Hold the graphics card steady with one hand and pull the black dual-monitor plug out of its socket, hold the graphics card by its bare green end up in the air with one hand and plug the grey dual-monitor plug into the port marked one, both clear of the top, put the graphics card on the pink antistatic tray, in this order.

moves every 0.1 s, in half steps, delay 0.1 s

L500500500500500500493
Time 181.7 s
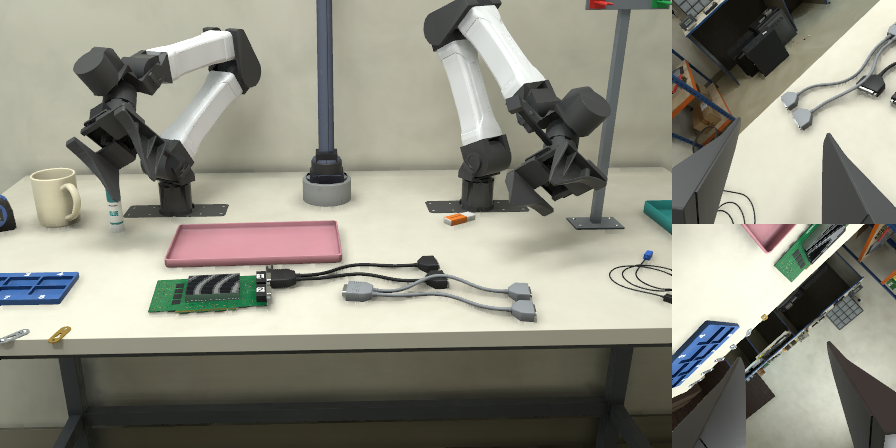C521 R418587514515548414585449486075 L574587496469543415444564553075

R506502494500494507500 L485502497498512489500
R514502485499484516500 L463506495494528472493
R519504474499474528500 L441508492489546455500
R519502464496468536500 L426512492485558442500
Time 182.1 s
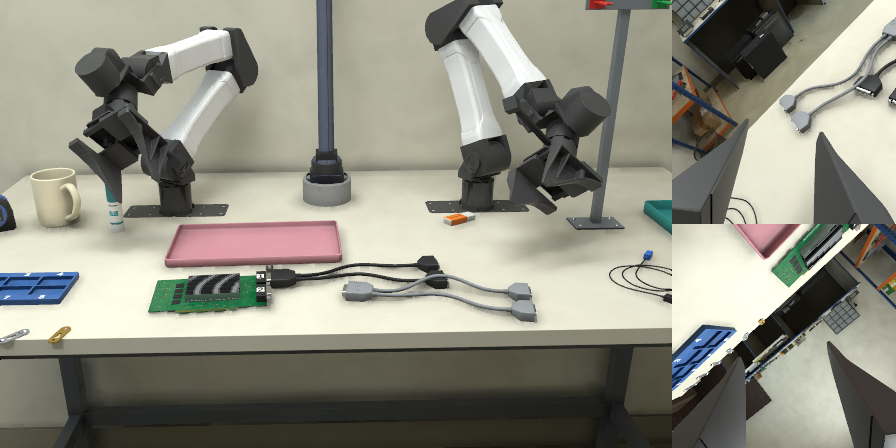C521 R421588514519549415586450490075 L572586495466543416450567555062

R516502458493466543500 L421516496482564436500
R512500456492466545500 L420518498479566434500
R512502456492464545500 L420520498479566434500
R511500454490464544500 L422522499476566434500
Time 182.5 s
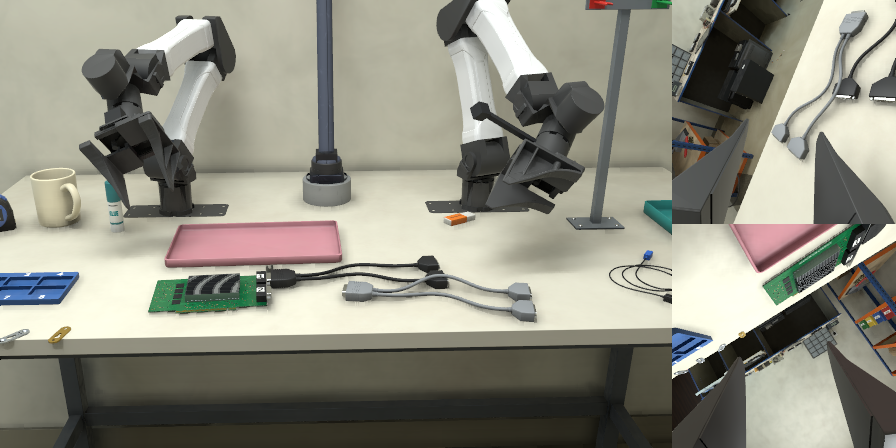C521 R426589509527553420593463507075 L559586494453546425487581557062

R513500454490462541500 L425524498475566436500
R517500456491458539500 L426524500471566438500
R520498455490456537500 L426524497470568440500
R521498457493454533500 L427522495467570440500
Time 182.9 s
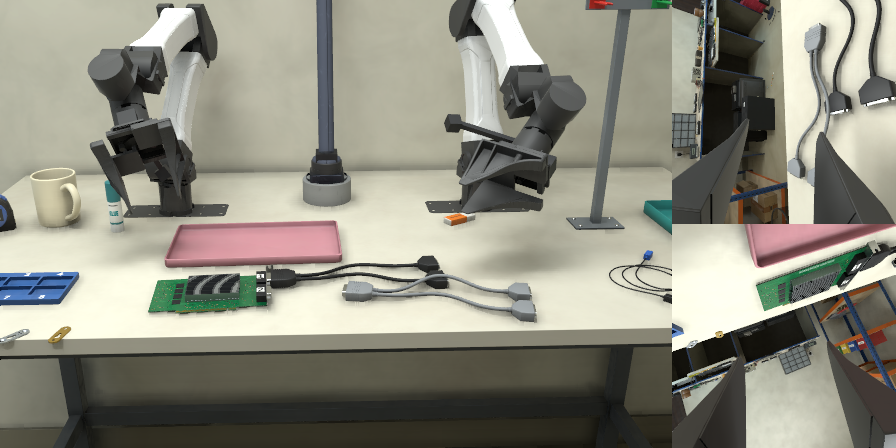C521 R429590504533557425594479525075 L546587493443551435527586544062

R520500458494452532500 L430522494466570442500
R524502460495450530500 L430524497462570444500
R527506463495448526500 L432526498463570447500
R531510468499446523500 L432526498462572449500
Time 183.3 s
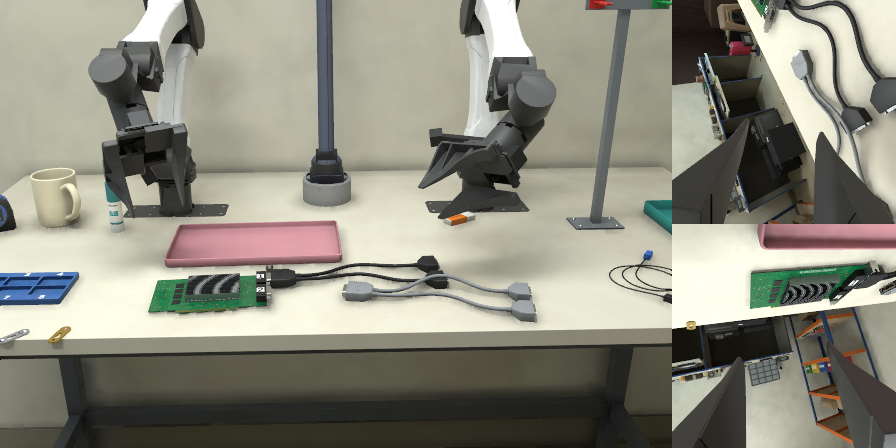C521 R433590497540561432589492545075 L534588491436555447558580514062

R533514471501444520500 L433524497461572450500
R534514474502442518500 L433526497458574451500
R534518477502442516500 L435530498457576455500
R536520478503440514500 L437532497456576457500
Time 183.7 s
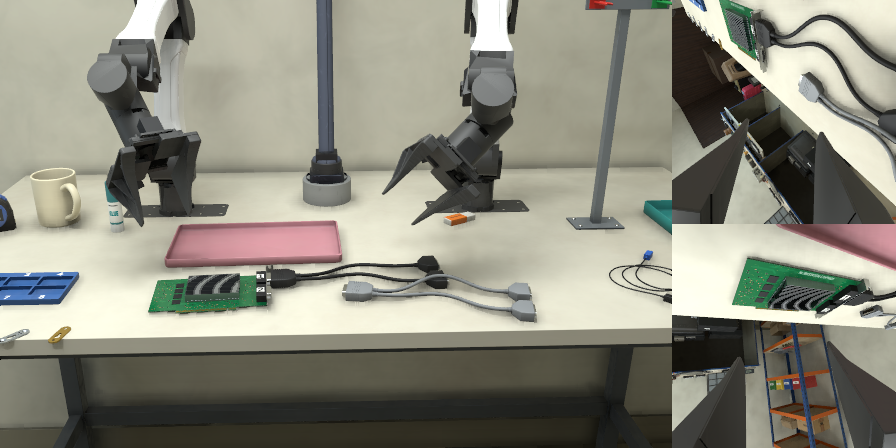C521 R437592491549566443576499565075 L521590490431560460571566477062

R536522478504440512500 L437534494455576459500
R536522478502440511500 L437534494454578460500
R535524483503440509500 L435536493454578465500
R535526483505440508500 L435538493454580465500
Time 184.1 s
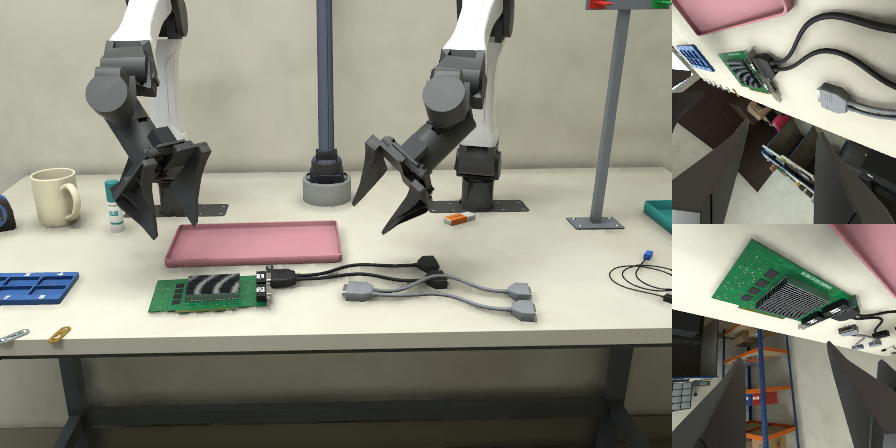C521 R441595486558570458557503582075 L510594489429565472565546440062

R534528484506438506500 L435540493453580469500
R534530484506438506500 L436540492452582471500
R534530489505440503500 L441538492454578472500
R532528492506444502500 L445536493456574476500
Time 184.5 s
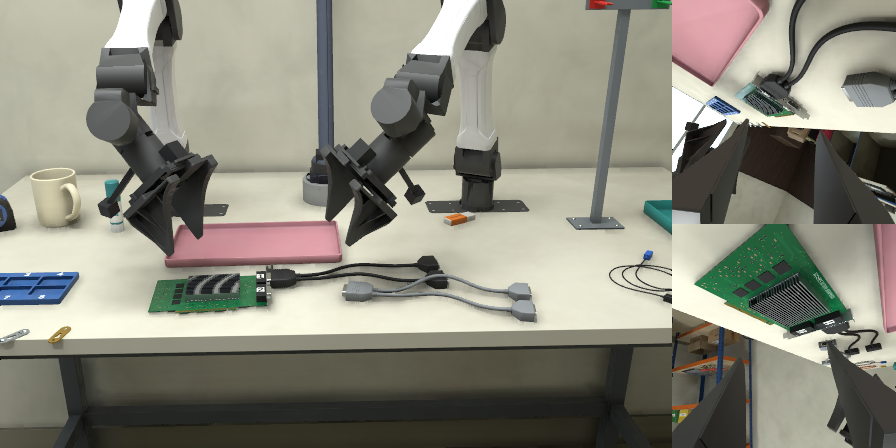C521 R446599480563573475533503594075 L498598488429569485541523412062

R525524498506454502500 L457530496463564480500
R521518501506462499500 L471526497470550483500
R513510509506474499500 L485520497480534487500
hold
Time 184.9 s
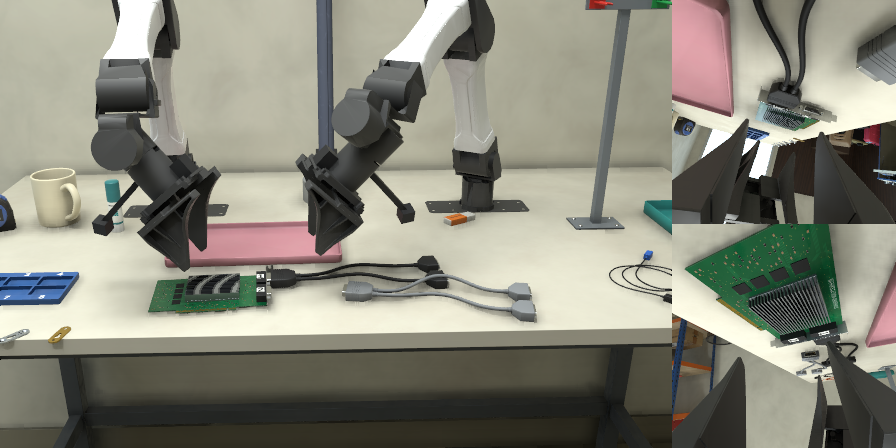C521 R449602477566575490513502599075 L490602488431572493515505401062

hold
L506506499496506495500
R506500506501496498500
R505500503
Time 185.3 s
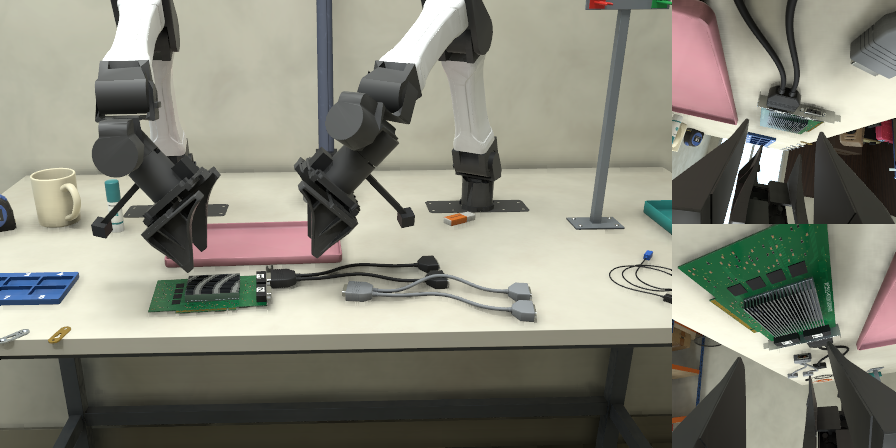C521 R450603479566575494509500600075 L490603488432573494509501400062

L503504499499502497497
R501508503501492498500 L489510498
R497518505501482496500 L471520497498500496497
R497526508502476494500 L453530495495500497500
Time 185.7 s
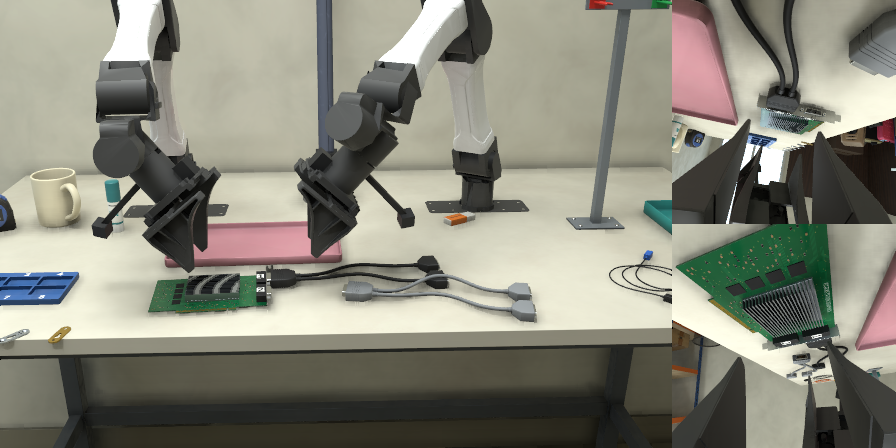C521 R450603479566575495508500600075 L489603488433574495508501400056

R501532510502472494500 L442534493
R502530511502474494500 L445534485494496498500
R506528509 L452532483493494500500
R509522508501486496500 L465526484
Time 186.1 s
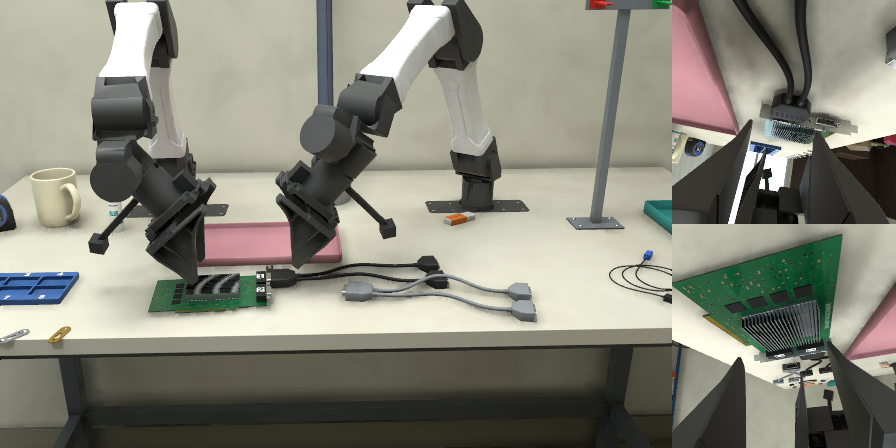C521 R449608479567574503497499600075 L481608488434575496506500400056

R508516505 L478520486
R508512503 L485512486
hold
hold
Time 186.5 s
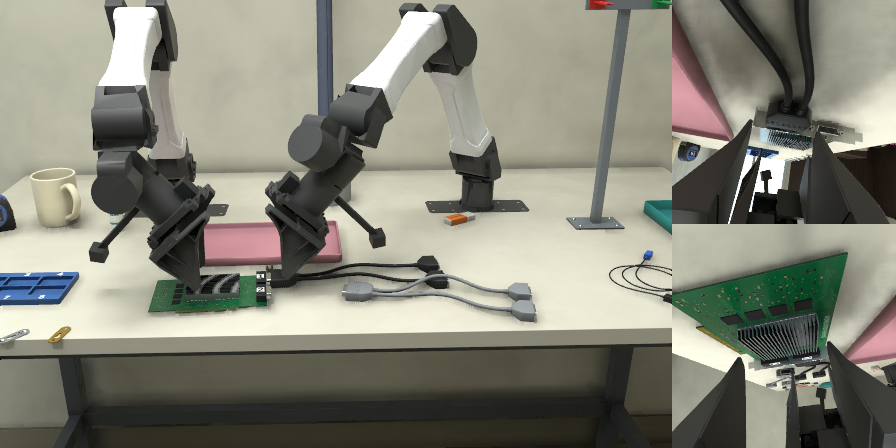C521 R449610480567574506493498600075 L478612488434575494507498400056

hold
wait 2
R504508498 L494504494
R504514498 L492510495500498500500
R504520498498498499500 L490516493
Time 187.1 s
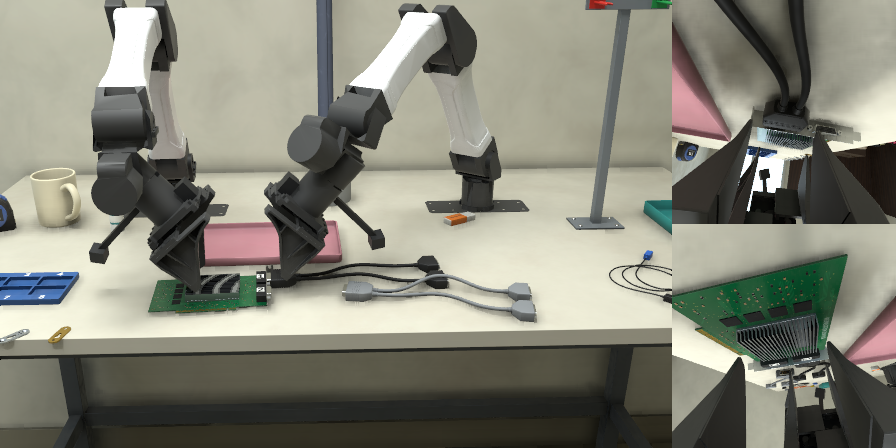C521 R450611480567574506493498600075 L478612487434575493508498400056

R503524495 L492522495
R503522495 L494522494
R504520493 L494518494497500501500
R504514493
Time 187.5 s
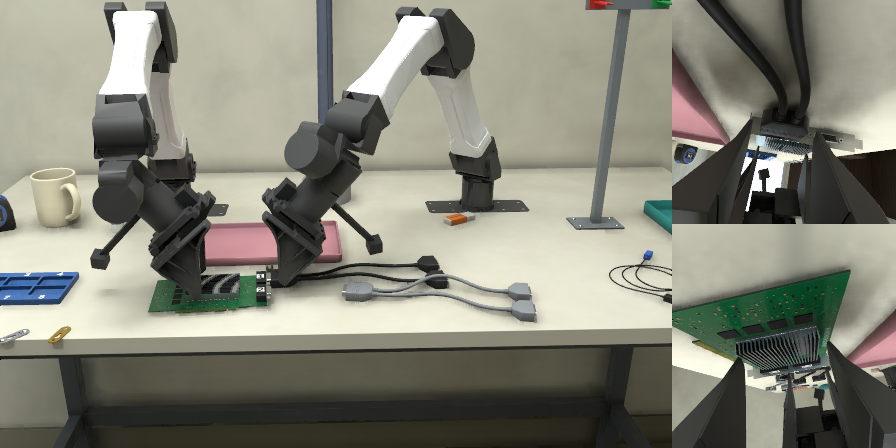C521 R450614480567574507493497600075 L477614487434575494508498400056

hold
hold
R502504497
R501504498498498499460 L499506497500500500460
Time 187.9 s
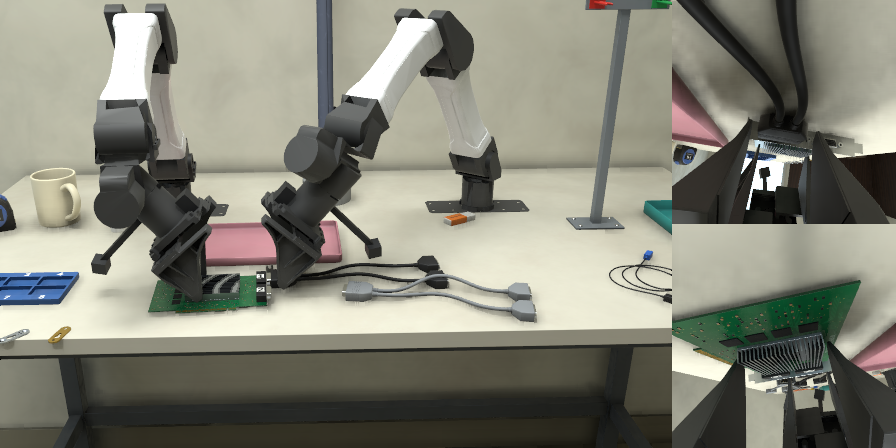C521 R450615480567574506493498600075 L477615487434575493507498400056

R501502498498498499460 L499506497500500500460
R501502498498498499460 L499506497500500500460
R501502498498498499490 L498504499500500500490
R498504499497498501490 L503506499499498497490
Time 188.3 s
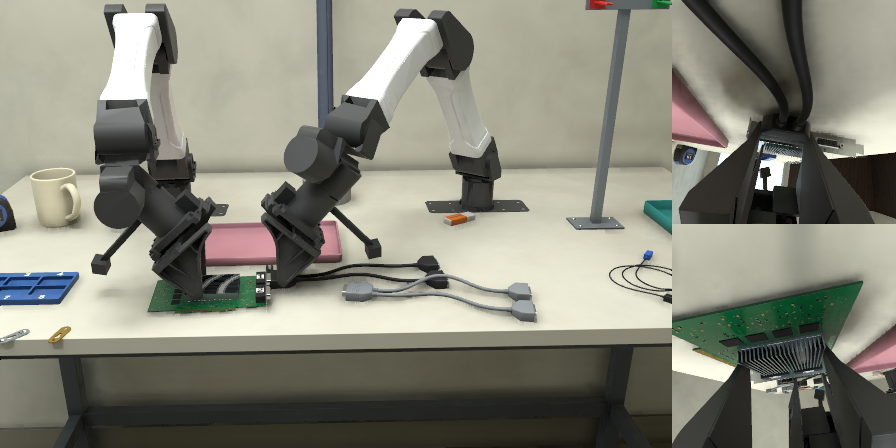C521 R449615480567574506493498600065 L477615486434575493508498400039

R479512496497498512490 L526518508504494486490
R457520493494498524500 L553534513508490474500
R433528489492498538500 L583546523514486461500
R411534487490496551500 L608558535518484447500
R388538484489496564500 L636566548524480434500
R369542481488494576500 L659570556527478422500
R357544481488494581500 L676570563530476417500
R355544481489494583500 L689568566530476414500
R362542481488494581500 L685566564530478417500
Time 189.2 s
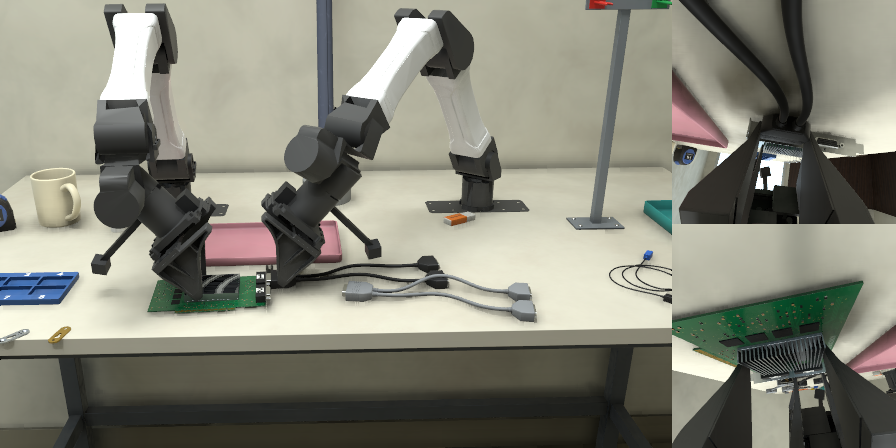C521 R448615479566575505494499600065 L479616486435576493509498400039

R373540482490494574500 L674560559528480425500
R415536487492492552500 L618548546520490451500
R458530494495492530500 L572536533514496471500
R488524497497494515500 L540526524509500487500
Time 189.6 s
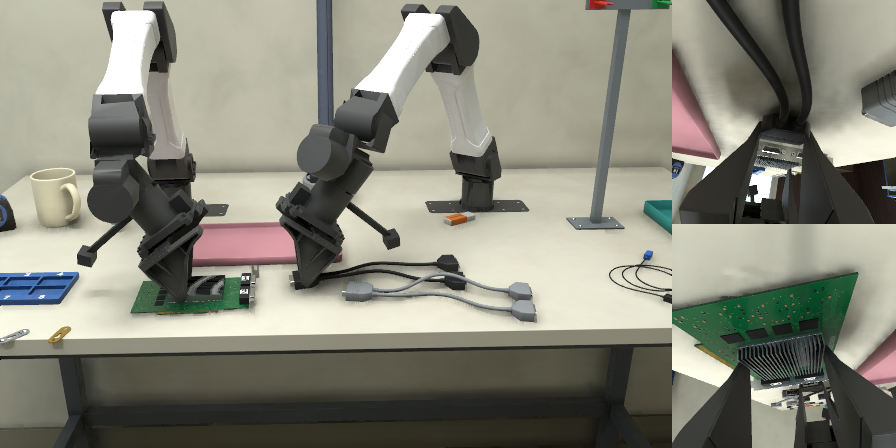C521 R442616479557582504495499600066 L488617487444582491514499401039

R510518499498494506500 L512518515504504501500
R529510503499496497500 L487508508500510512500
R546504503500496488500 L467500502497512519500
R543502504502498487500 L466498501495512518500
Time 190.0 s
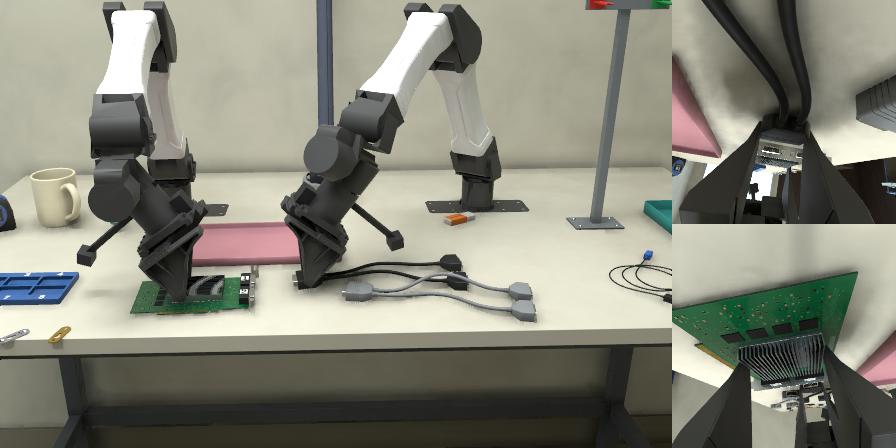C521 R444616479558581505493499600065 L488616487440580491513498401039

hold
hold
hold
hold
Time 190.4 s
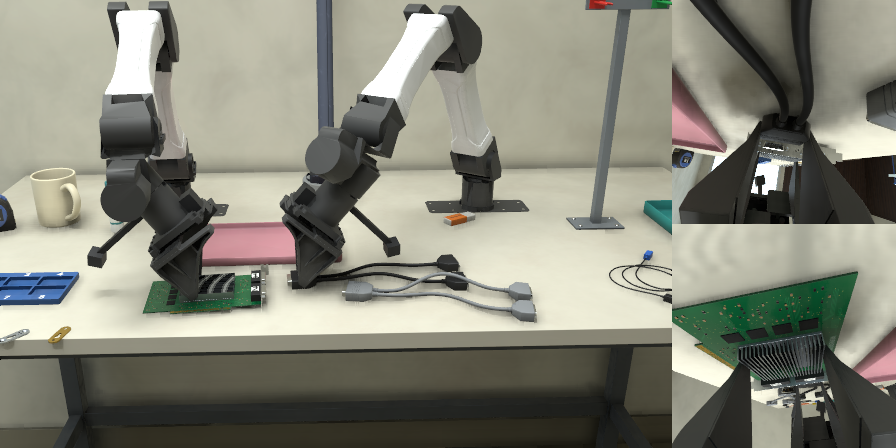C521 R448615480561579506492499600065 L484616487435576492510498400039

hold
hold
R511506498501500496510 L493502500499504504515
hold
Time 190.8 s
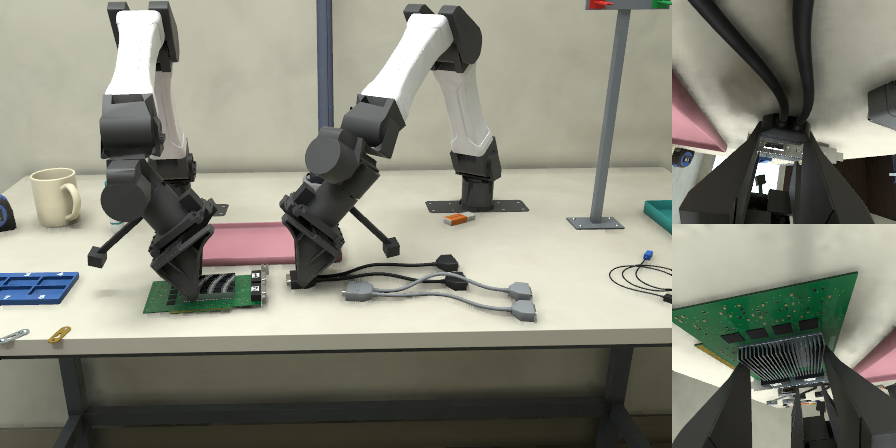C521 R448615480561579506492499600065 L484616487435575492509498400040

hold
hold
L497502501499504502506
R504496501500500493500 L499492502500502500500
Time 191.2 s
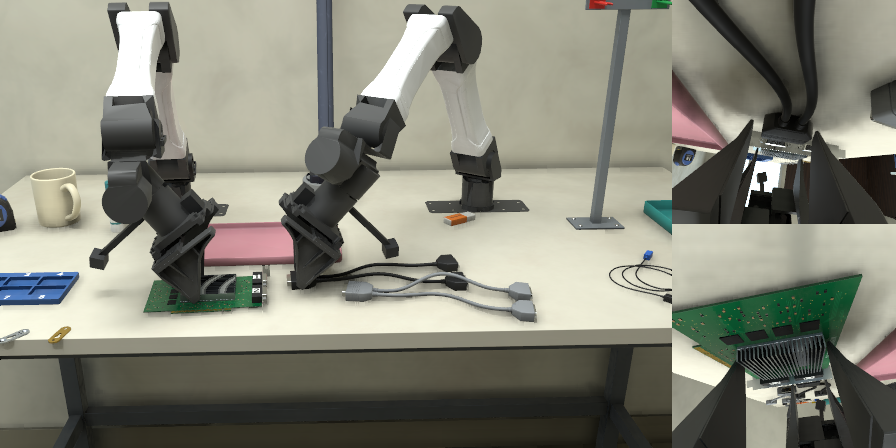C521 R449616480561579506492499600075 L484616487434575492509498400060

R502484501502500487500 L500478500500502500506
R498472503502502482500 L500464500501500498500
R497458505502502482493 L497458501
R492450505505508484500 L487462498
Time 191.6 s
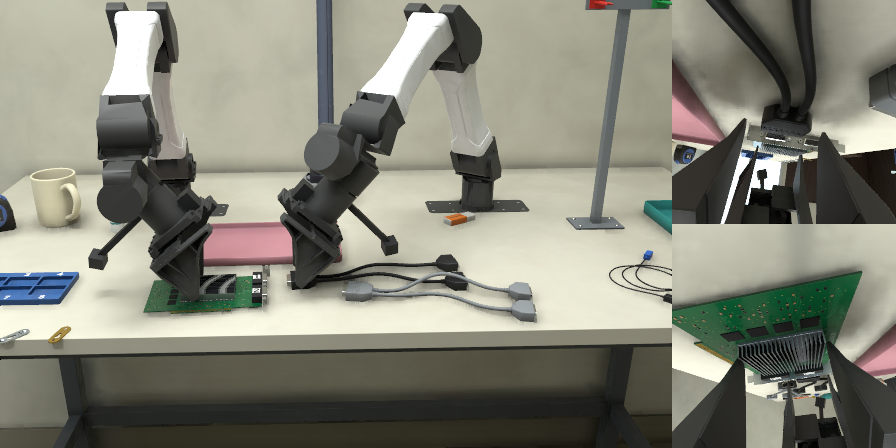C521 R448614479564576505493499600074 L483613486434574492509497400066

R487444501507520486493 L475474498502500497504
R484444499512532486500 L461486494503500499500
R481448497516544487500 L451500492
R477450495519550486500 L444506487504498501500
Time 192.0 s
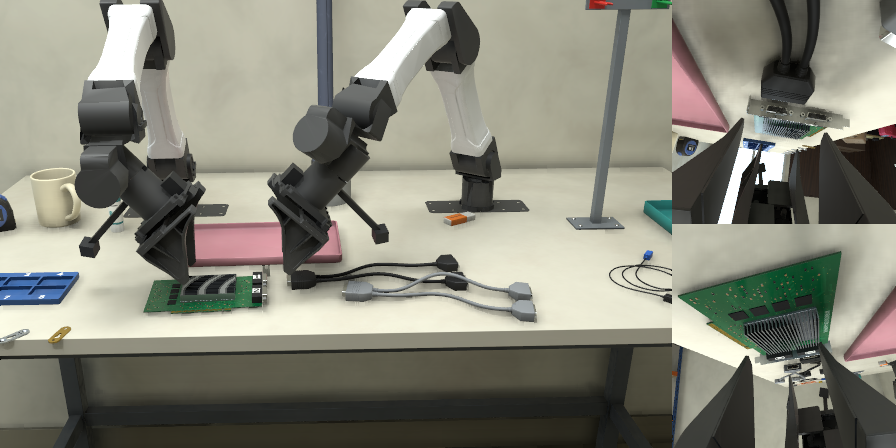C521 R445607479569573500502498600061 L478608485433573492507496400070

R474454492523554484500 L439504487504498501504
R472458491522556481500 L439504484
R471460493522556481500 L438506486503498499500
R471460493521556478500 L443510489503498499500
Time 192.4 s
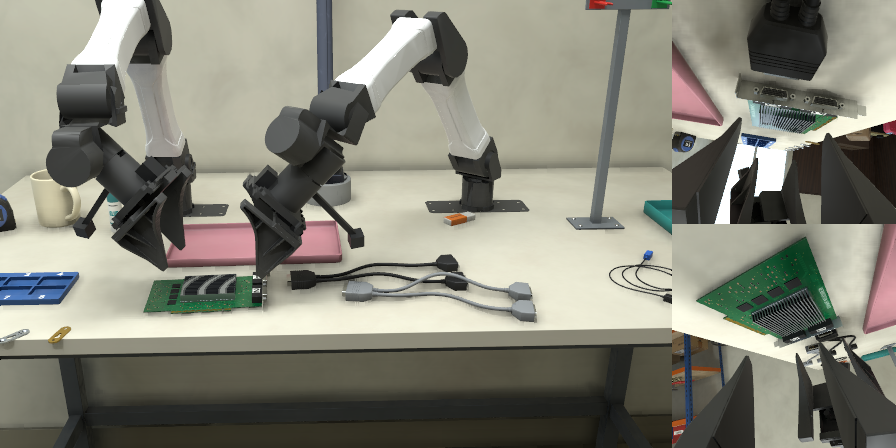C521 R440601478571569490525488596061 L468607482431572493506496400074

R469460492521556475500 L449516490
R472462491521552475500 L458518494
R475464491519548474500 L467520495
R479468491515538477500 L478520497
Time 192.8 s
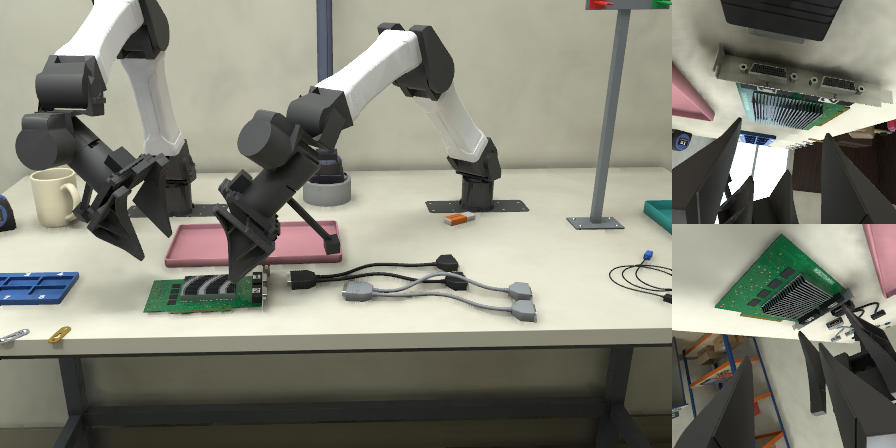C521 R434596478573564477547477585061 L459608480430571493506496400074

R487476494512530482500 L486518500
R494482494
R501486496504512491500
hold
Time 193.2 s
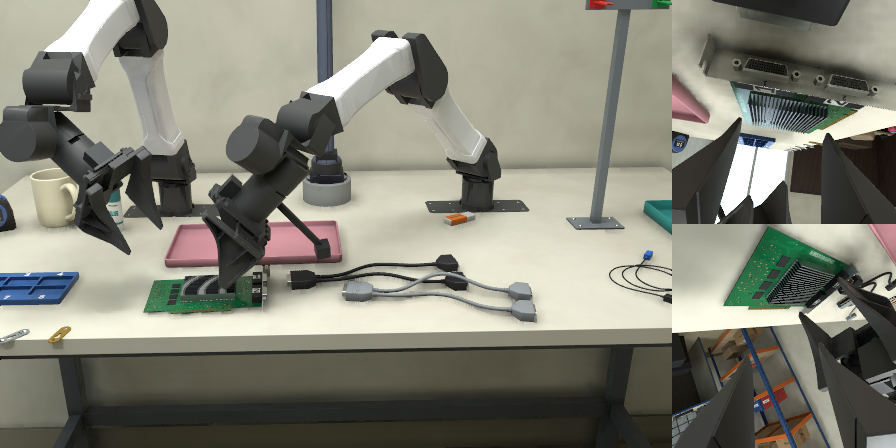C521 R431594477574561470557468576061 L456610480430571493506496400074

L504508501502496497500
hold
hold
R492486497505512489491 L503510499501498498500
R483480496509522482489 L502514497
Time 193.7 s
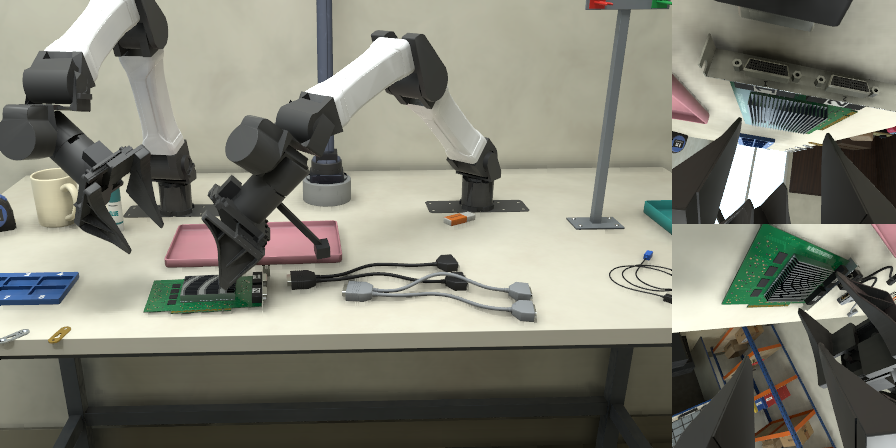C521 R432593477574560469558467575061 L456610480431572493506496400074

R474474495514532475500 L502518497500500500500
R476472494517536470500 L501522496
R477474495516538468500 L499524497
R478474493517536466500 L498522496
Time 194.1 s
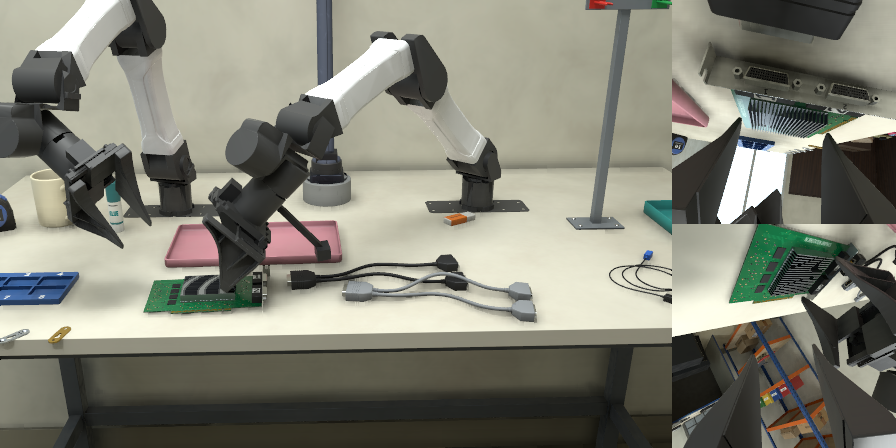C521 R428591477574556464563459566050 L457612480431572493507497400074

R483476493515532469500 L495520497
R487478491511526472500 L495516497
hold
R500484493
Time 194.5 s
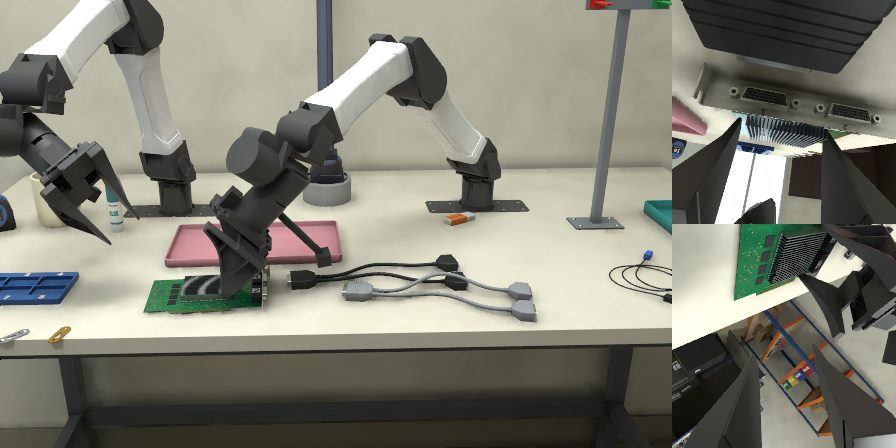C521 R424589477575550456567446551050 L457614480431572493507497400074

hold
hold
L499504497500500500460
L499506497500500500460
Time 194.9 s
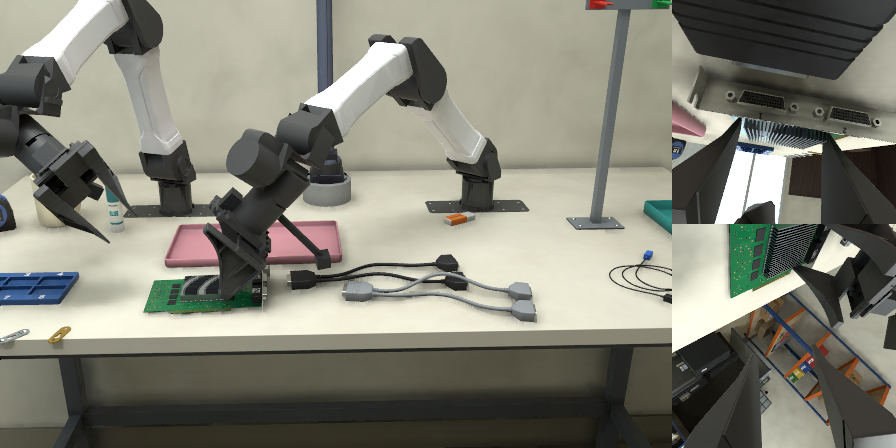C521 R423589476575547454566442547050 L457615480431572493507497400074

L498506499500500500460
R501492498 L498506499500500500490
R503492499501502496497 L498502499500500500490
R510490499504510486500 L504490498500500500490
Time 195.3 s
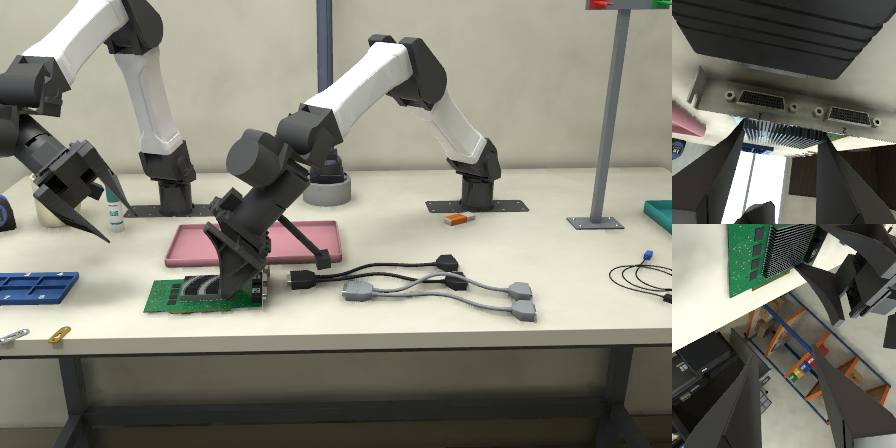C521 R423588476575547454566441547050 L457615480431572493507497400066

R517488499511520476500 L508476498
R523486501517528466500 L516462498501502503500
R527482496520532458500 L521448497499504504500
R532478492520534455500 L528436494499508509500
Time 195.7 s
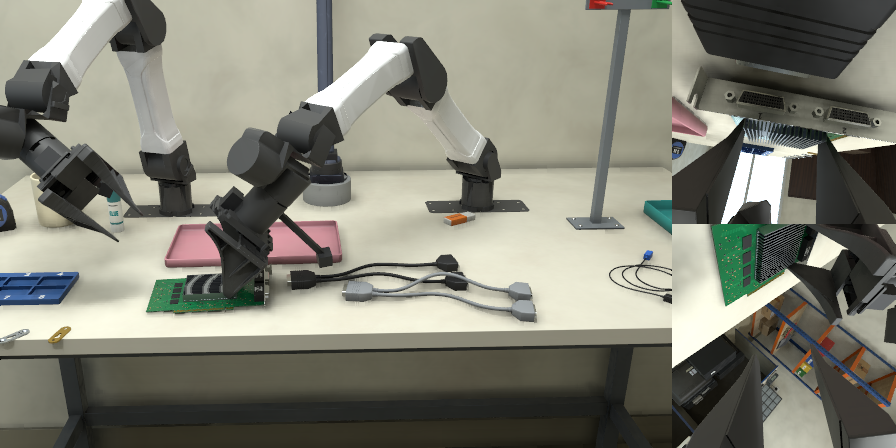C521 R426589478575544451564433538047 L458613480431573493507498400066

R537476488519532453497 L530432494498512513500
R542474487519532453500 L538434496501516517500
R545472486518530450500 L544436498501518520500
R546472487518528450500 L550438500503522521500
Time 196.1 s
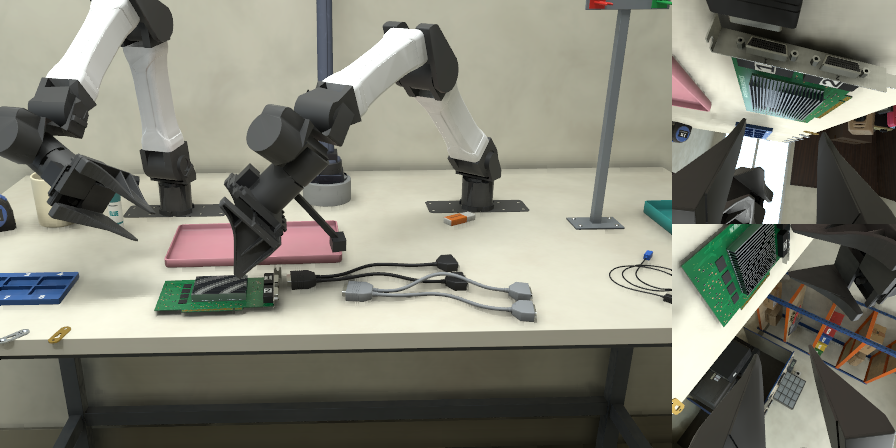C521 R432589480576535445553417519044 L463604477427568493505496400066

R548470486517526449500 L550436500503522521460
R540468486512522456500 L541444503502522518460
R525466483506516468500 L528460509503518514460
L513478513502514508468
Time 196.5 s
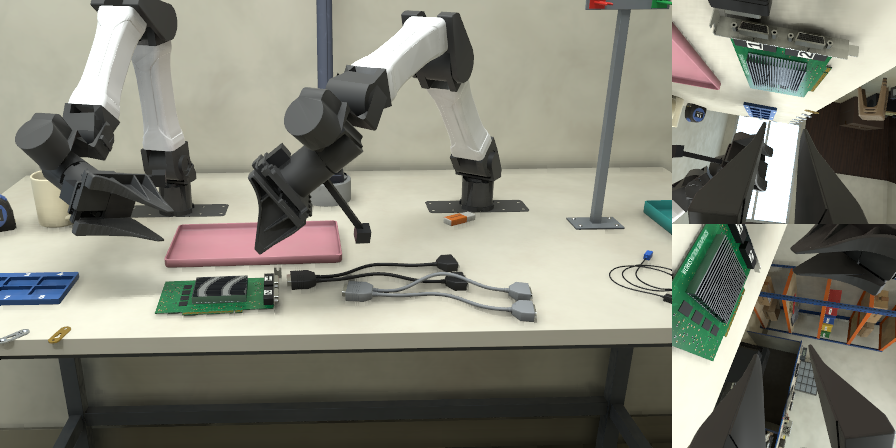C521 R439589481576526440534406503044 L471595474421562499499497400021

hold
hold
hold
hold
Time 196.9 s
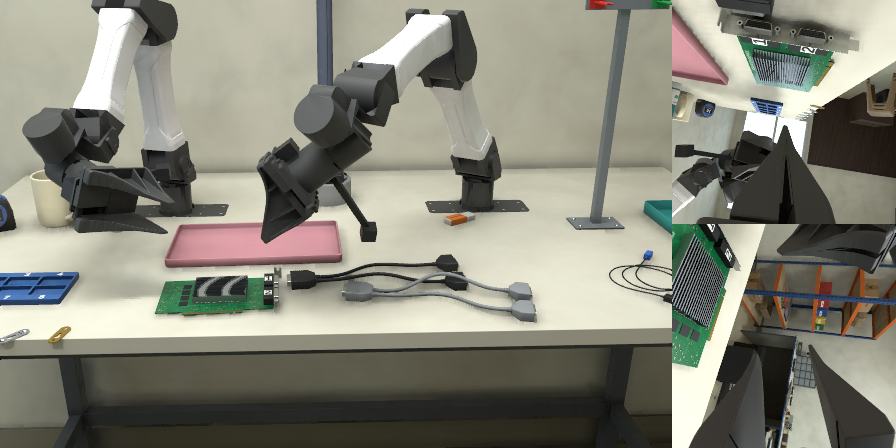C521 R440586479575521438529404503044 L472594475420560502496497400000

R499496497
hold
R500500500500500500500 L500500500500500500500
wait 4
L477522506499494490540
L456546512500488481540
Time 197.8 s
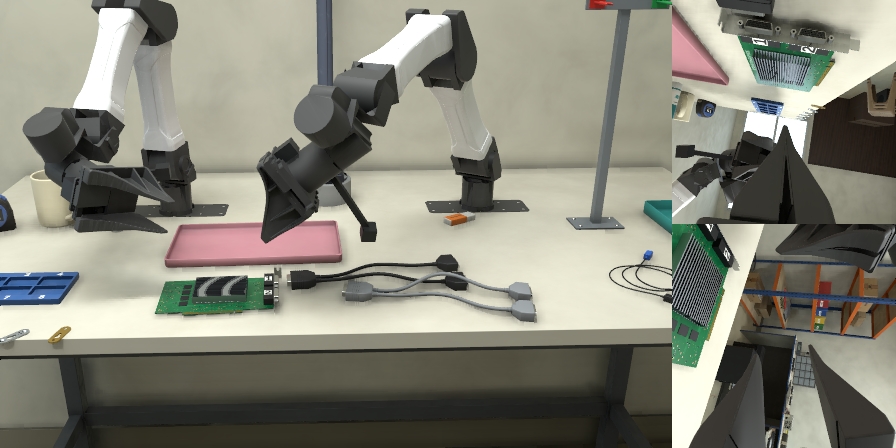C521 R440586479575521438529404503044 L472594475420560502496497400000

L441568514500482474540
L442578508500478471540
L459572497498478477527
L471562493497480483500
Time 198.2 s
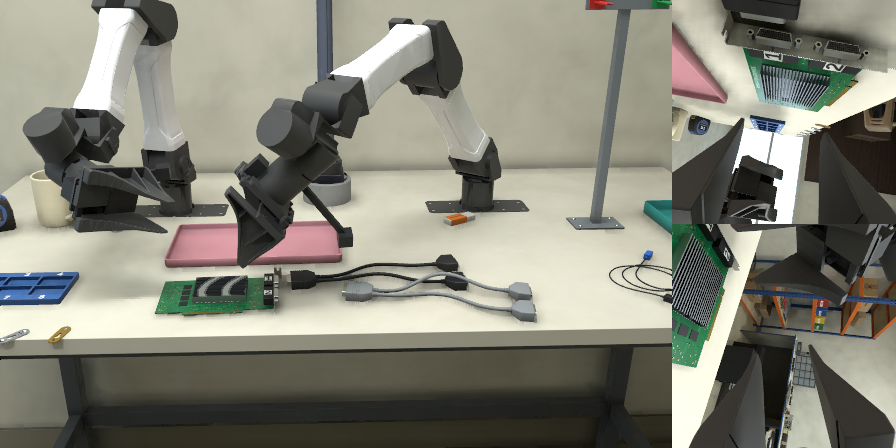C521 R440586479575521438529404503044 L463603479427568500499498400075

L486546488
L492530487
L494518487
L497512491498494499500
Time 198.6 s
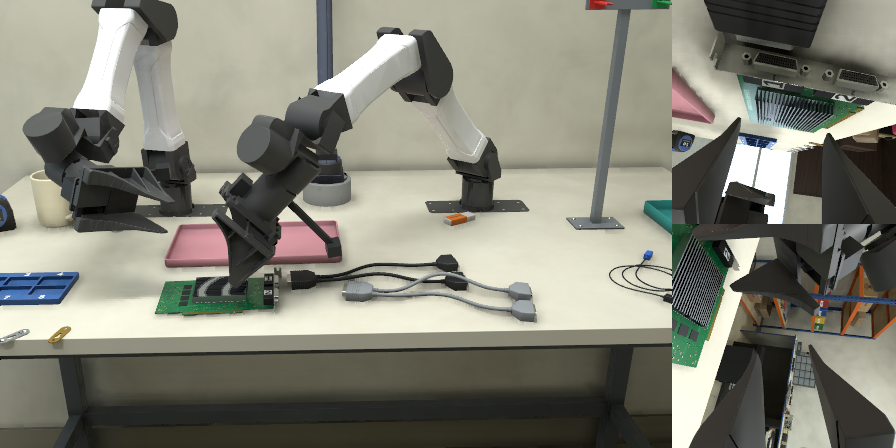C521 R440586479575521438529404503044 L461609479431572495504498400075

hold
hold
L499504494
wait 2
L498508492499500502500
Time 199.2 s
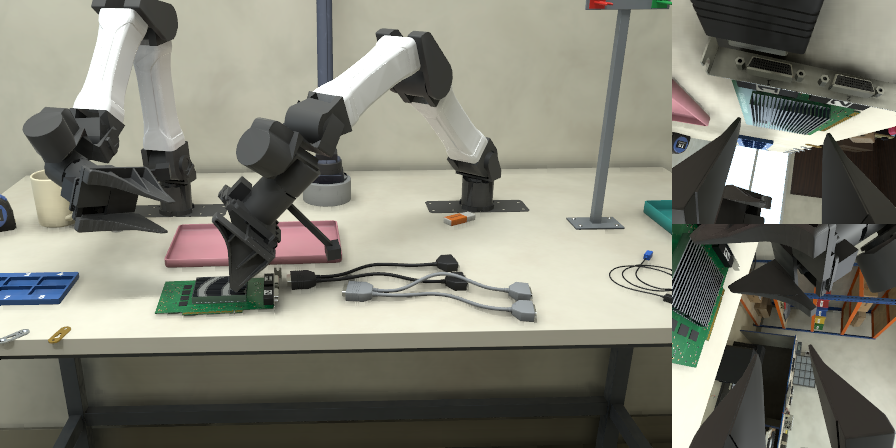C521 R440586479575521438529404503044 L460610479431572495505497400075

L499512490
L498520492499502502500
L496524495
L497524498
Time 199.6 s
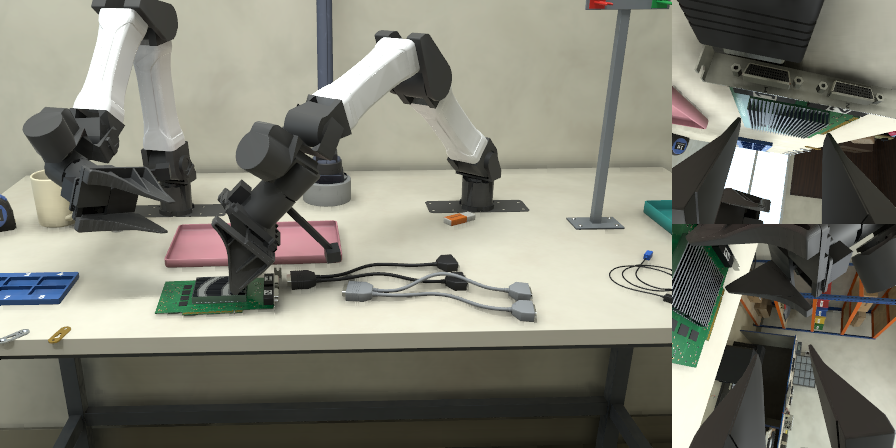C521 R440586479575521438529404503044 L461612478431572494505497400075

L497522498499502502500
L497514498
hold
hold
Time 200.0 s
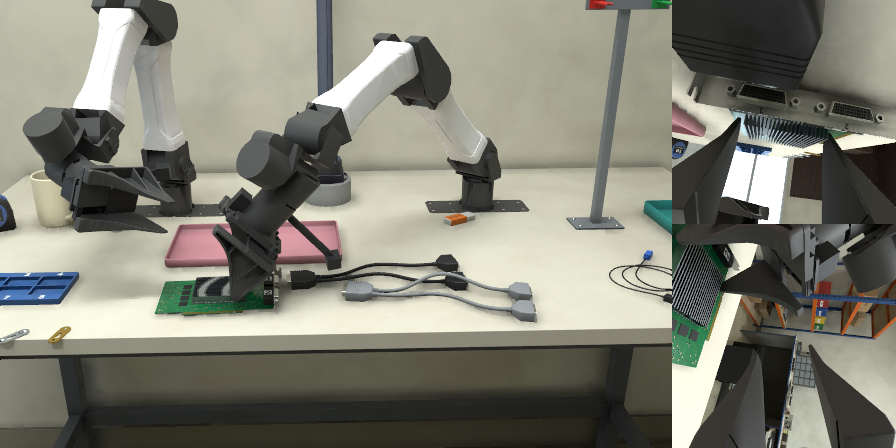C521 R440586479575521438529404503044 L461614478431572495505498400075

L497504498
L497504498499502502460
L498504499500502500460
L498504499500502500460
L498504499500502500490
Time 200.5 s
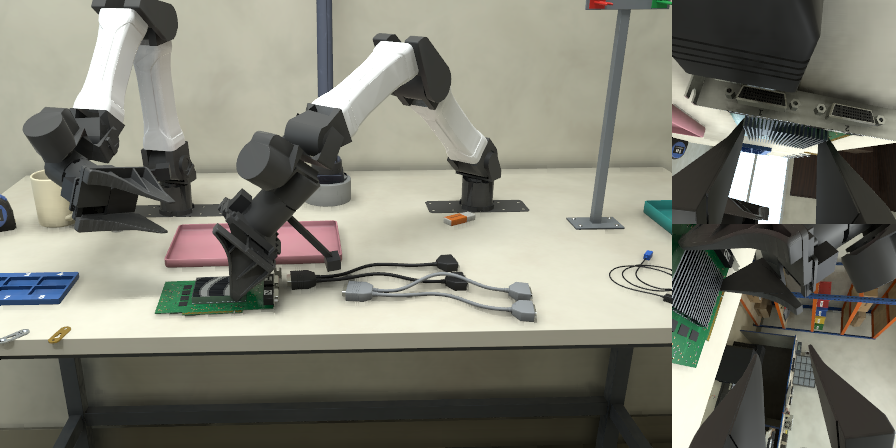C521 R440586479575521438529404503044 L461615478431572494505497400066

L498500499500500500490
L501486498500500500490
L506468499
L513450499499502502500
L521438497499504504500
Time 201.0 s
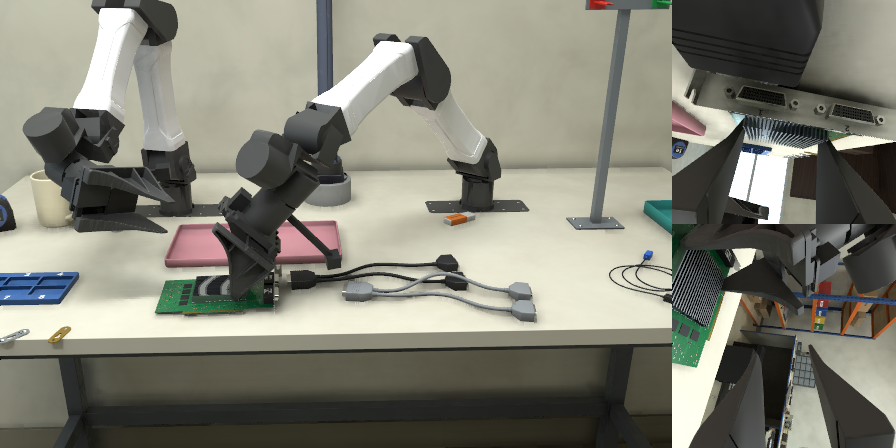C521 R440586479575521438529404503044 L461613478431573495505498400065

L532428495499506509500
L539424495498510513500
R503498499501502498500 L547422497499516521500
R504498501502502497500 L548422500501522524500
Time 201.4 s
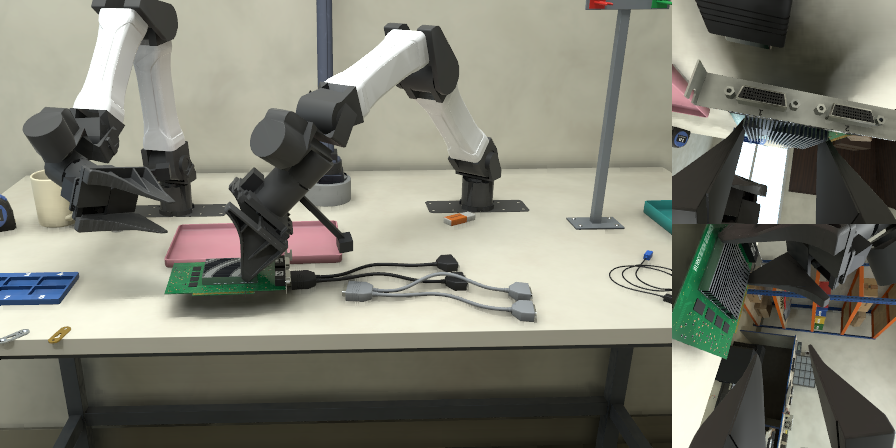C521 R440586479575521438529404503044 L466605476430571494506497400065

R507496500504506491500 L542422501500524529500
R511494498506508487500 L531424504499526531500
R510492495504510486500 L519436508499524528500
R510488492504510486500 L508448510499522523500
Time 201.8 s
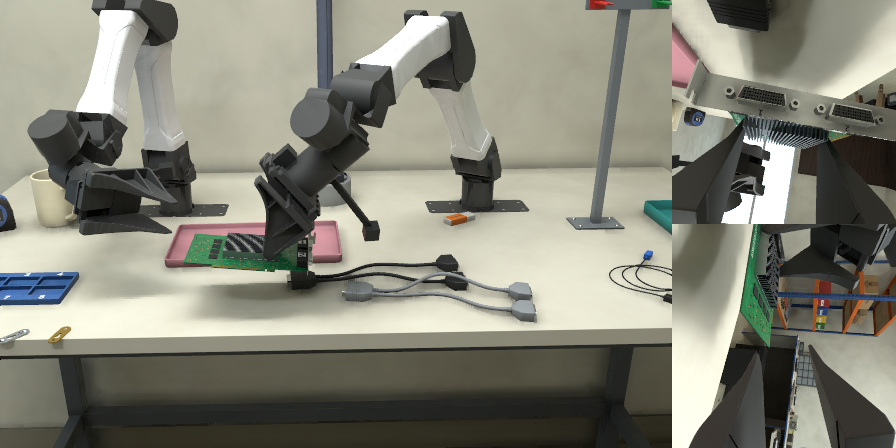C521 R441586480576520438525403500044 L474595474423564499500498400065

L500464512
R501490491500506493500
hold
hold
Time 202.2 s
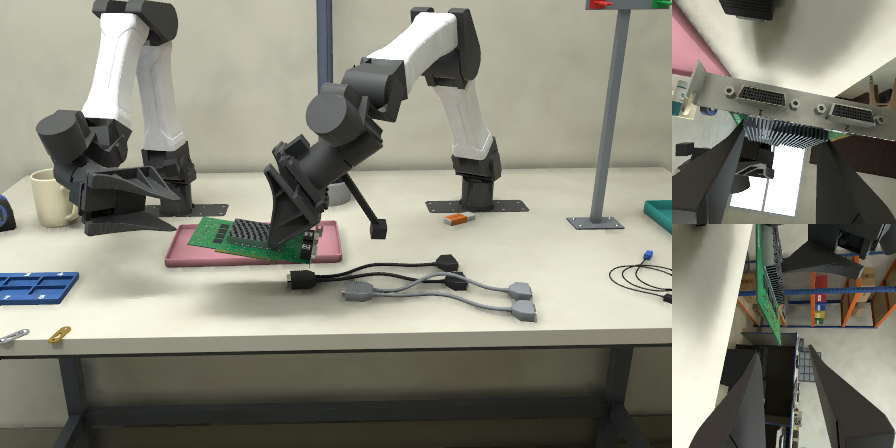C521 R442585479575517436520402498044 L476592475420560504494498400065

hold
R499498497
R502502497500502500496
R520514494502494497500
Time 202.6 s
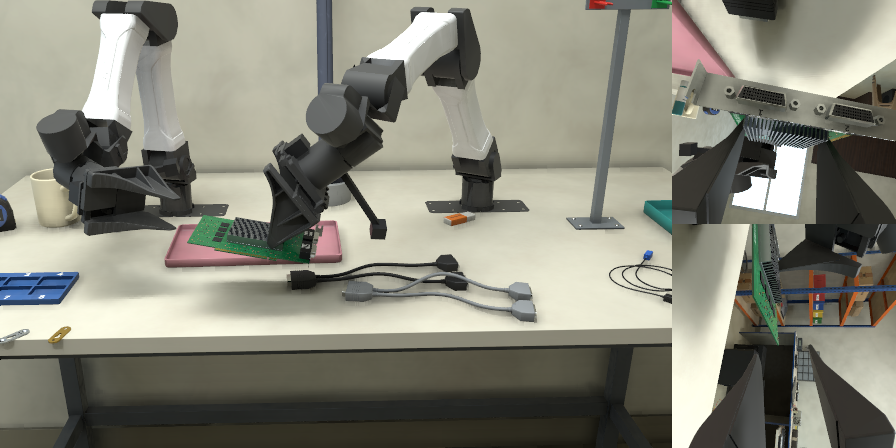C521 R442585479575516435520402498042 L476592475420559505493498400065

R542528494504488493485
R559532493507482493500
R567522496504480493491
R559510498501484496500
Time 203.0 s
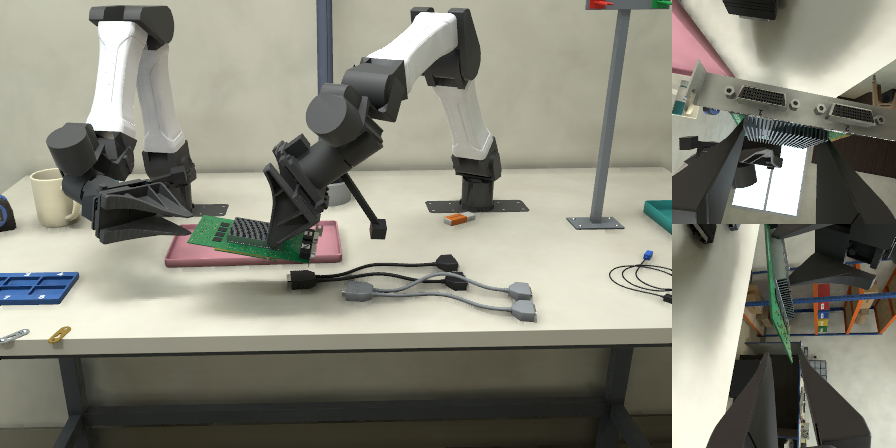C521 R448590479579517441518402495016 L476592475420559505493498400065

R548504500499488497500
R530500498
hold
R504496493498500499500
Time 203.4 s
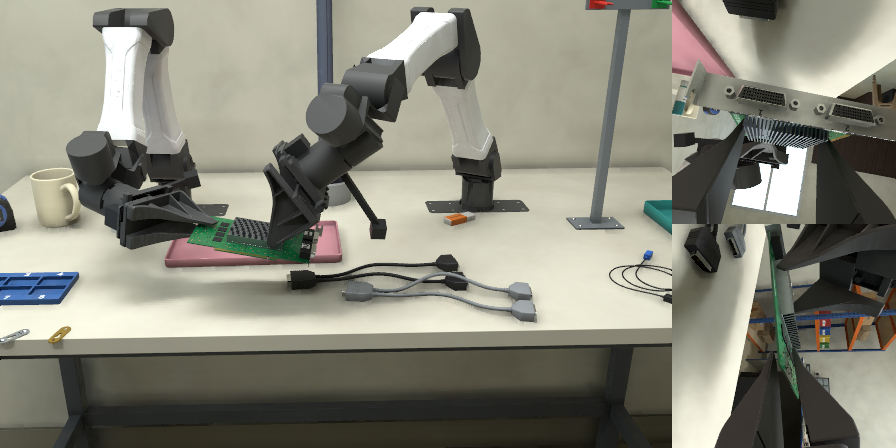C521 R456591479584516447517401496016 L476592475420559505493498400065

R500498493498502499484
R499498494
hold
hold
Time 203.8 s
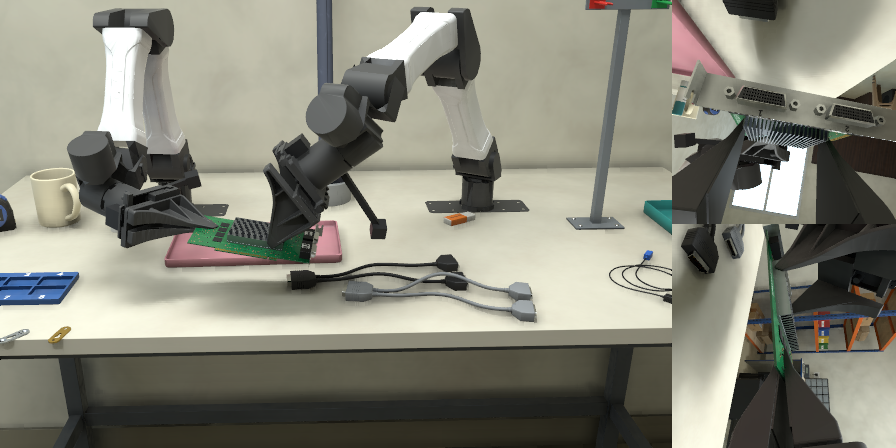C521 R456591479584516448516401496001 L476592475420559505493498400065

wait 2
R499494497498500499500 L495484504498504506500
R501492498 L497488505499504504510
R501490498497500498500 L497490505
L497490505
L498492503499502502500
L501490503
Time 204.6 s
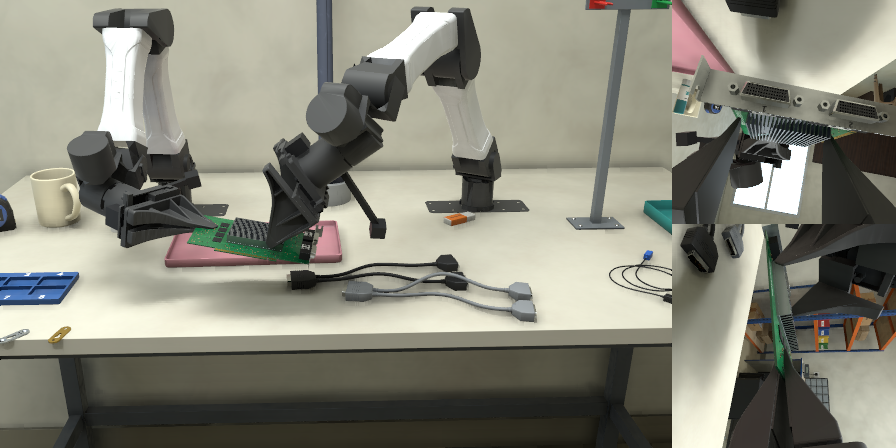C521 R456591479584516448516401496001 L476592475419559505493499400075

L512480500
L529470500498500499497
L550468500
L572476504499500497495
L594494506501502498500
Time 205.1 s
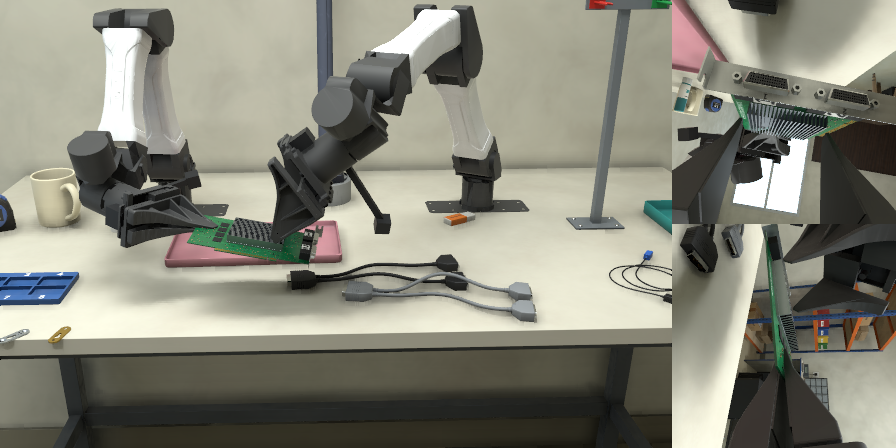C521 R456591479584515448516401497001 L478589474419559504494498400072

L608510511501504498497
L610524510502506497500
L602536512499510494500
L583552511497514486500
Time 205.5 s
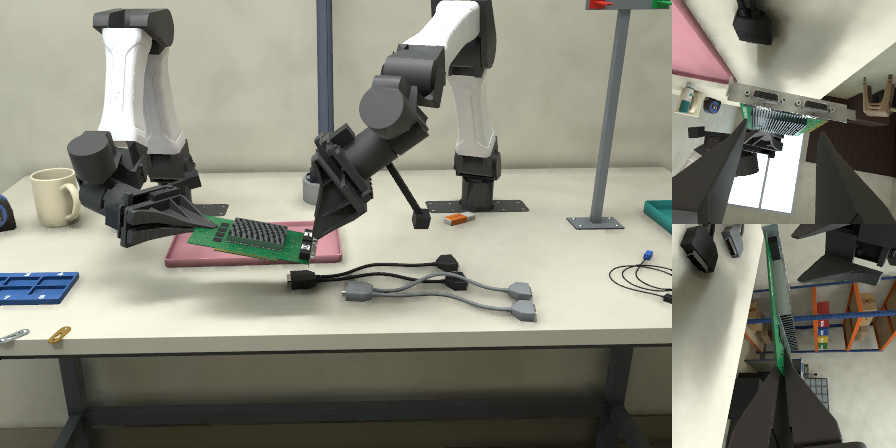C521 R456591479584515448516401497001 L494590474421561502496499400064

L565568514496518481500
L546578513495522475500
L538586511495520471497
L532576506494518472497
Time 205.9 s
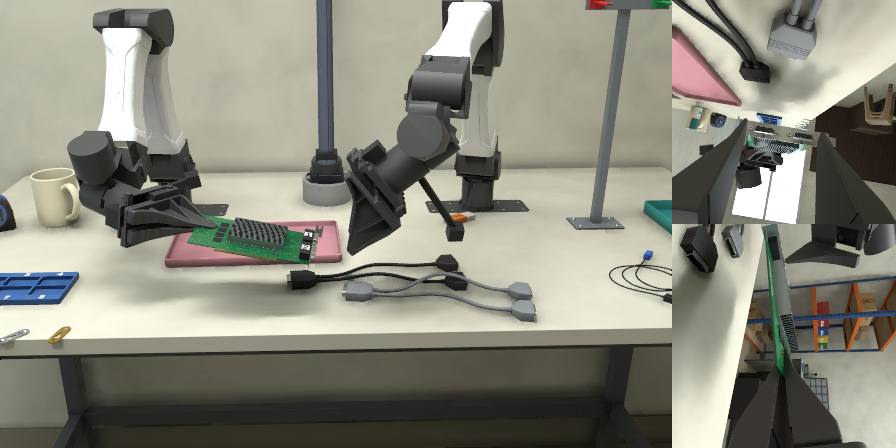C521 R456591479584515448516401497001 L504598475425565506491499400064

L526558505494512477500
L519538503
hold
L508514498497504493500
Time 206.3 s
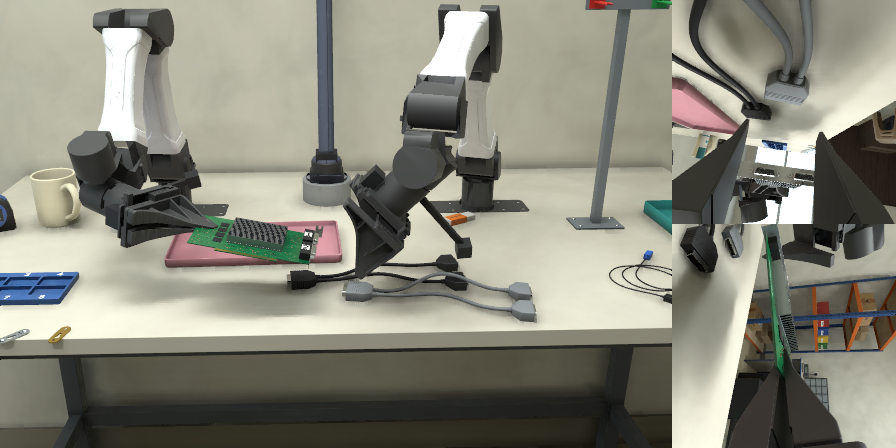C521 R456591479584515448516401497001 L507607476432573510484498401061

hold
hold
hold
L497518501
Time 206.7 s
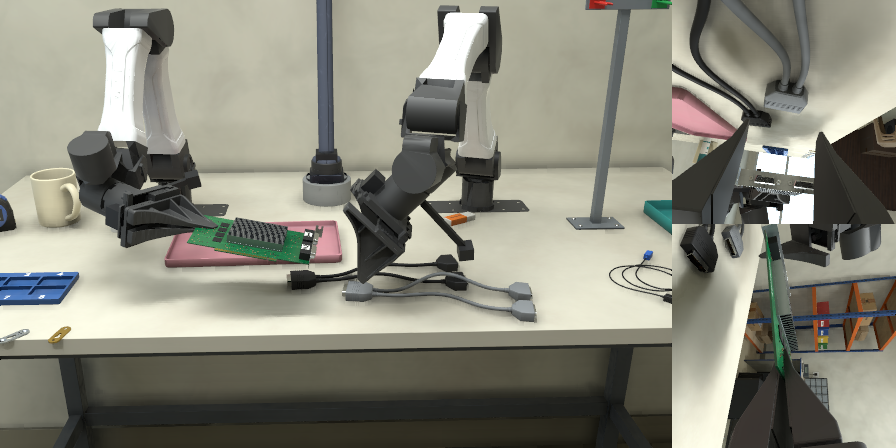C521 R456591479584515448516401497001 L508608476434574510483498401061

L493534503498502496497
L489548502
L488550500498500496497
L490542493
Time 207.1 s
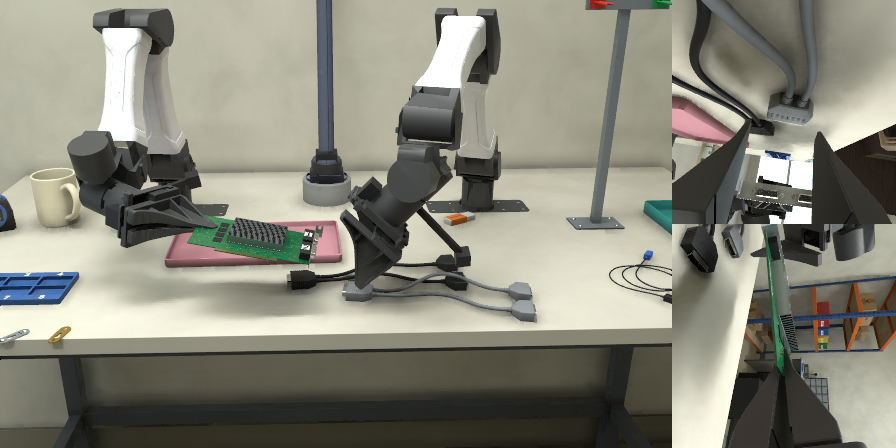C521 R456591479584515448516401497001 L507612477435575512482499402057

L492532490
L495522492497498501500
L498514492
hold
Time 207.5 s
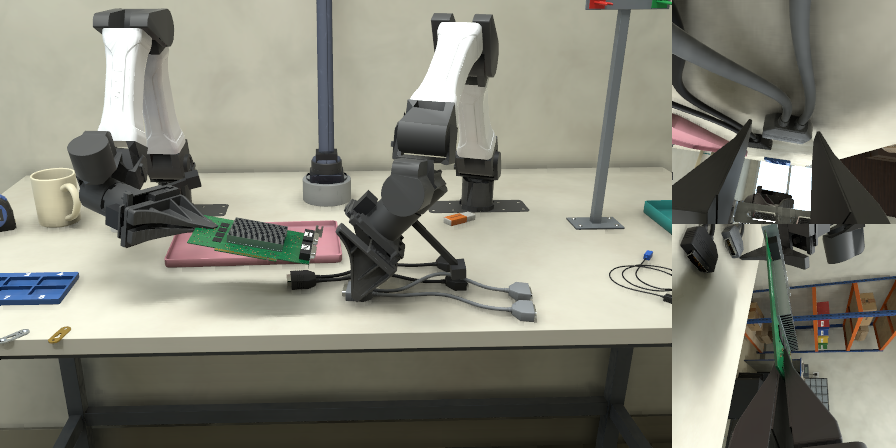C521 R456591479584515448516401497001 L506616477435575511481498402057

L499506494500498500460
L499504497500500500460
L499504497500500500460
L499504497500500500490
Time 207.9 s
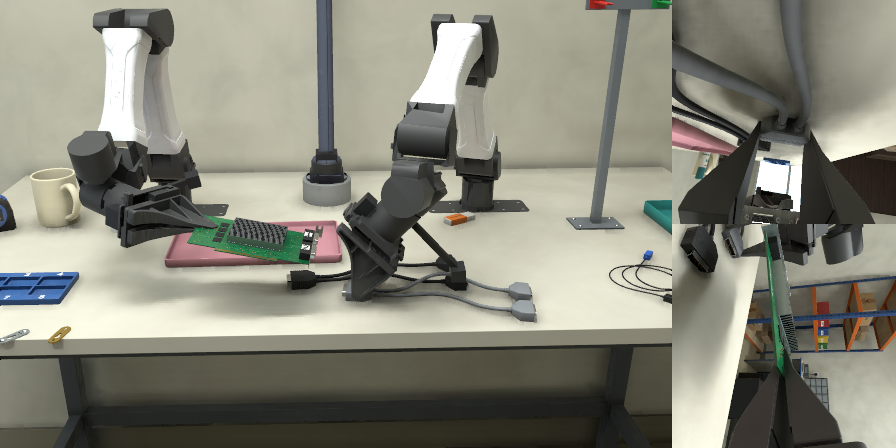C521 R456591479584515448516401497001 L506617477435575510482498402039

L498504499500500500490
L498504499500500500490
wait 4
L498482499501498503500
L497462501501496506500
L495436504502492511500
L489416510502490518500
L481410514505486525500
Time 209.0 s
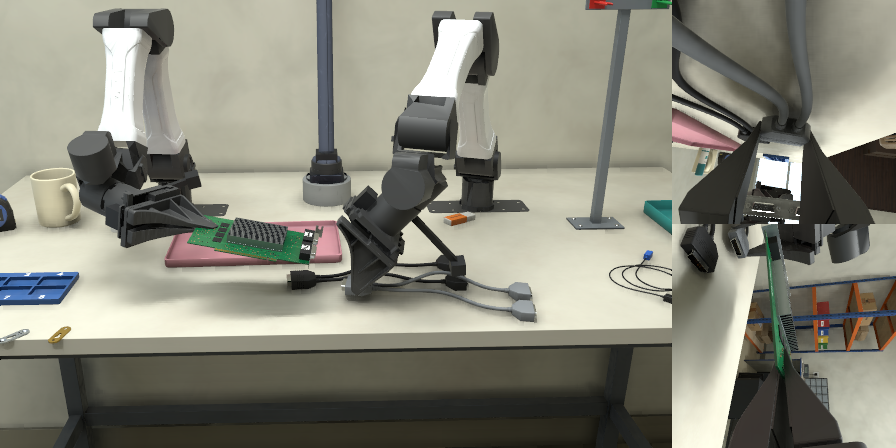C521 R456591479584516448516401497001 L506612476433574509483496402039

L473412516506484528500
L467426514507484526500
L464440508505486522500
L467458500
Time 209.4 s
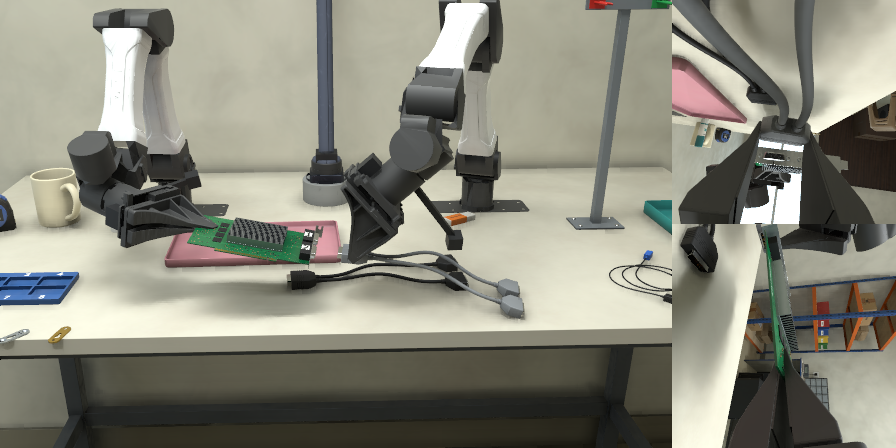C521 R456591479584516448516401497001 L504601478426567505490496401039

L471472497502492511500
hold
hold
hold
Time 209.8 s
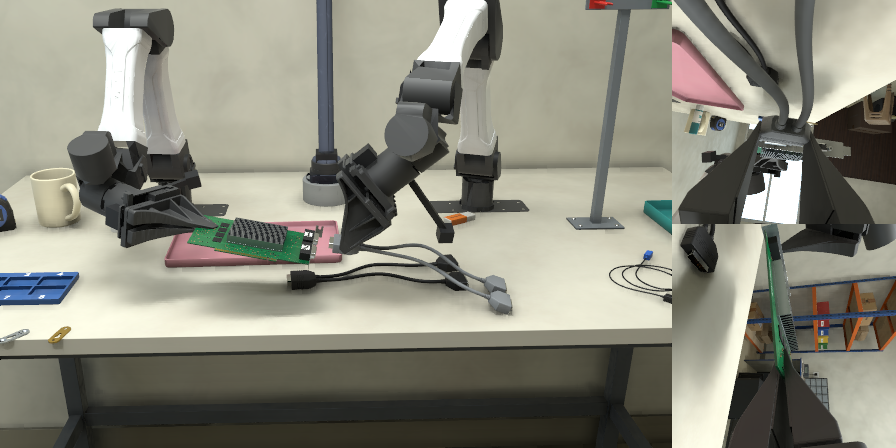C521 R456591479584516448516401497001 L500598478423564503494497400039

hold
hold
L487488501500502507500
L482486505502504511500
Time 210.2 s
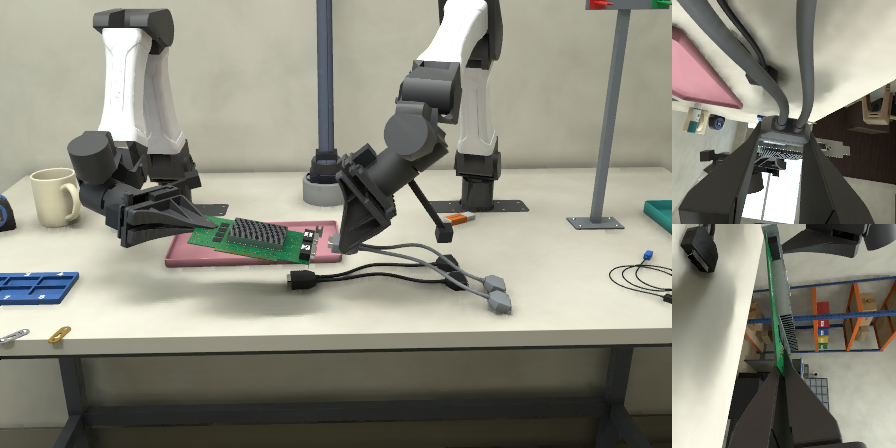C521 R456591479584516448516401497001 L500598478423564503494497400039

L478486507
L478486505
L479488503
L480490501
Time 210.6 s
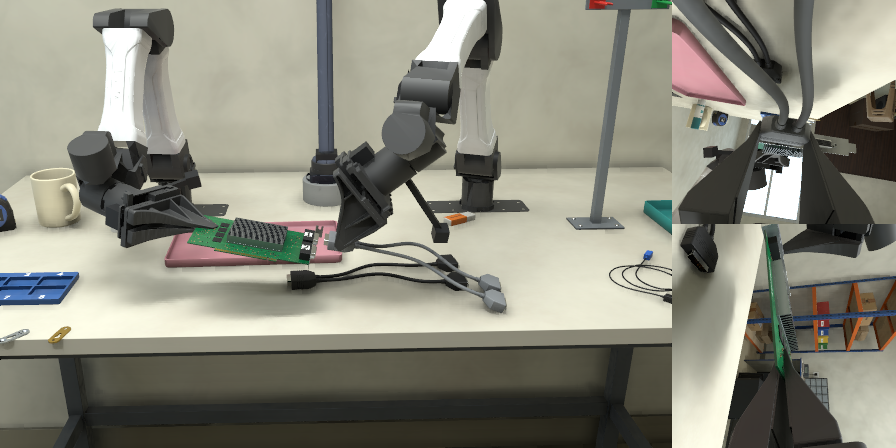C521 R456591479584516448516401497001 L498597479422562504493498400039

R501492498498498499500 L480490501501502506500
L478488500500502507500
R502492501 L476484501501504510500
R502494504499496497500 L475484502501504513500
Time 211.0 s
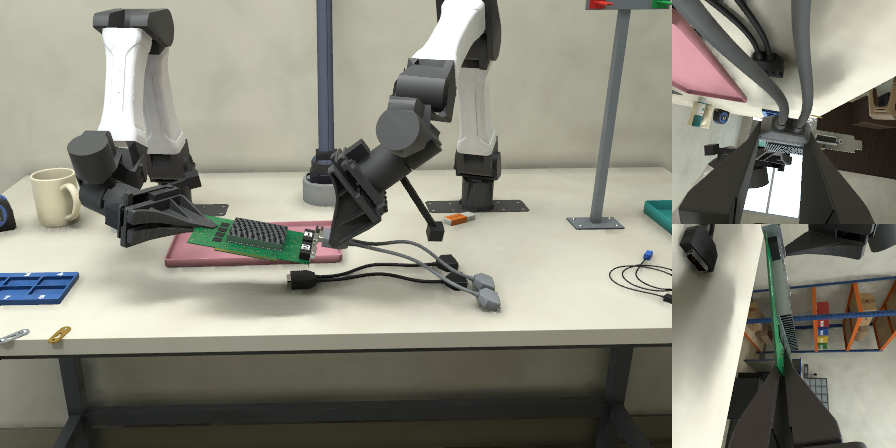C521 R456590479584515448516401497001 L497596479421561505492498400039

R504494505 L475484502
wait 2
L477488502
L476494501
L474498500
L475500498
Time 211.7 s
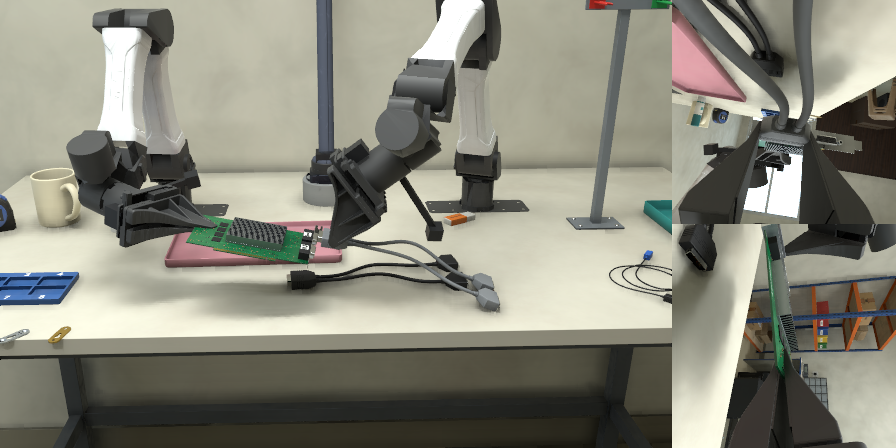C521 R456591479584515448516401497001 L496596479421561505492498400039

L477498499
L477494499
hold
hold
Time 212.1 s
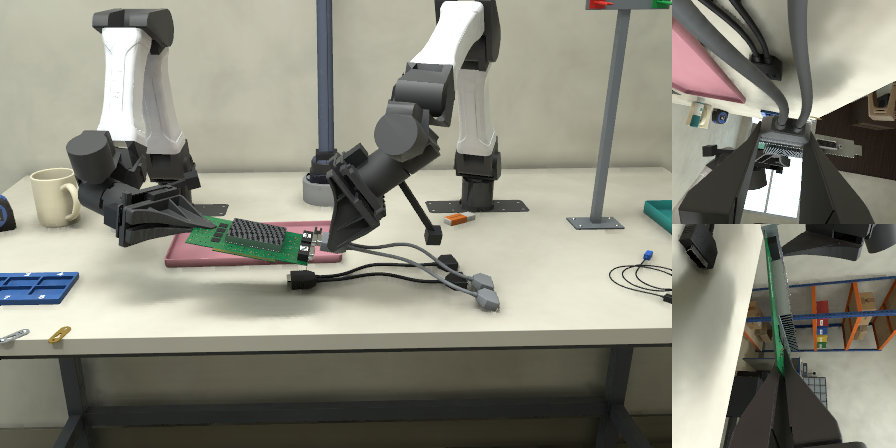C521 R456591479584515447516401497001 L496598479421561505493498400039

R510494511502492497500 L458466506496512524500
R515494517503488495500 L439444513493520536500
R519496522506486494500 L421424518491526547500
R524496530507482493500 L405406524489534560500
R527496535508480491500 L391388531487542571500
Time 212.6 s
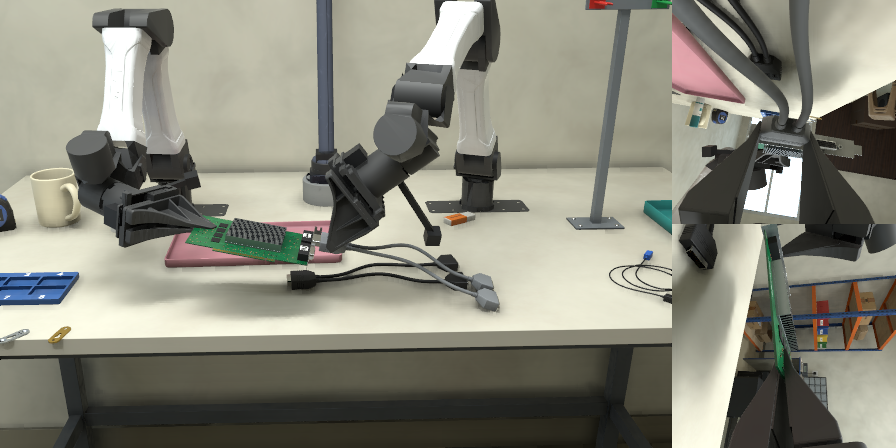C521 R456591479584516448517401497001 L495597479420560505492498400039

R529496540508476491500 L379372538486550579500
R530496541511476490500 L377362542486554584500
R529496543 L376358543485554586500
R527498539 L387370538486550579500
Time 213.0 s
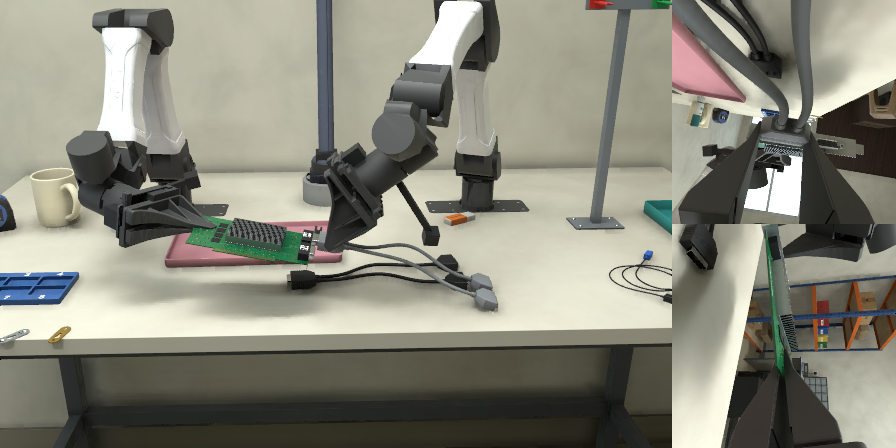C521 R456591479584516448516401496001 L493596479419558506491497400039

R526498536507478493500 L396384535488546573500
R521498530506482494500 L410402527488538562500
R517496525503484495500 L424422517490530551500
R512496518503488495500 L439442513494522539500
R508496513501492496500 L455460506496514528500
R506494506499494497500 L473478504499508516500
R502494501498498499500 L492494502499502504500
R498492496496500499500 L510510499502496494500
R495492492494504501500 L527524499504490483500
R495492492
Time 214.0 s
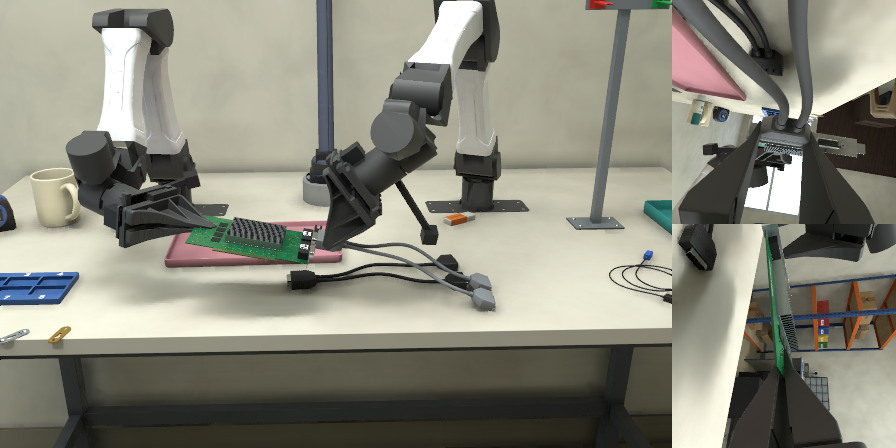C521 R456591479584515447516401496001 L494597479420560505492498400039

R497492493496502499500 L520518499
R499492497498500499500 L506506502502496494500
R503492502499498497500 L493496503502500501500
R505492503 L491492503502502504500
hold
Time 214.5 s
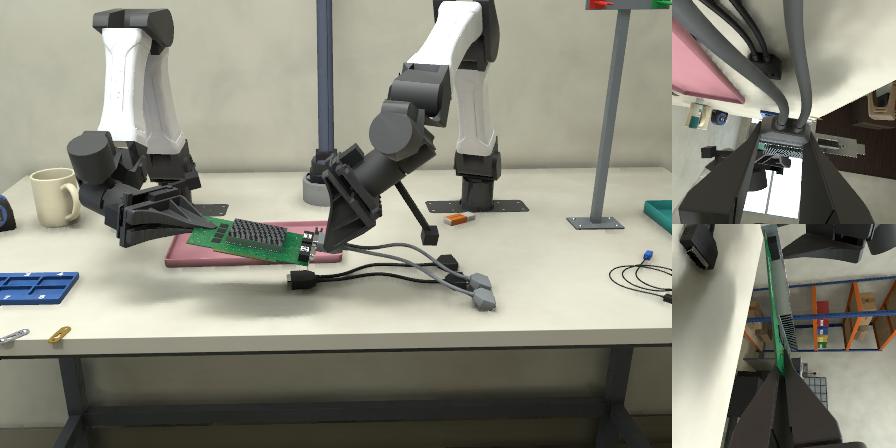C521 R455591479583516447517401497001 L495598479421562504493498400039

R503492502499498497500
R502492501
hold
L493496503502500504515
hold
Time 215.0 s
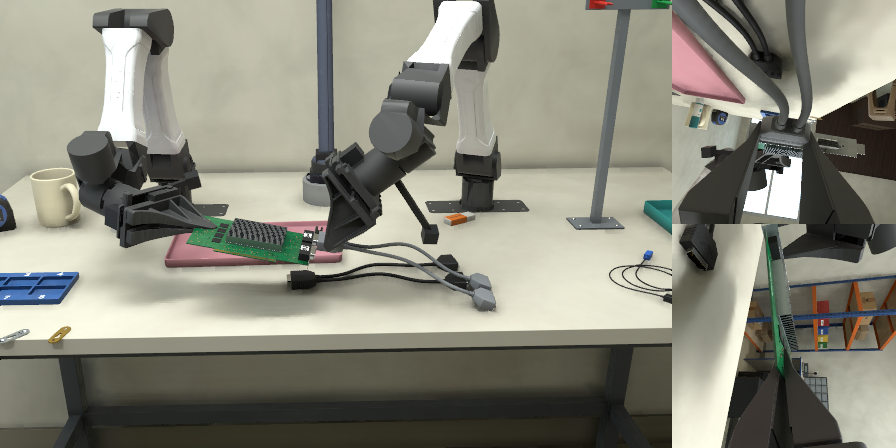C521 R456591479583516447516401497001 L495597479421562505493498400039

hold
hold
L494494501501500503512
L501478498
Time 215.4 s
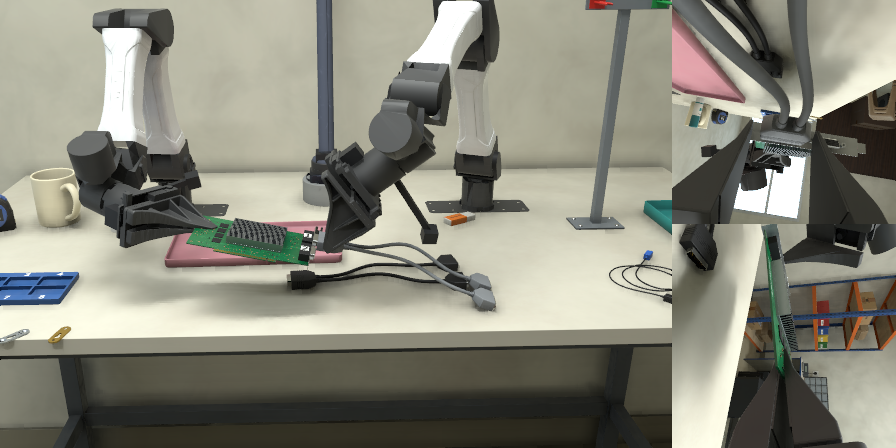C521 R456591479583516447516401497001 L495597479421561505493498400054

L505460496502502501506
L489450491
L467452493503502502500
L439470494505502503500
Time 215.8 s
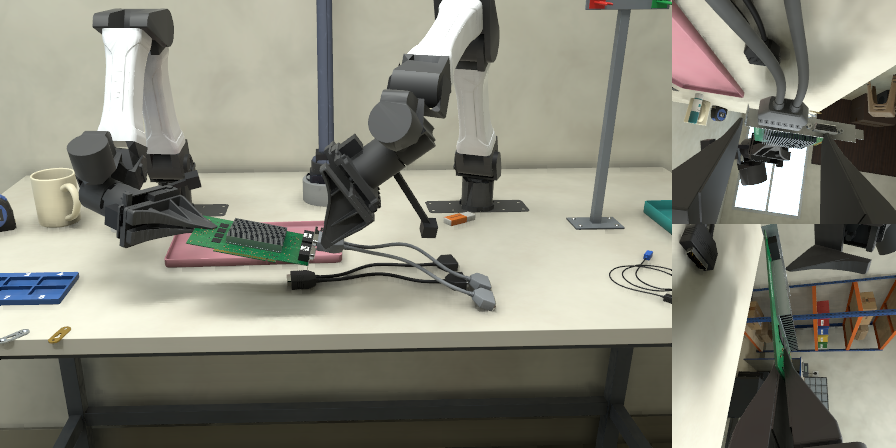C521 R456591479583516447516401497001 L494593477421561503493496400072

L421484493508500503503
L419494492508498503500
L430502490
L452508493506494499500
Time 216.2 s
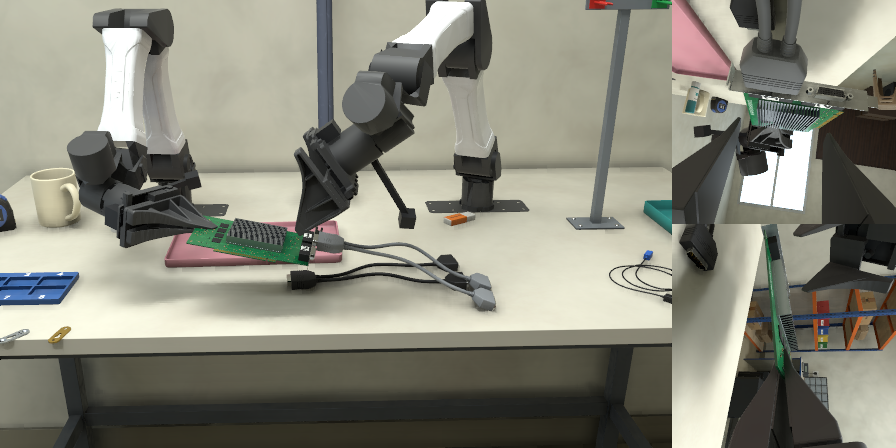C521 R456591479583516447516401497001 L484588475419559505490496401075

L469508492
L483506493501494498500
hold
hold
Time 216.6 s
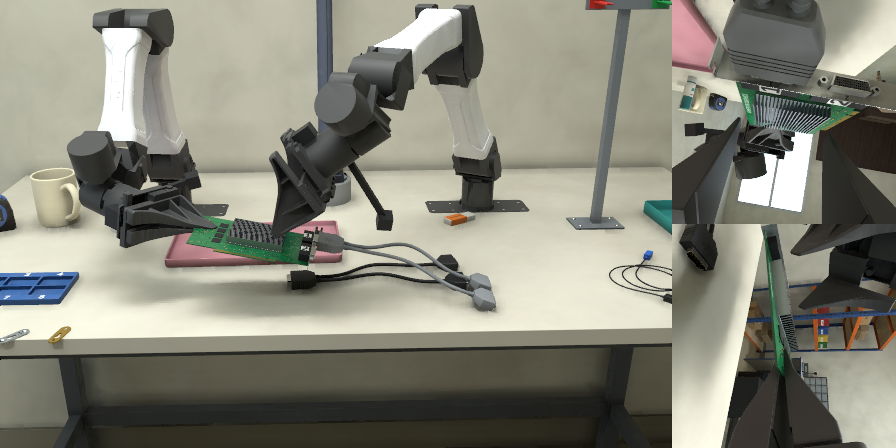C521 R456591479583516447516401497001 L478589475419558506491498400075

hold
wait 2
L499510494
L497516493500500500500
L494526494
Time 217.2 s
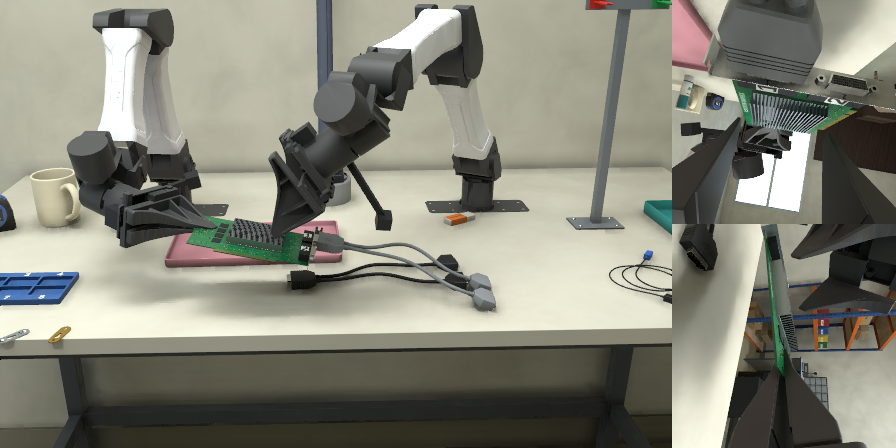C521 R456591479583516447516401497001 L477589475419558505492498400075

L494532494
L493530496500498500500
L493524496
hold
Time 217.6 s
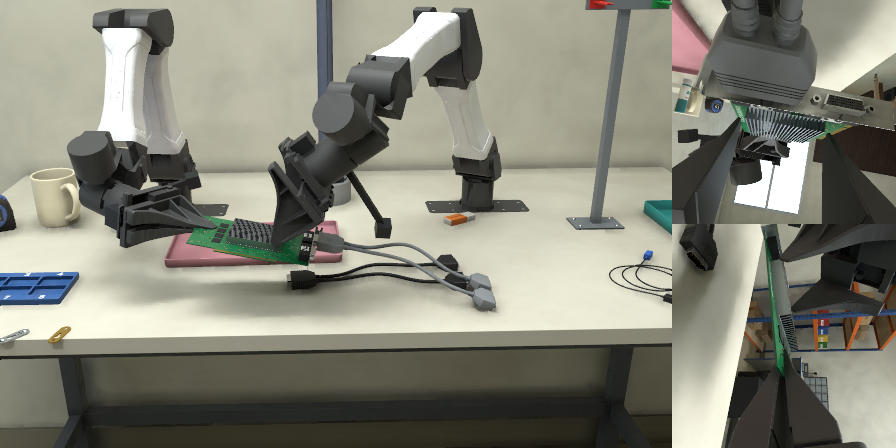C521 R456591479583516447516401497001 L477592475419559506492499400075

hold
hold
hold
L499504494500498500460
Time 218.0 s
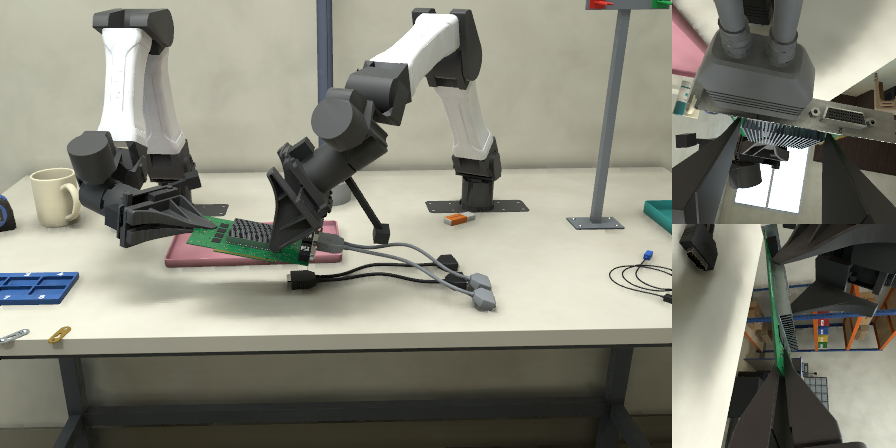C521 R456591479583516447516401497001 L476594475419558505492498400075

L499504497500498500460
L499504497501498498460
L499504497500498500490
L499504494500498500490
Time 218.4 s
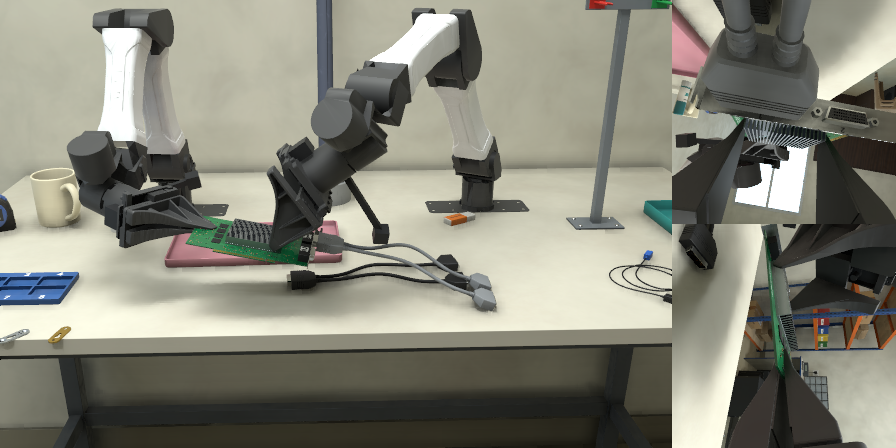C521 R456591479583516447517401497001 L476594474419558505492498400065

R502496501501498498500 L496498495499500502490
R500500500500500500531 L493494496498500503500
L492492495
hold
hold
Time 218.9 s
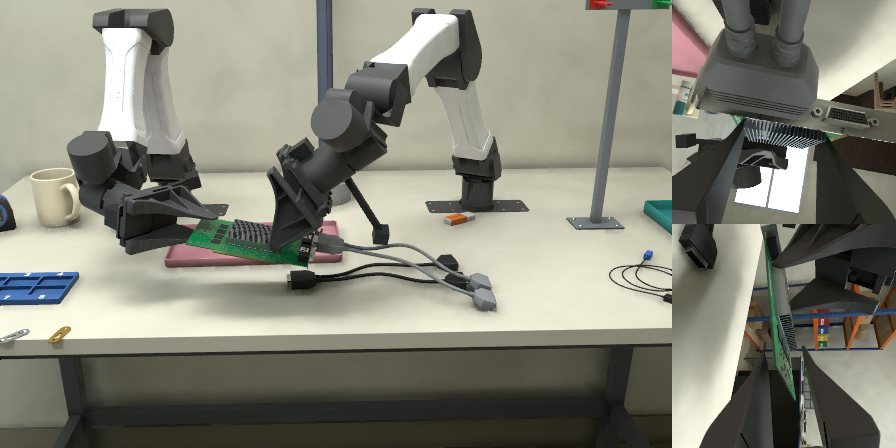C521 R456591479583516447517401497032 L476594474419558505492498400065

R495500504500500500514
R469492518 L495488497498500503500
R440486537496500502507 L496478499
R417480551490502508500 L496456502
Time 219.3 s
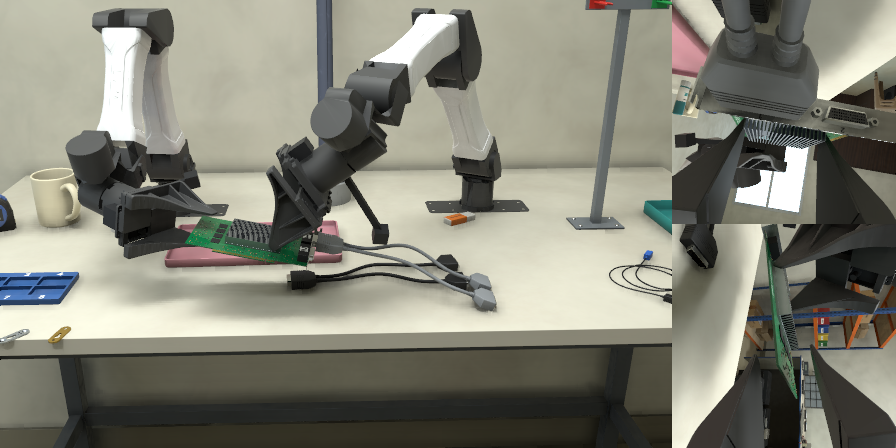C521 R453590479582516445517401497053 L476593474419558505492498400065

R410480558482504512503 L497430508
R411484559476506518500 L498402513499500502500
R414488551473510523504 L502382523500500500500
R423492545469510525500 L504376538502498497500
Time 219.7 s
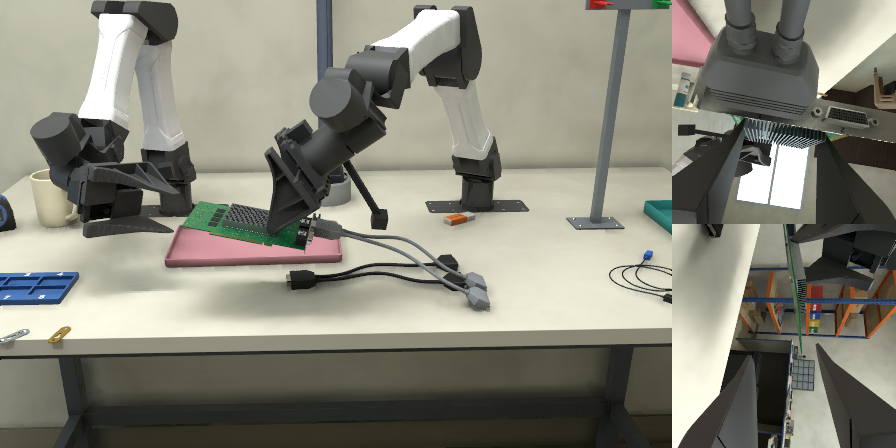C521 R439586485577516438523403505060 L475585474418557504492495400065

R431494536472510525500 L508382558505498492500
R450498529477506521500 L506398583507496486500
R469500522483502515500 L505416601508494481500
R486502517 L508442620509492479500
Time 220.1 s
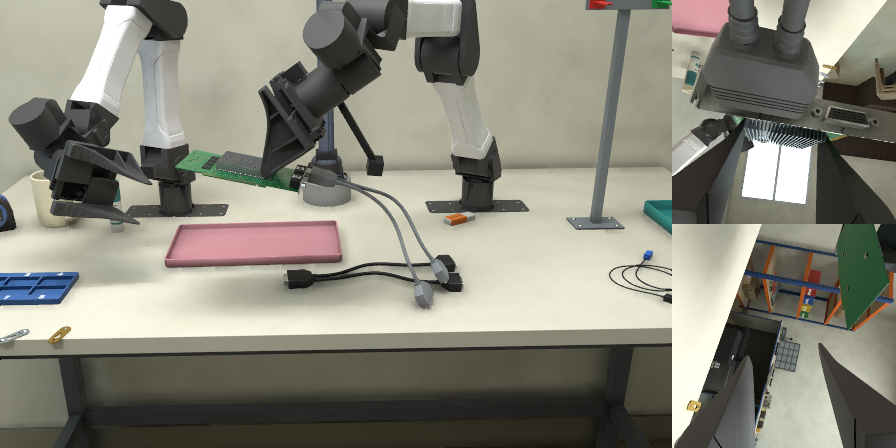C521 R428584489570516431536408516060 L474567480419558503491493401065

L507464629507490478500
R502502508 L506484633506488480500
L501500630503486481500
L496514619500486486500
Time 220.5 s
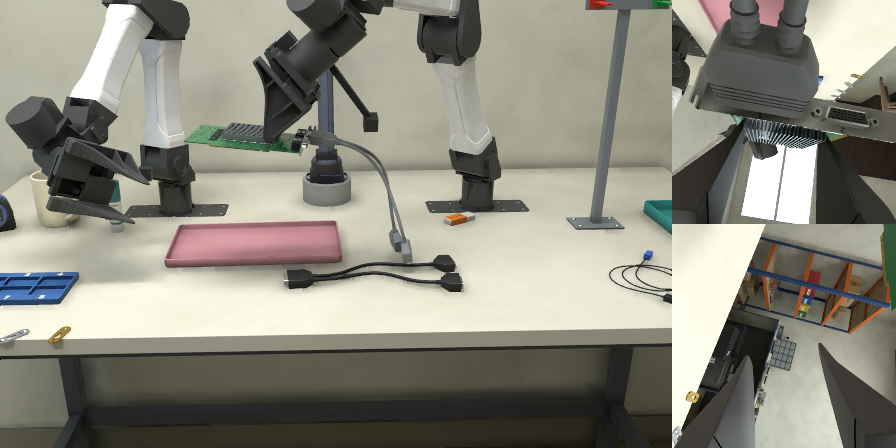C521 R426584490570516430538409518060 L475561501426567505491498400065

L490528603495486490500
L485548578494486494500
L476566556491486499500
L461582530
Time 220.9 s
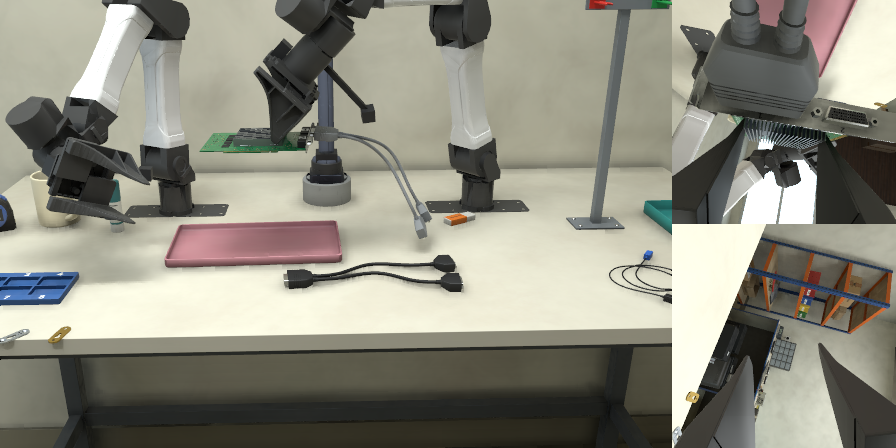C521 R426584490570516430538410518060 L476568521433574506493501400065

L449592512490488508500
L436596496
L429596487
L428596482
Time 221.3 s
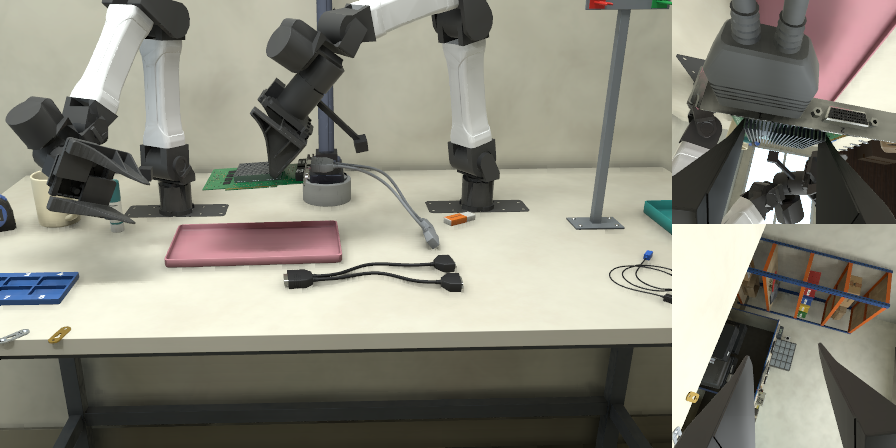C521 R426585490570516430538410518060 L473585527436576504495501400065

L434590483
L443578484
L451566487492494516500
L460546488
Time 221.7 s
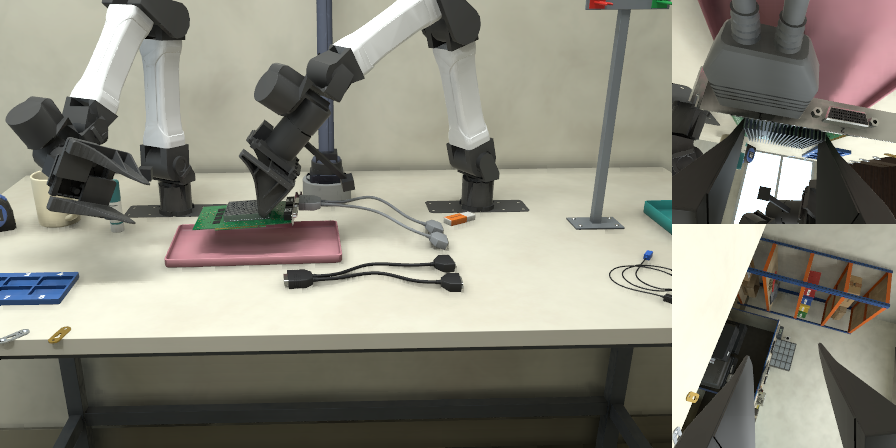C521 R426585490570516430538410518060 L467602527435576502497500400065

L465526487
L471508486
hold
L479492489
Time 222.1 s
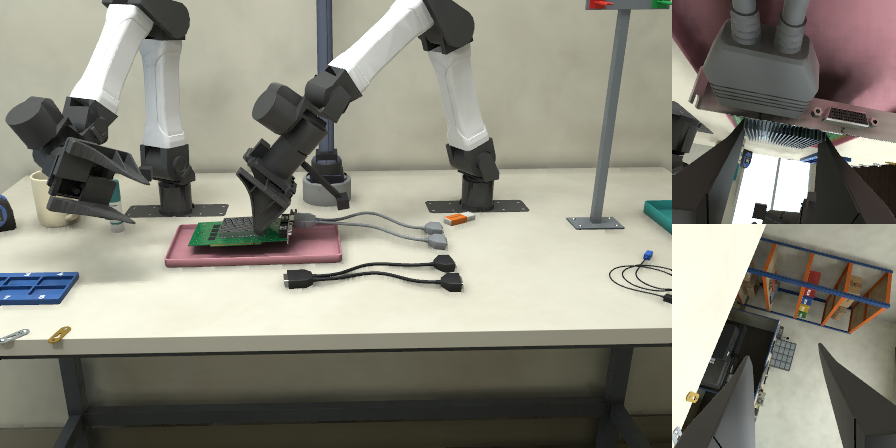C521 R426585490570516430538410518060 L465608527433575500498499400065

hold
hold
L486492493497498505500
hold
hold
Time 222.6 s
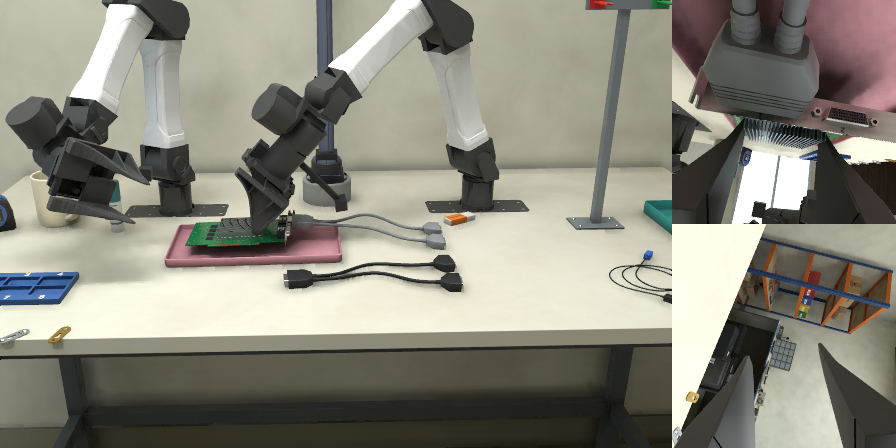C521 R426585490570516430538410518060 L464608526433574500498498400065

L481502492497498508500
L477512492496496509500
L474518492
L474520492495498511500
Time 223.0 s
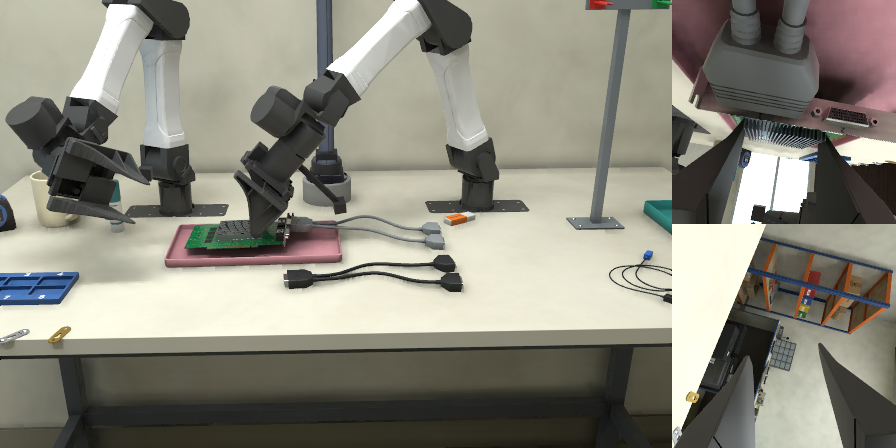C521 R426584490570516430538410518060 L463610526433574499498498400065

L475514491
L478510490
L479506491
L484506495
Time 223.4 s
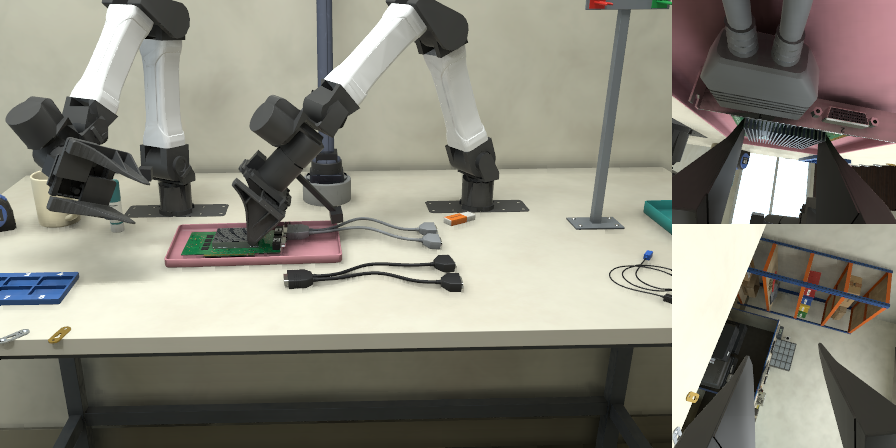C521 R426584490570516430538410518060 L461613526431572498499497400065

L491504496499500504500
hold
hold
L492504497498502503510
hold
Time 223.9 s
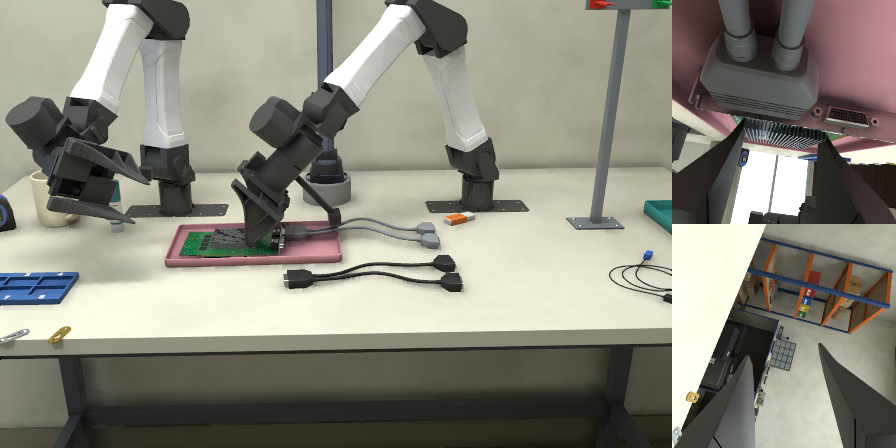C521 R426584490570516430538410518060 L461613526430571498499497400065

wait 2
L497500498
L502492501500500500500
L506480502
L512464500
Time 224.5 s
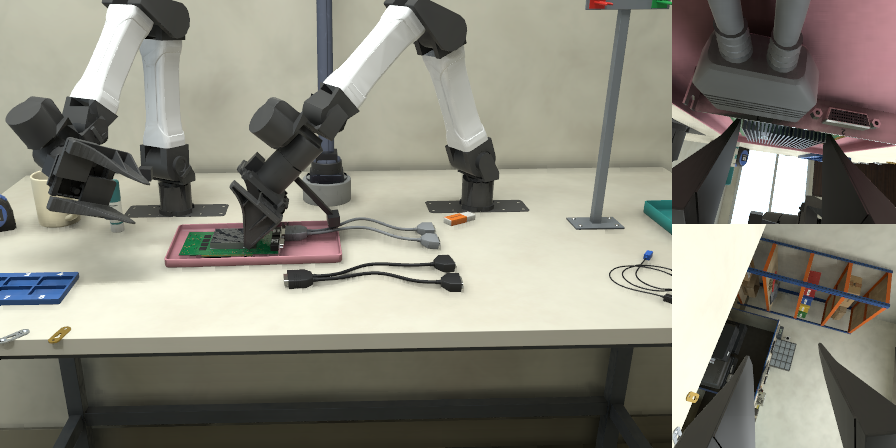C521 R426584490570516430538410518060 L460613525429571498499497400075

L519448493500496500500
L527436477500488500500
L537430455501480503500
L545426431502470504500
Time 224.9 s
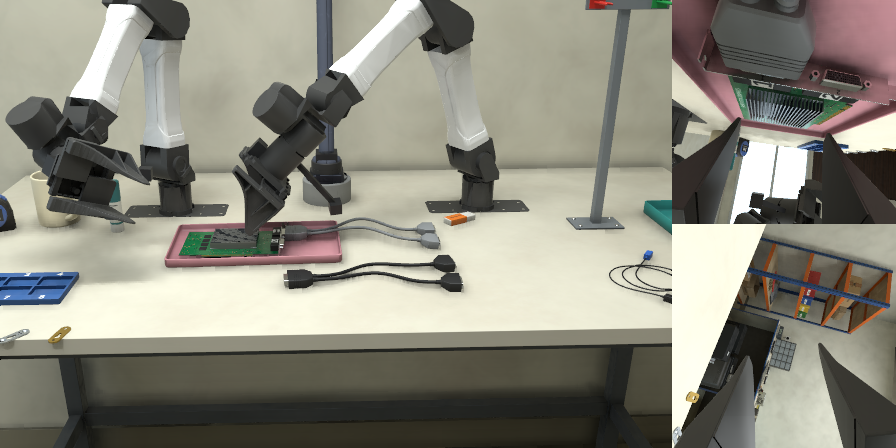C521 R426584490570516430538410518060 L462605523428569496502495400075

L553424415503462507500
L551428414503460507500
L547434421503462507500
L539450437504470505500
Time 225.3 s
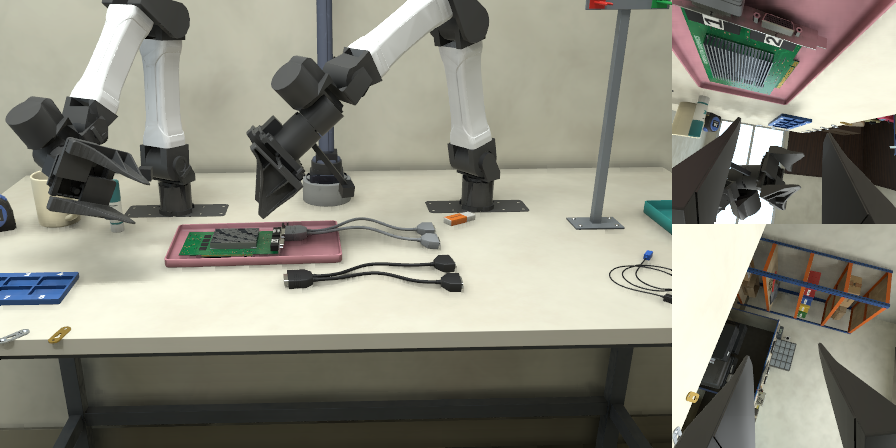C521 R426584490570516430538410518060 L468594511426565483518495402075

L530464455502476504500
hold
L513492492
L507496497503494499500
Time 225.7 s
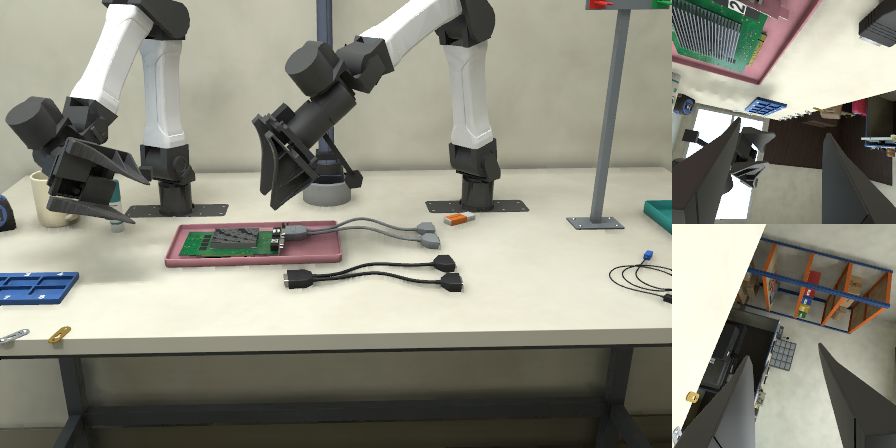C521 R426584490570516430538410518060 L472588503427563476529496404075

hold
hold
hold
hold
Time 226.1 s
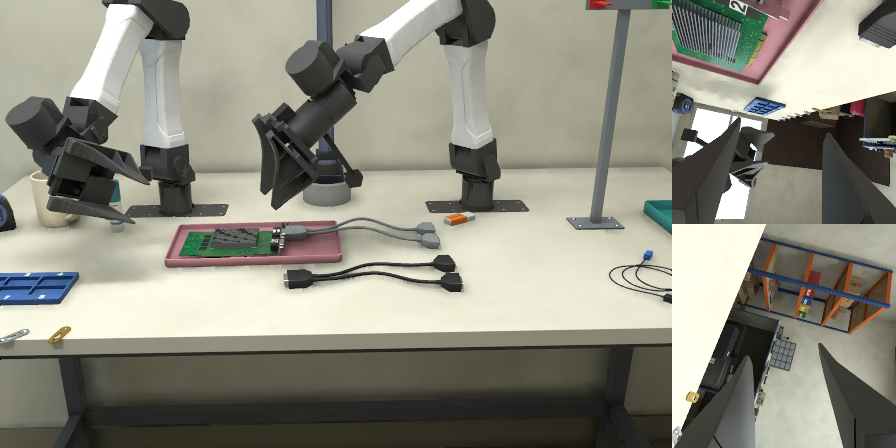C521 R426584490570516430538410518060 L472588503427564475529497405075

hold
hold
hold
hold
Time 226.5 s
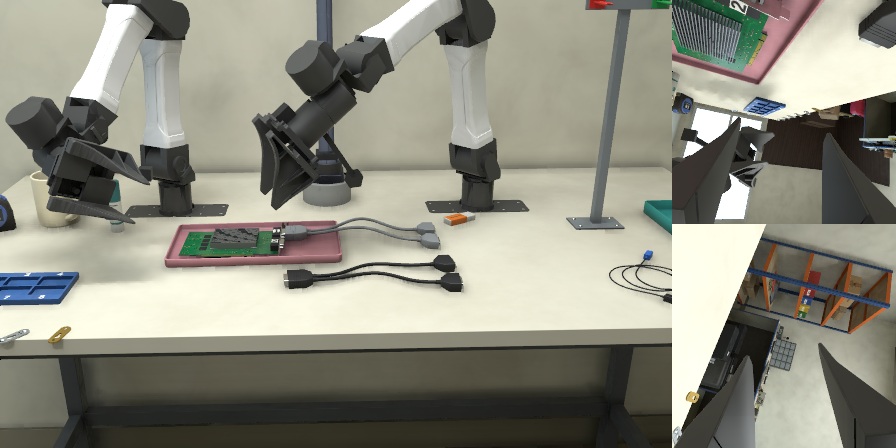C521 R426584490570516430538410518060 L472588503427564475530497405075

hold
hold
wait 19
L504498501
done
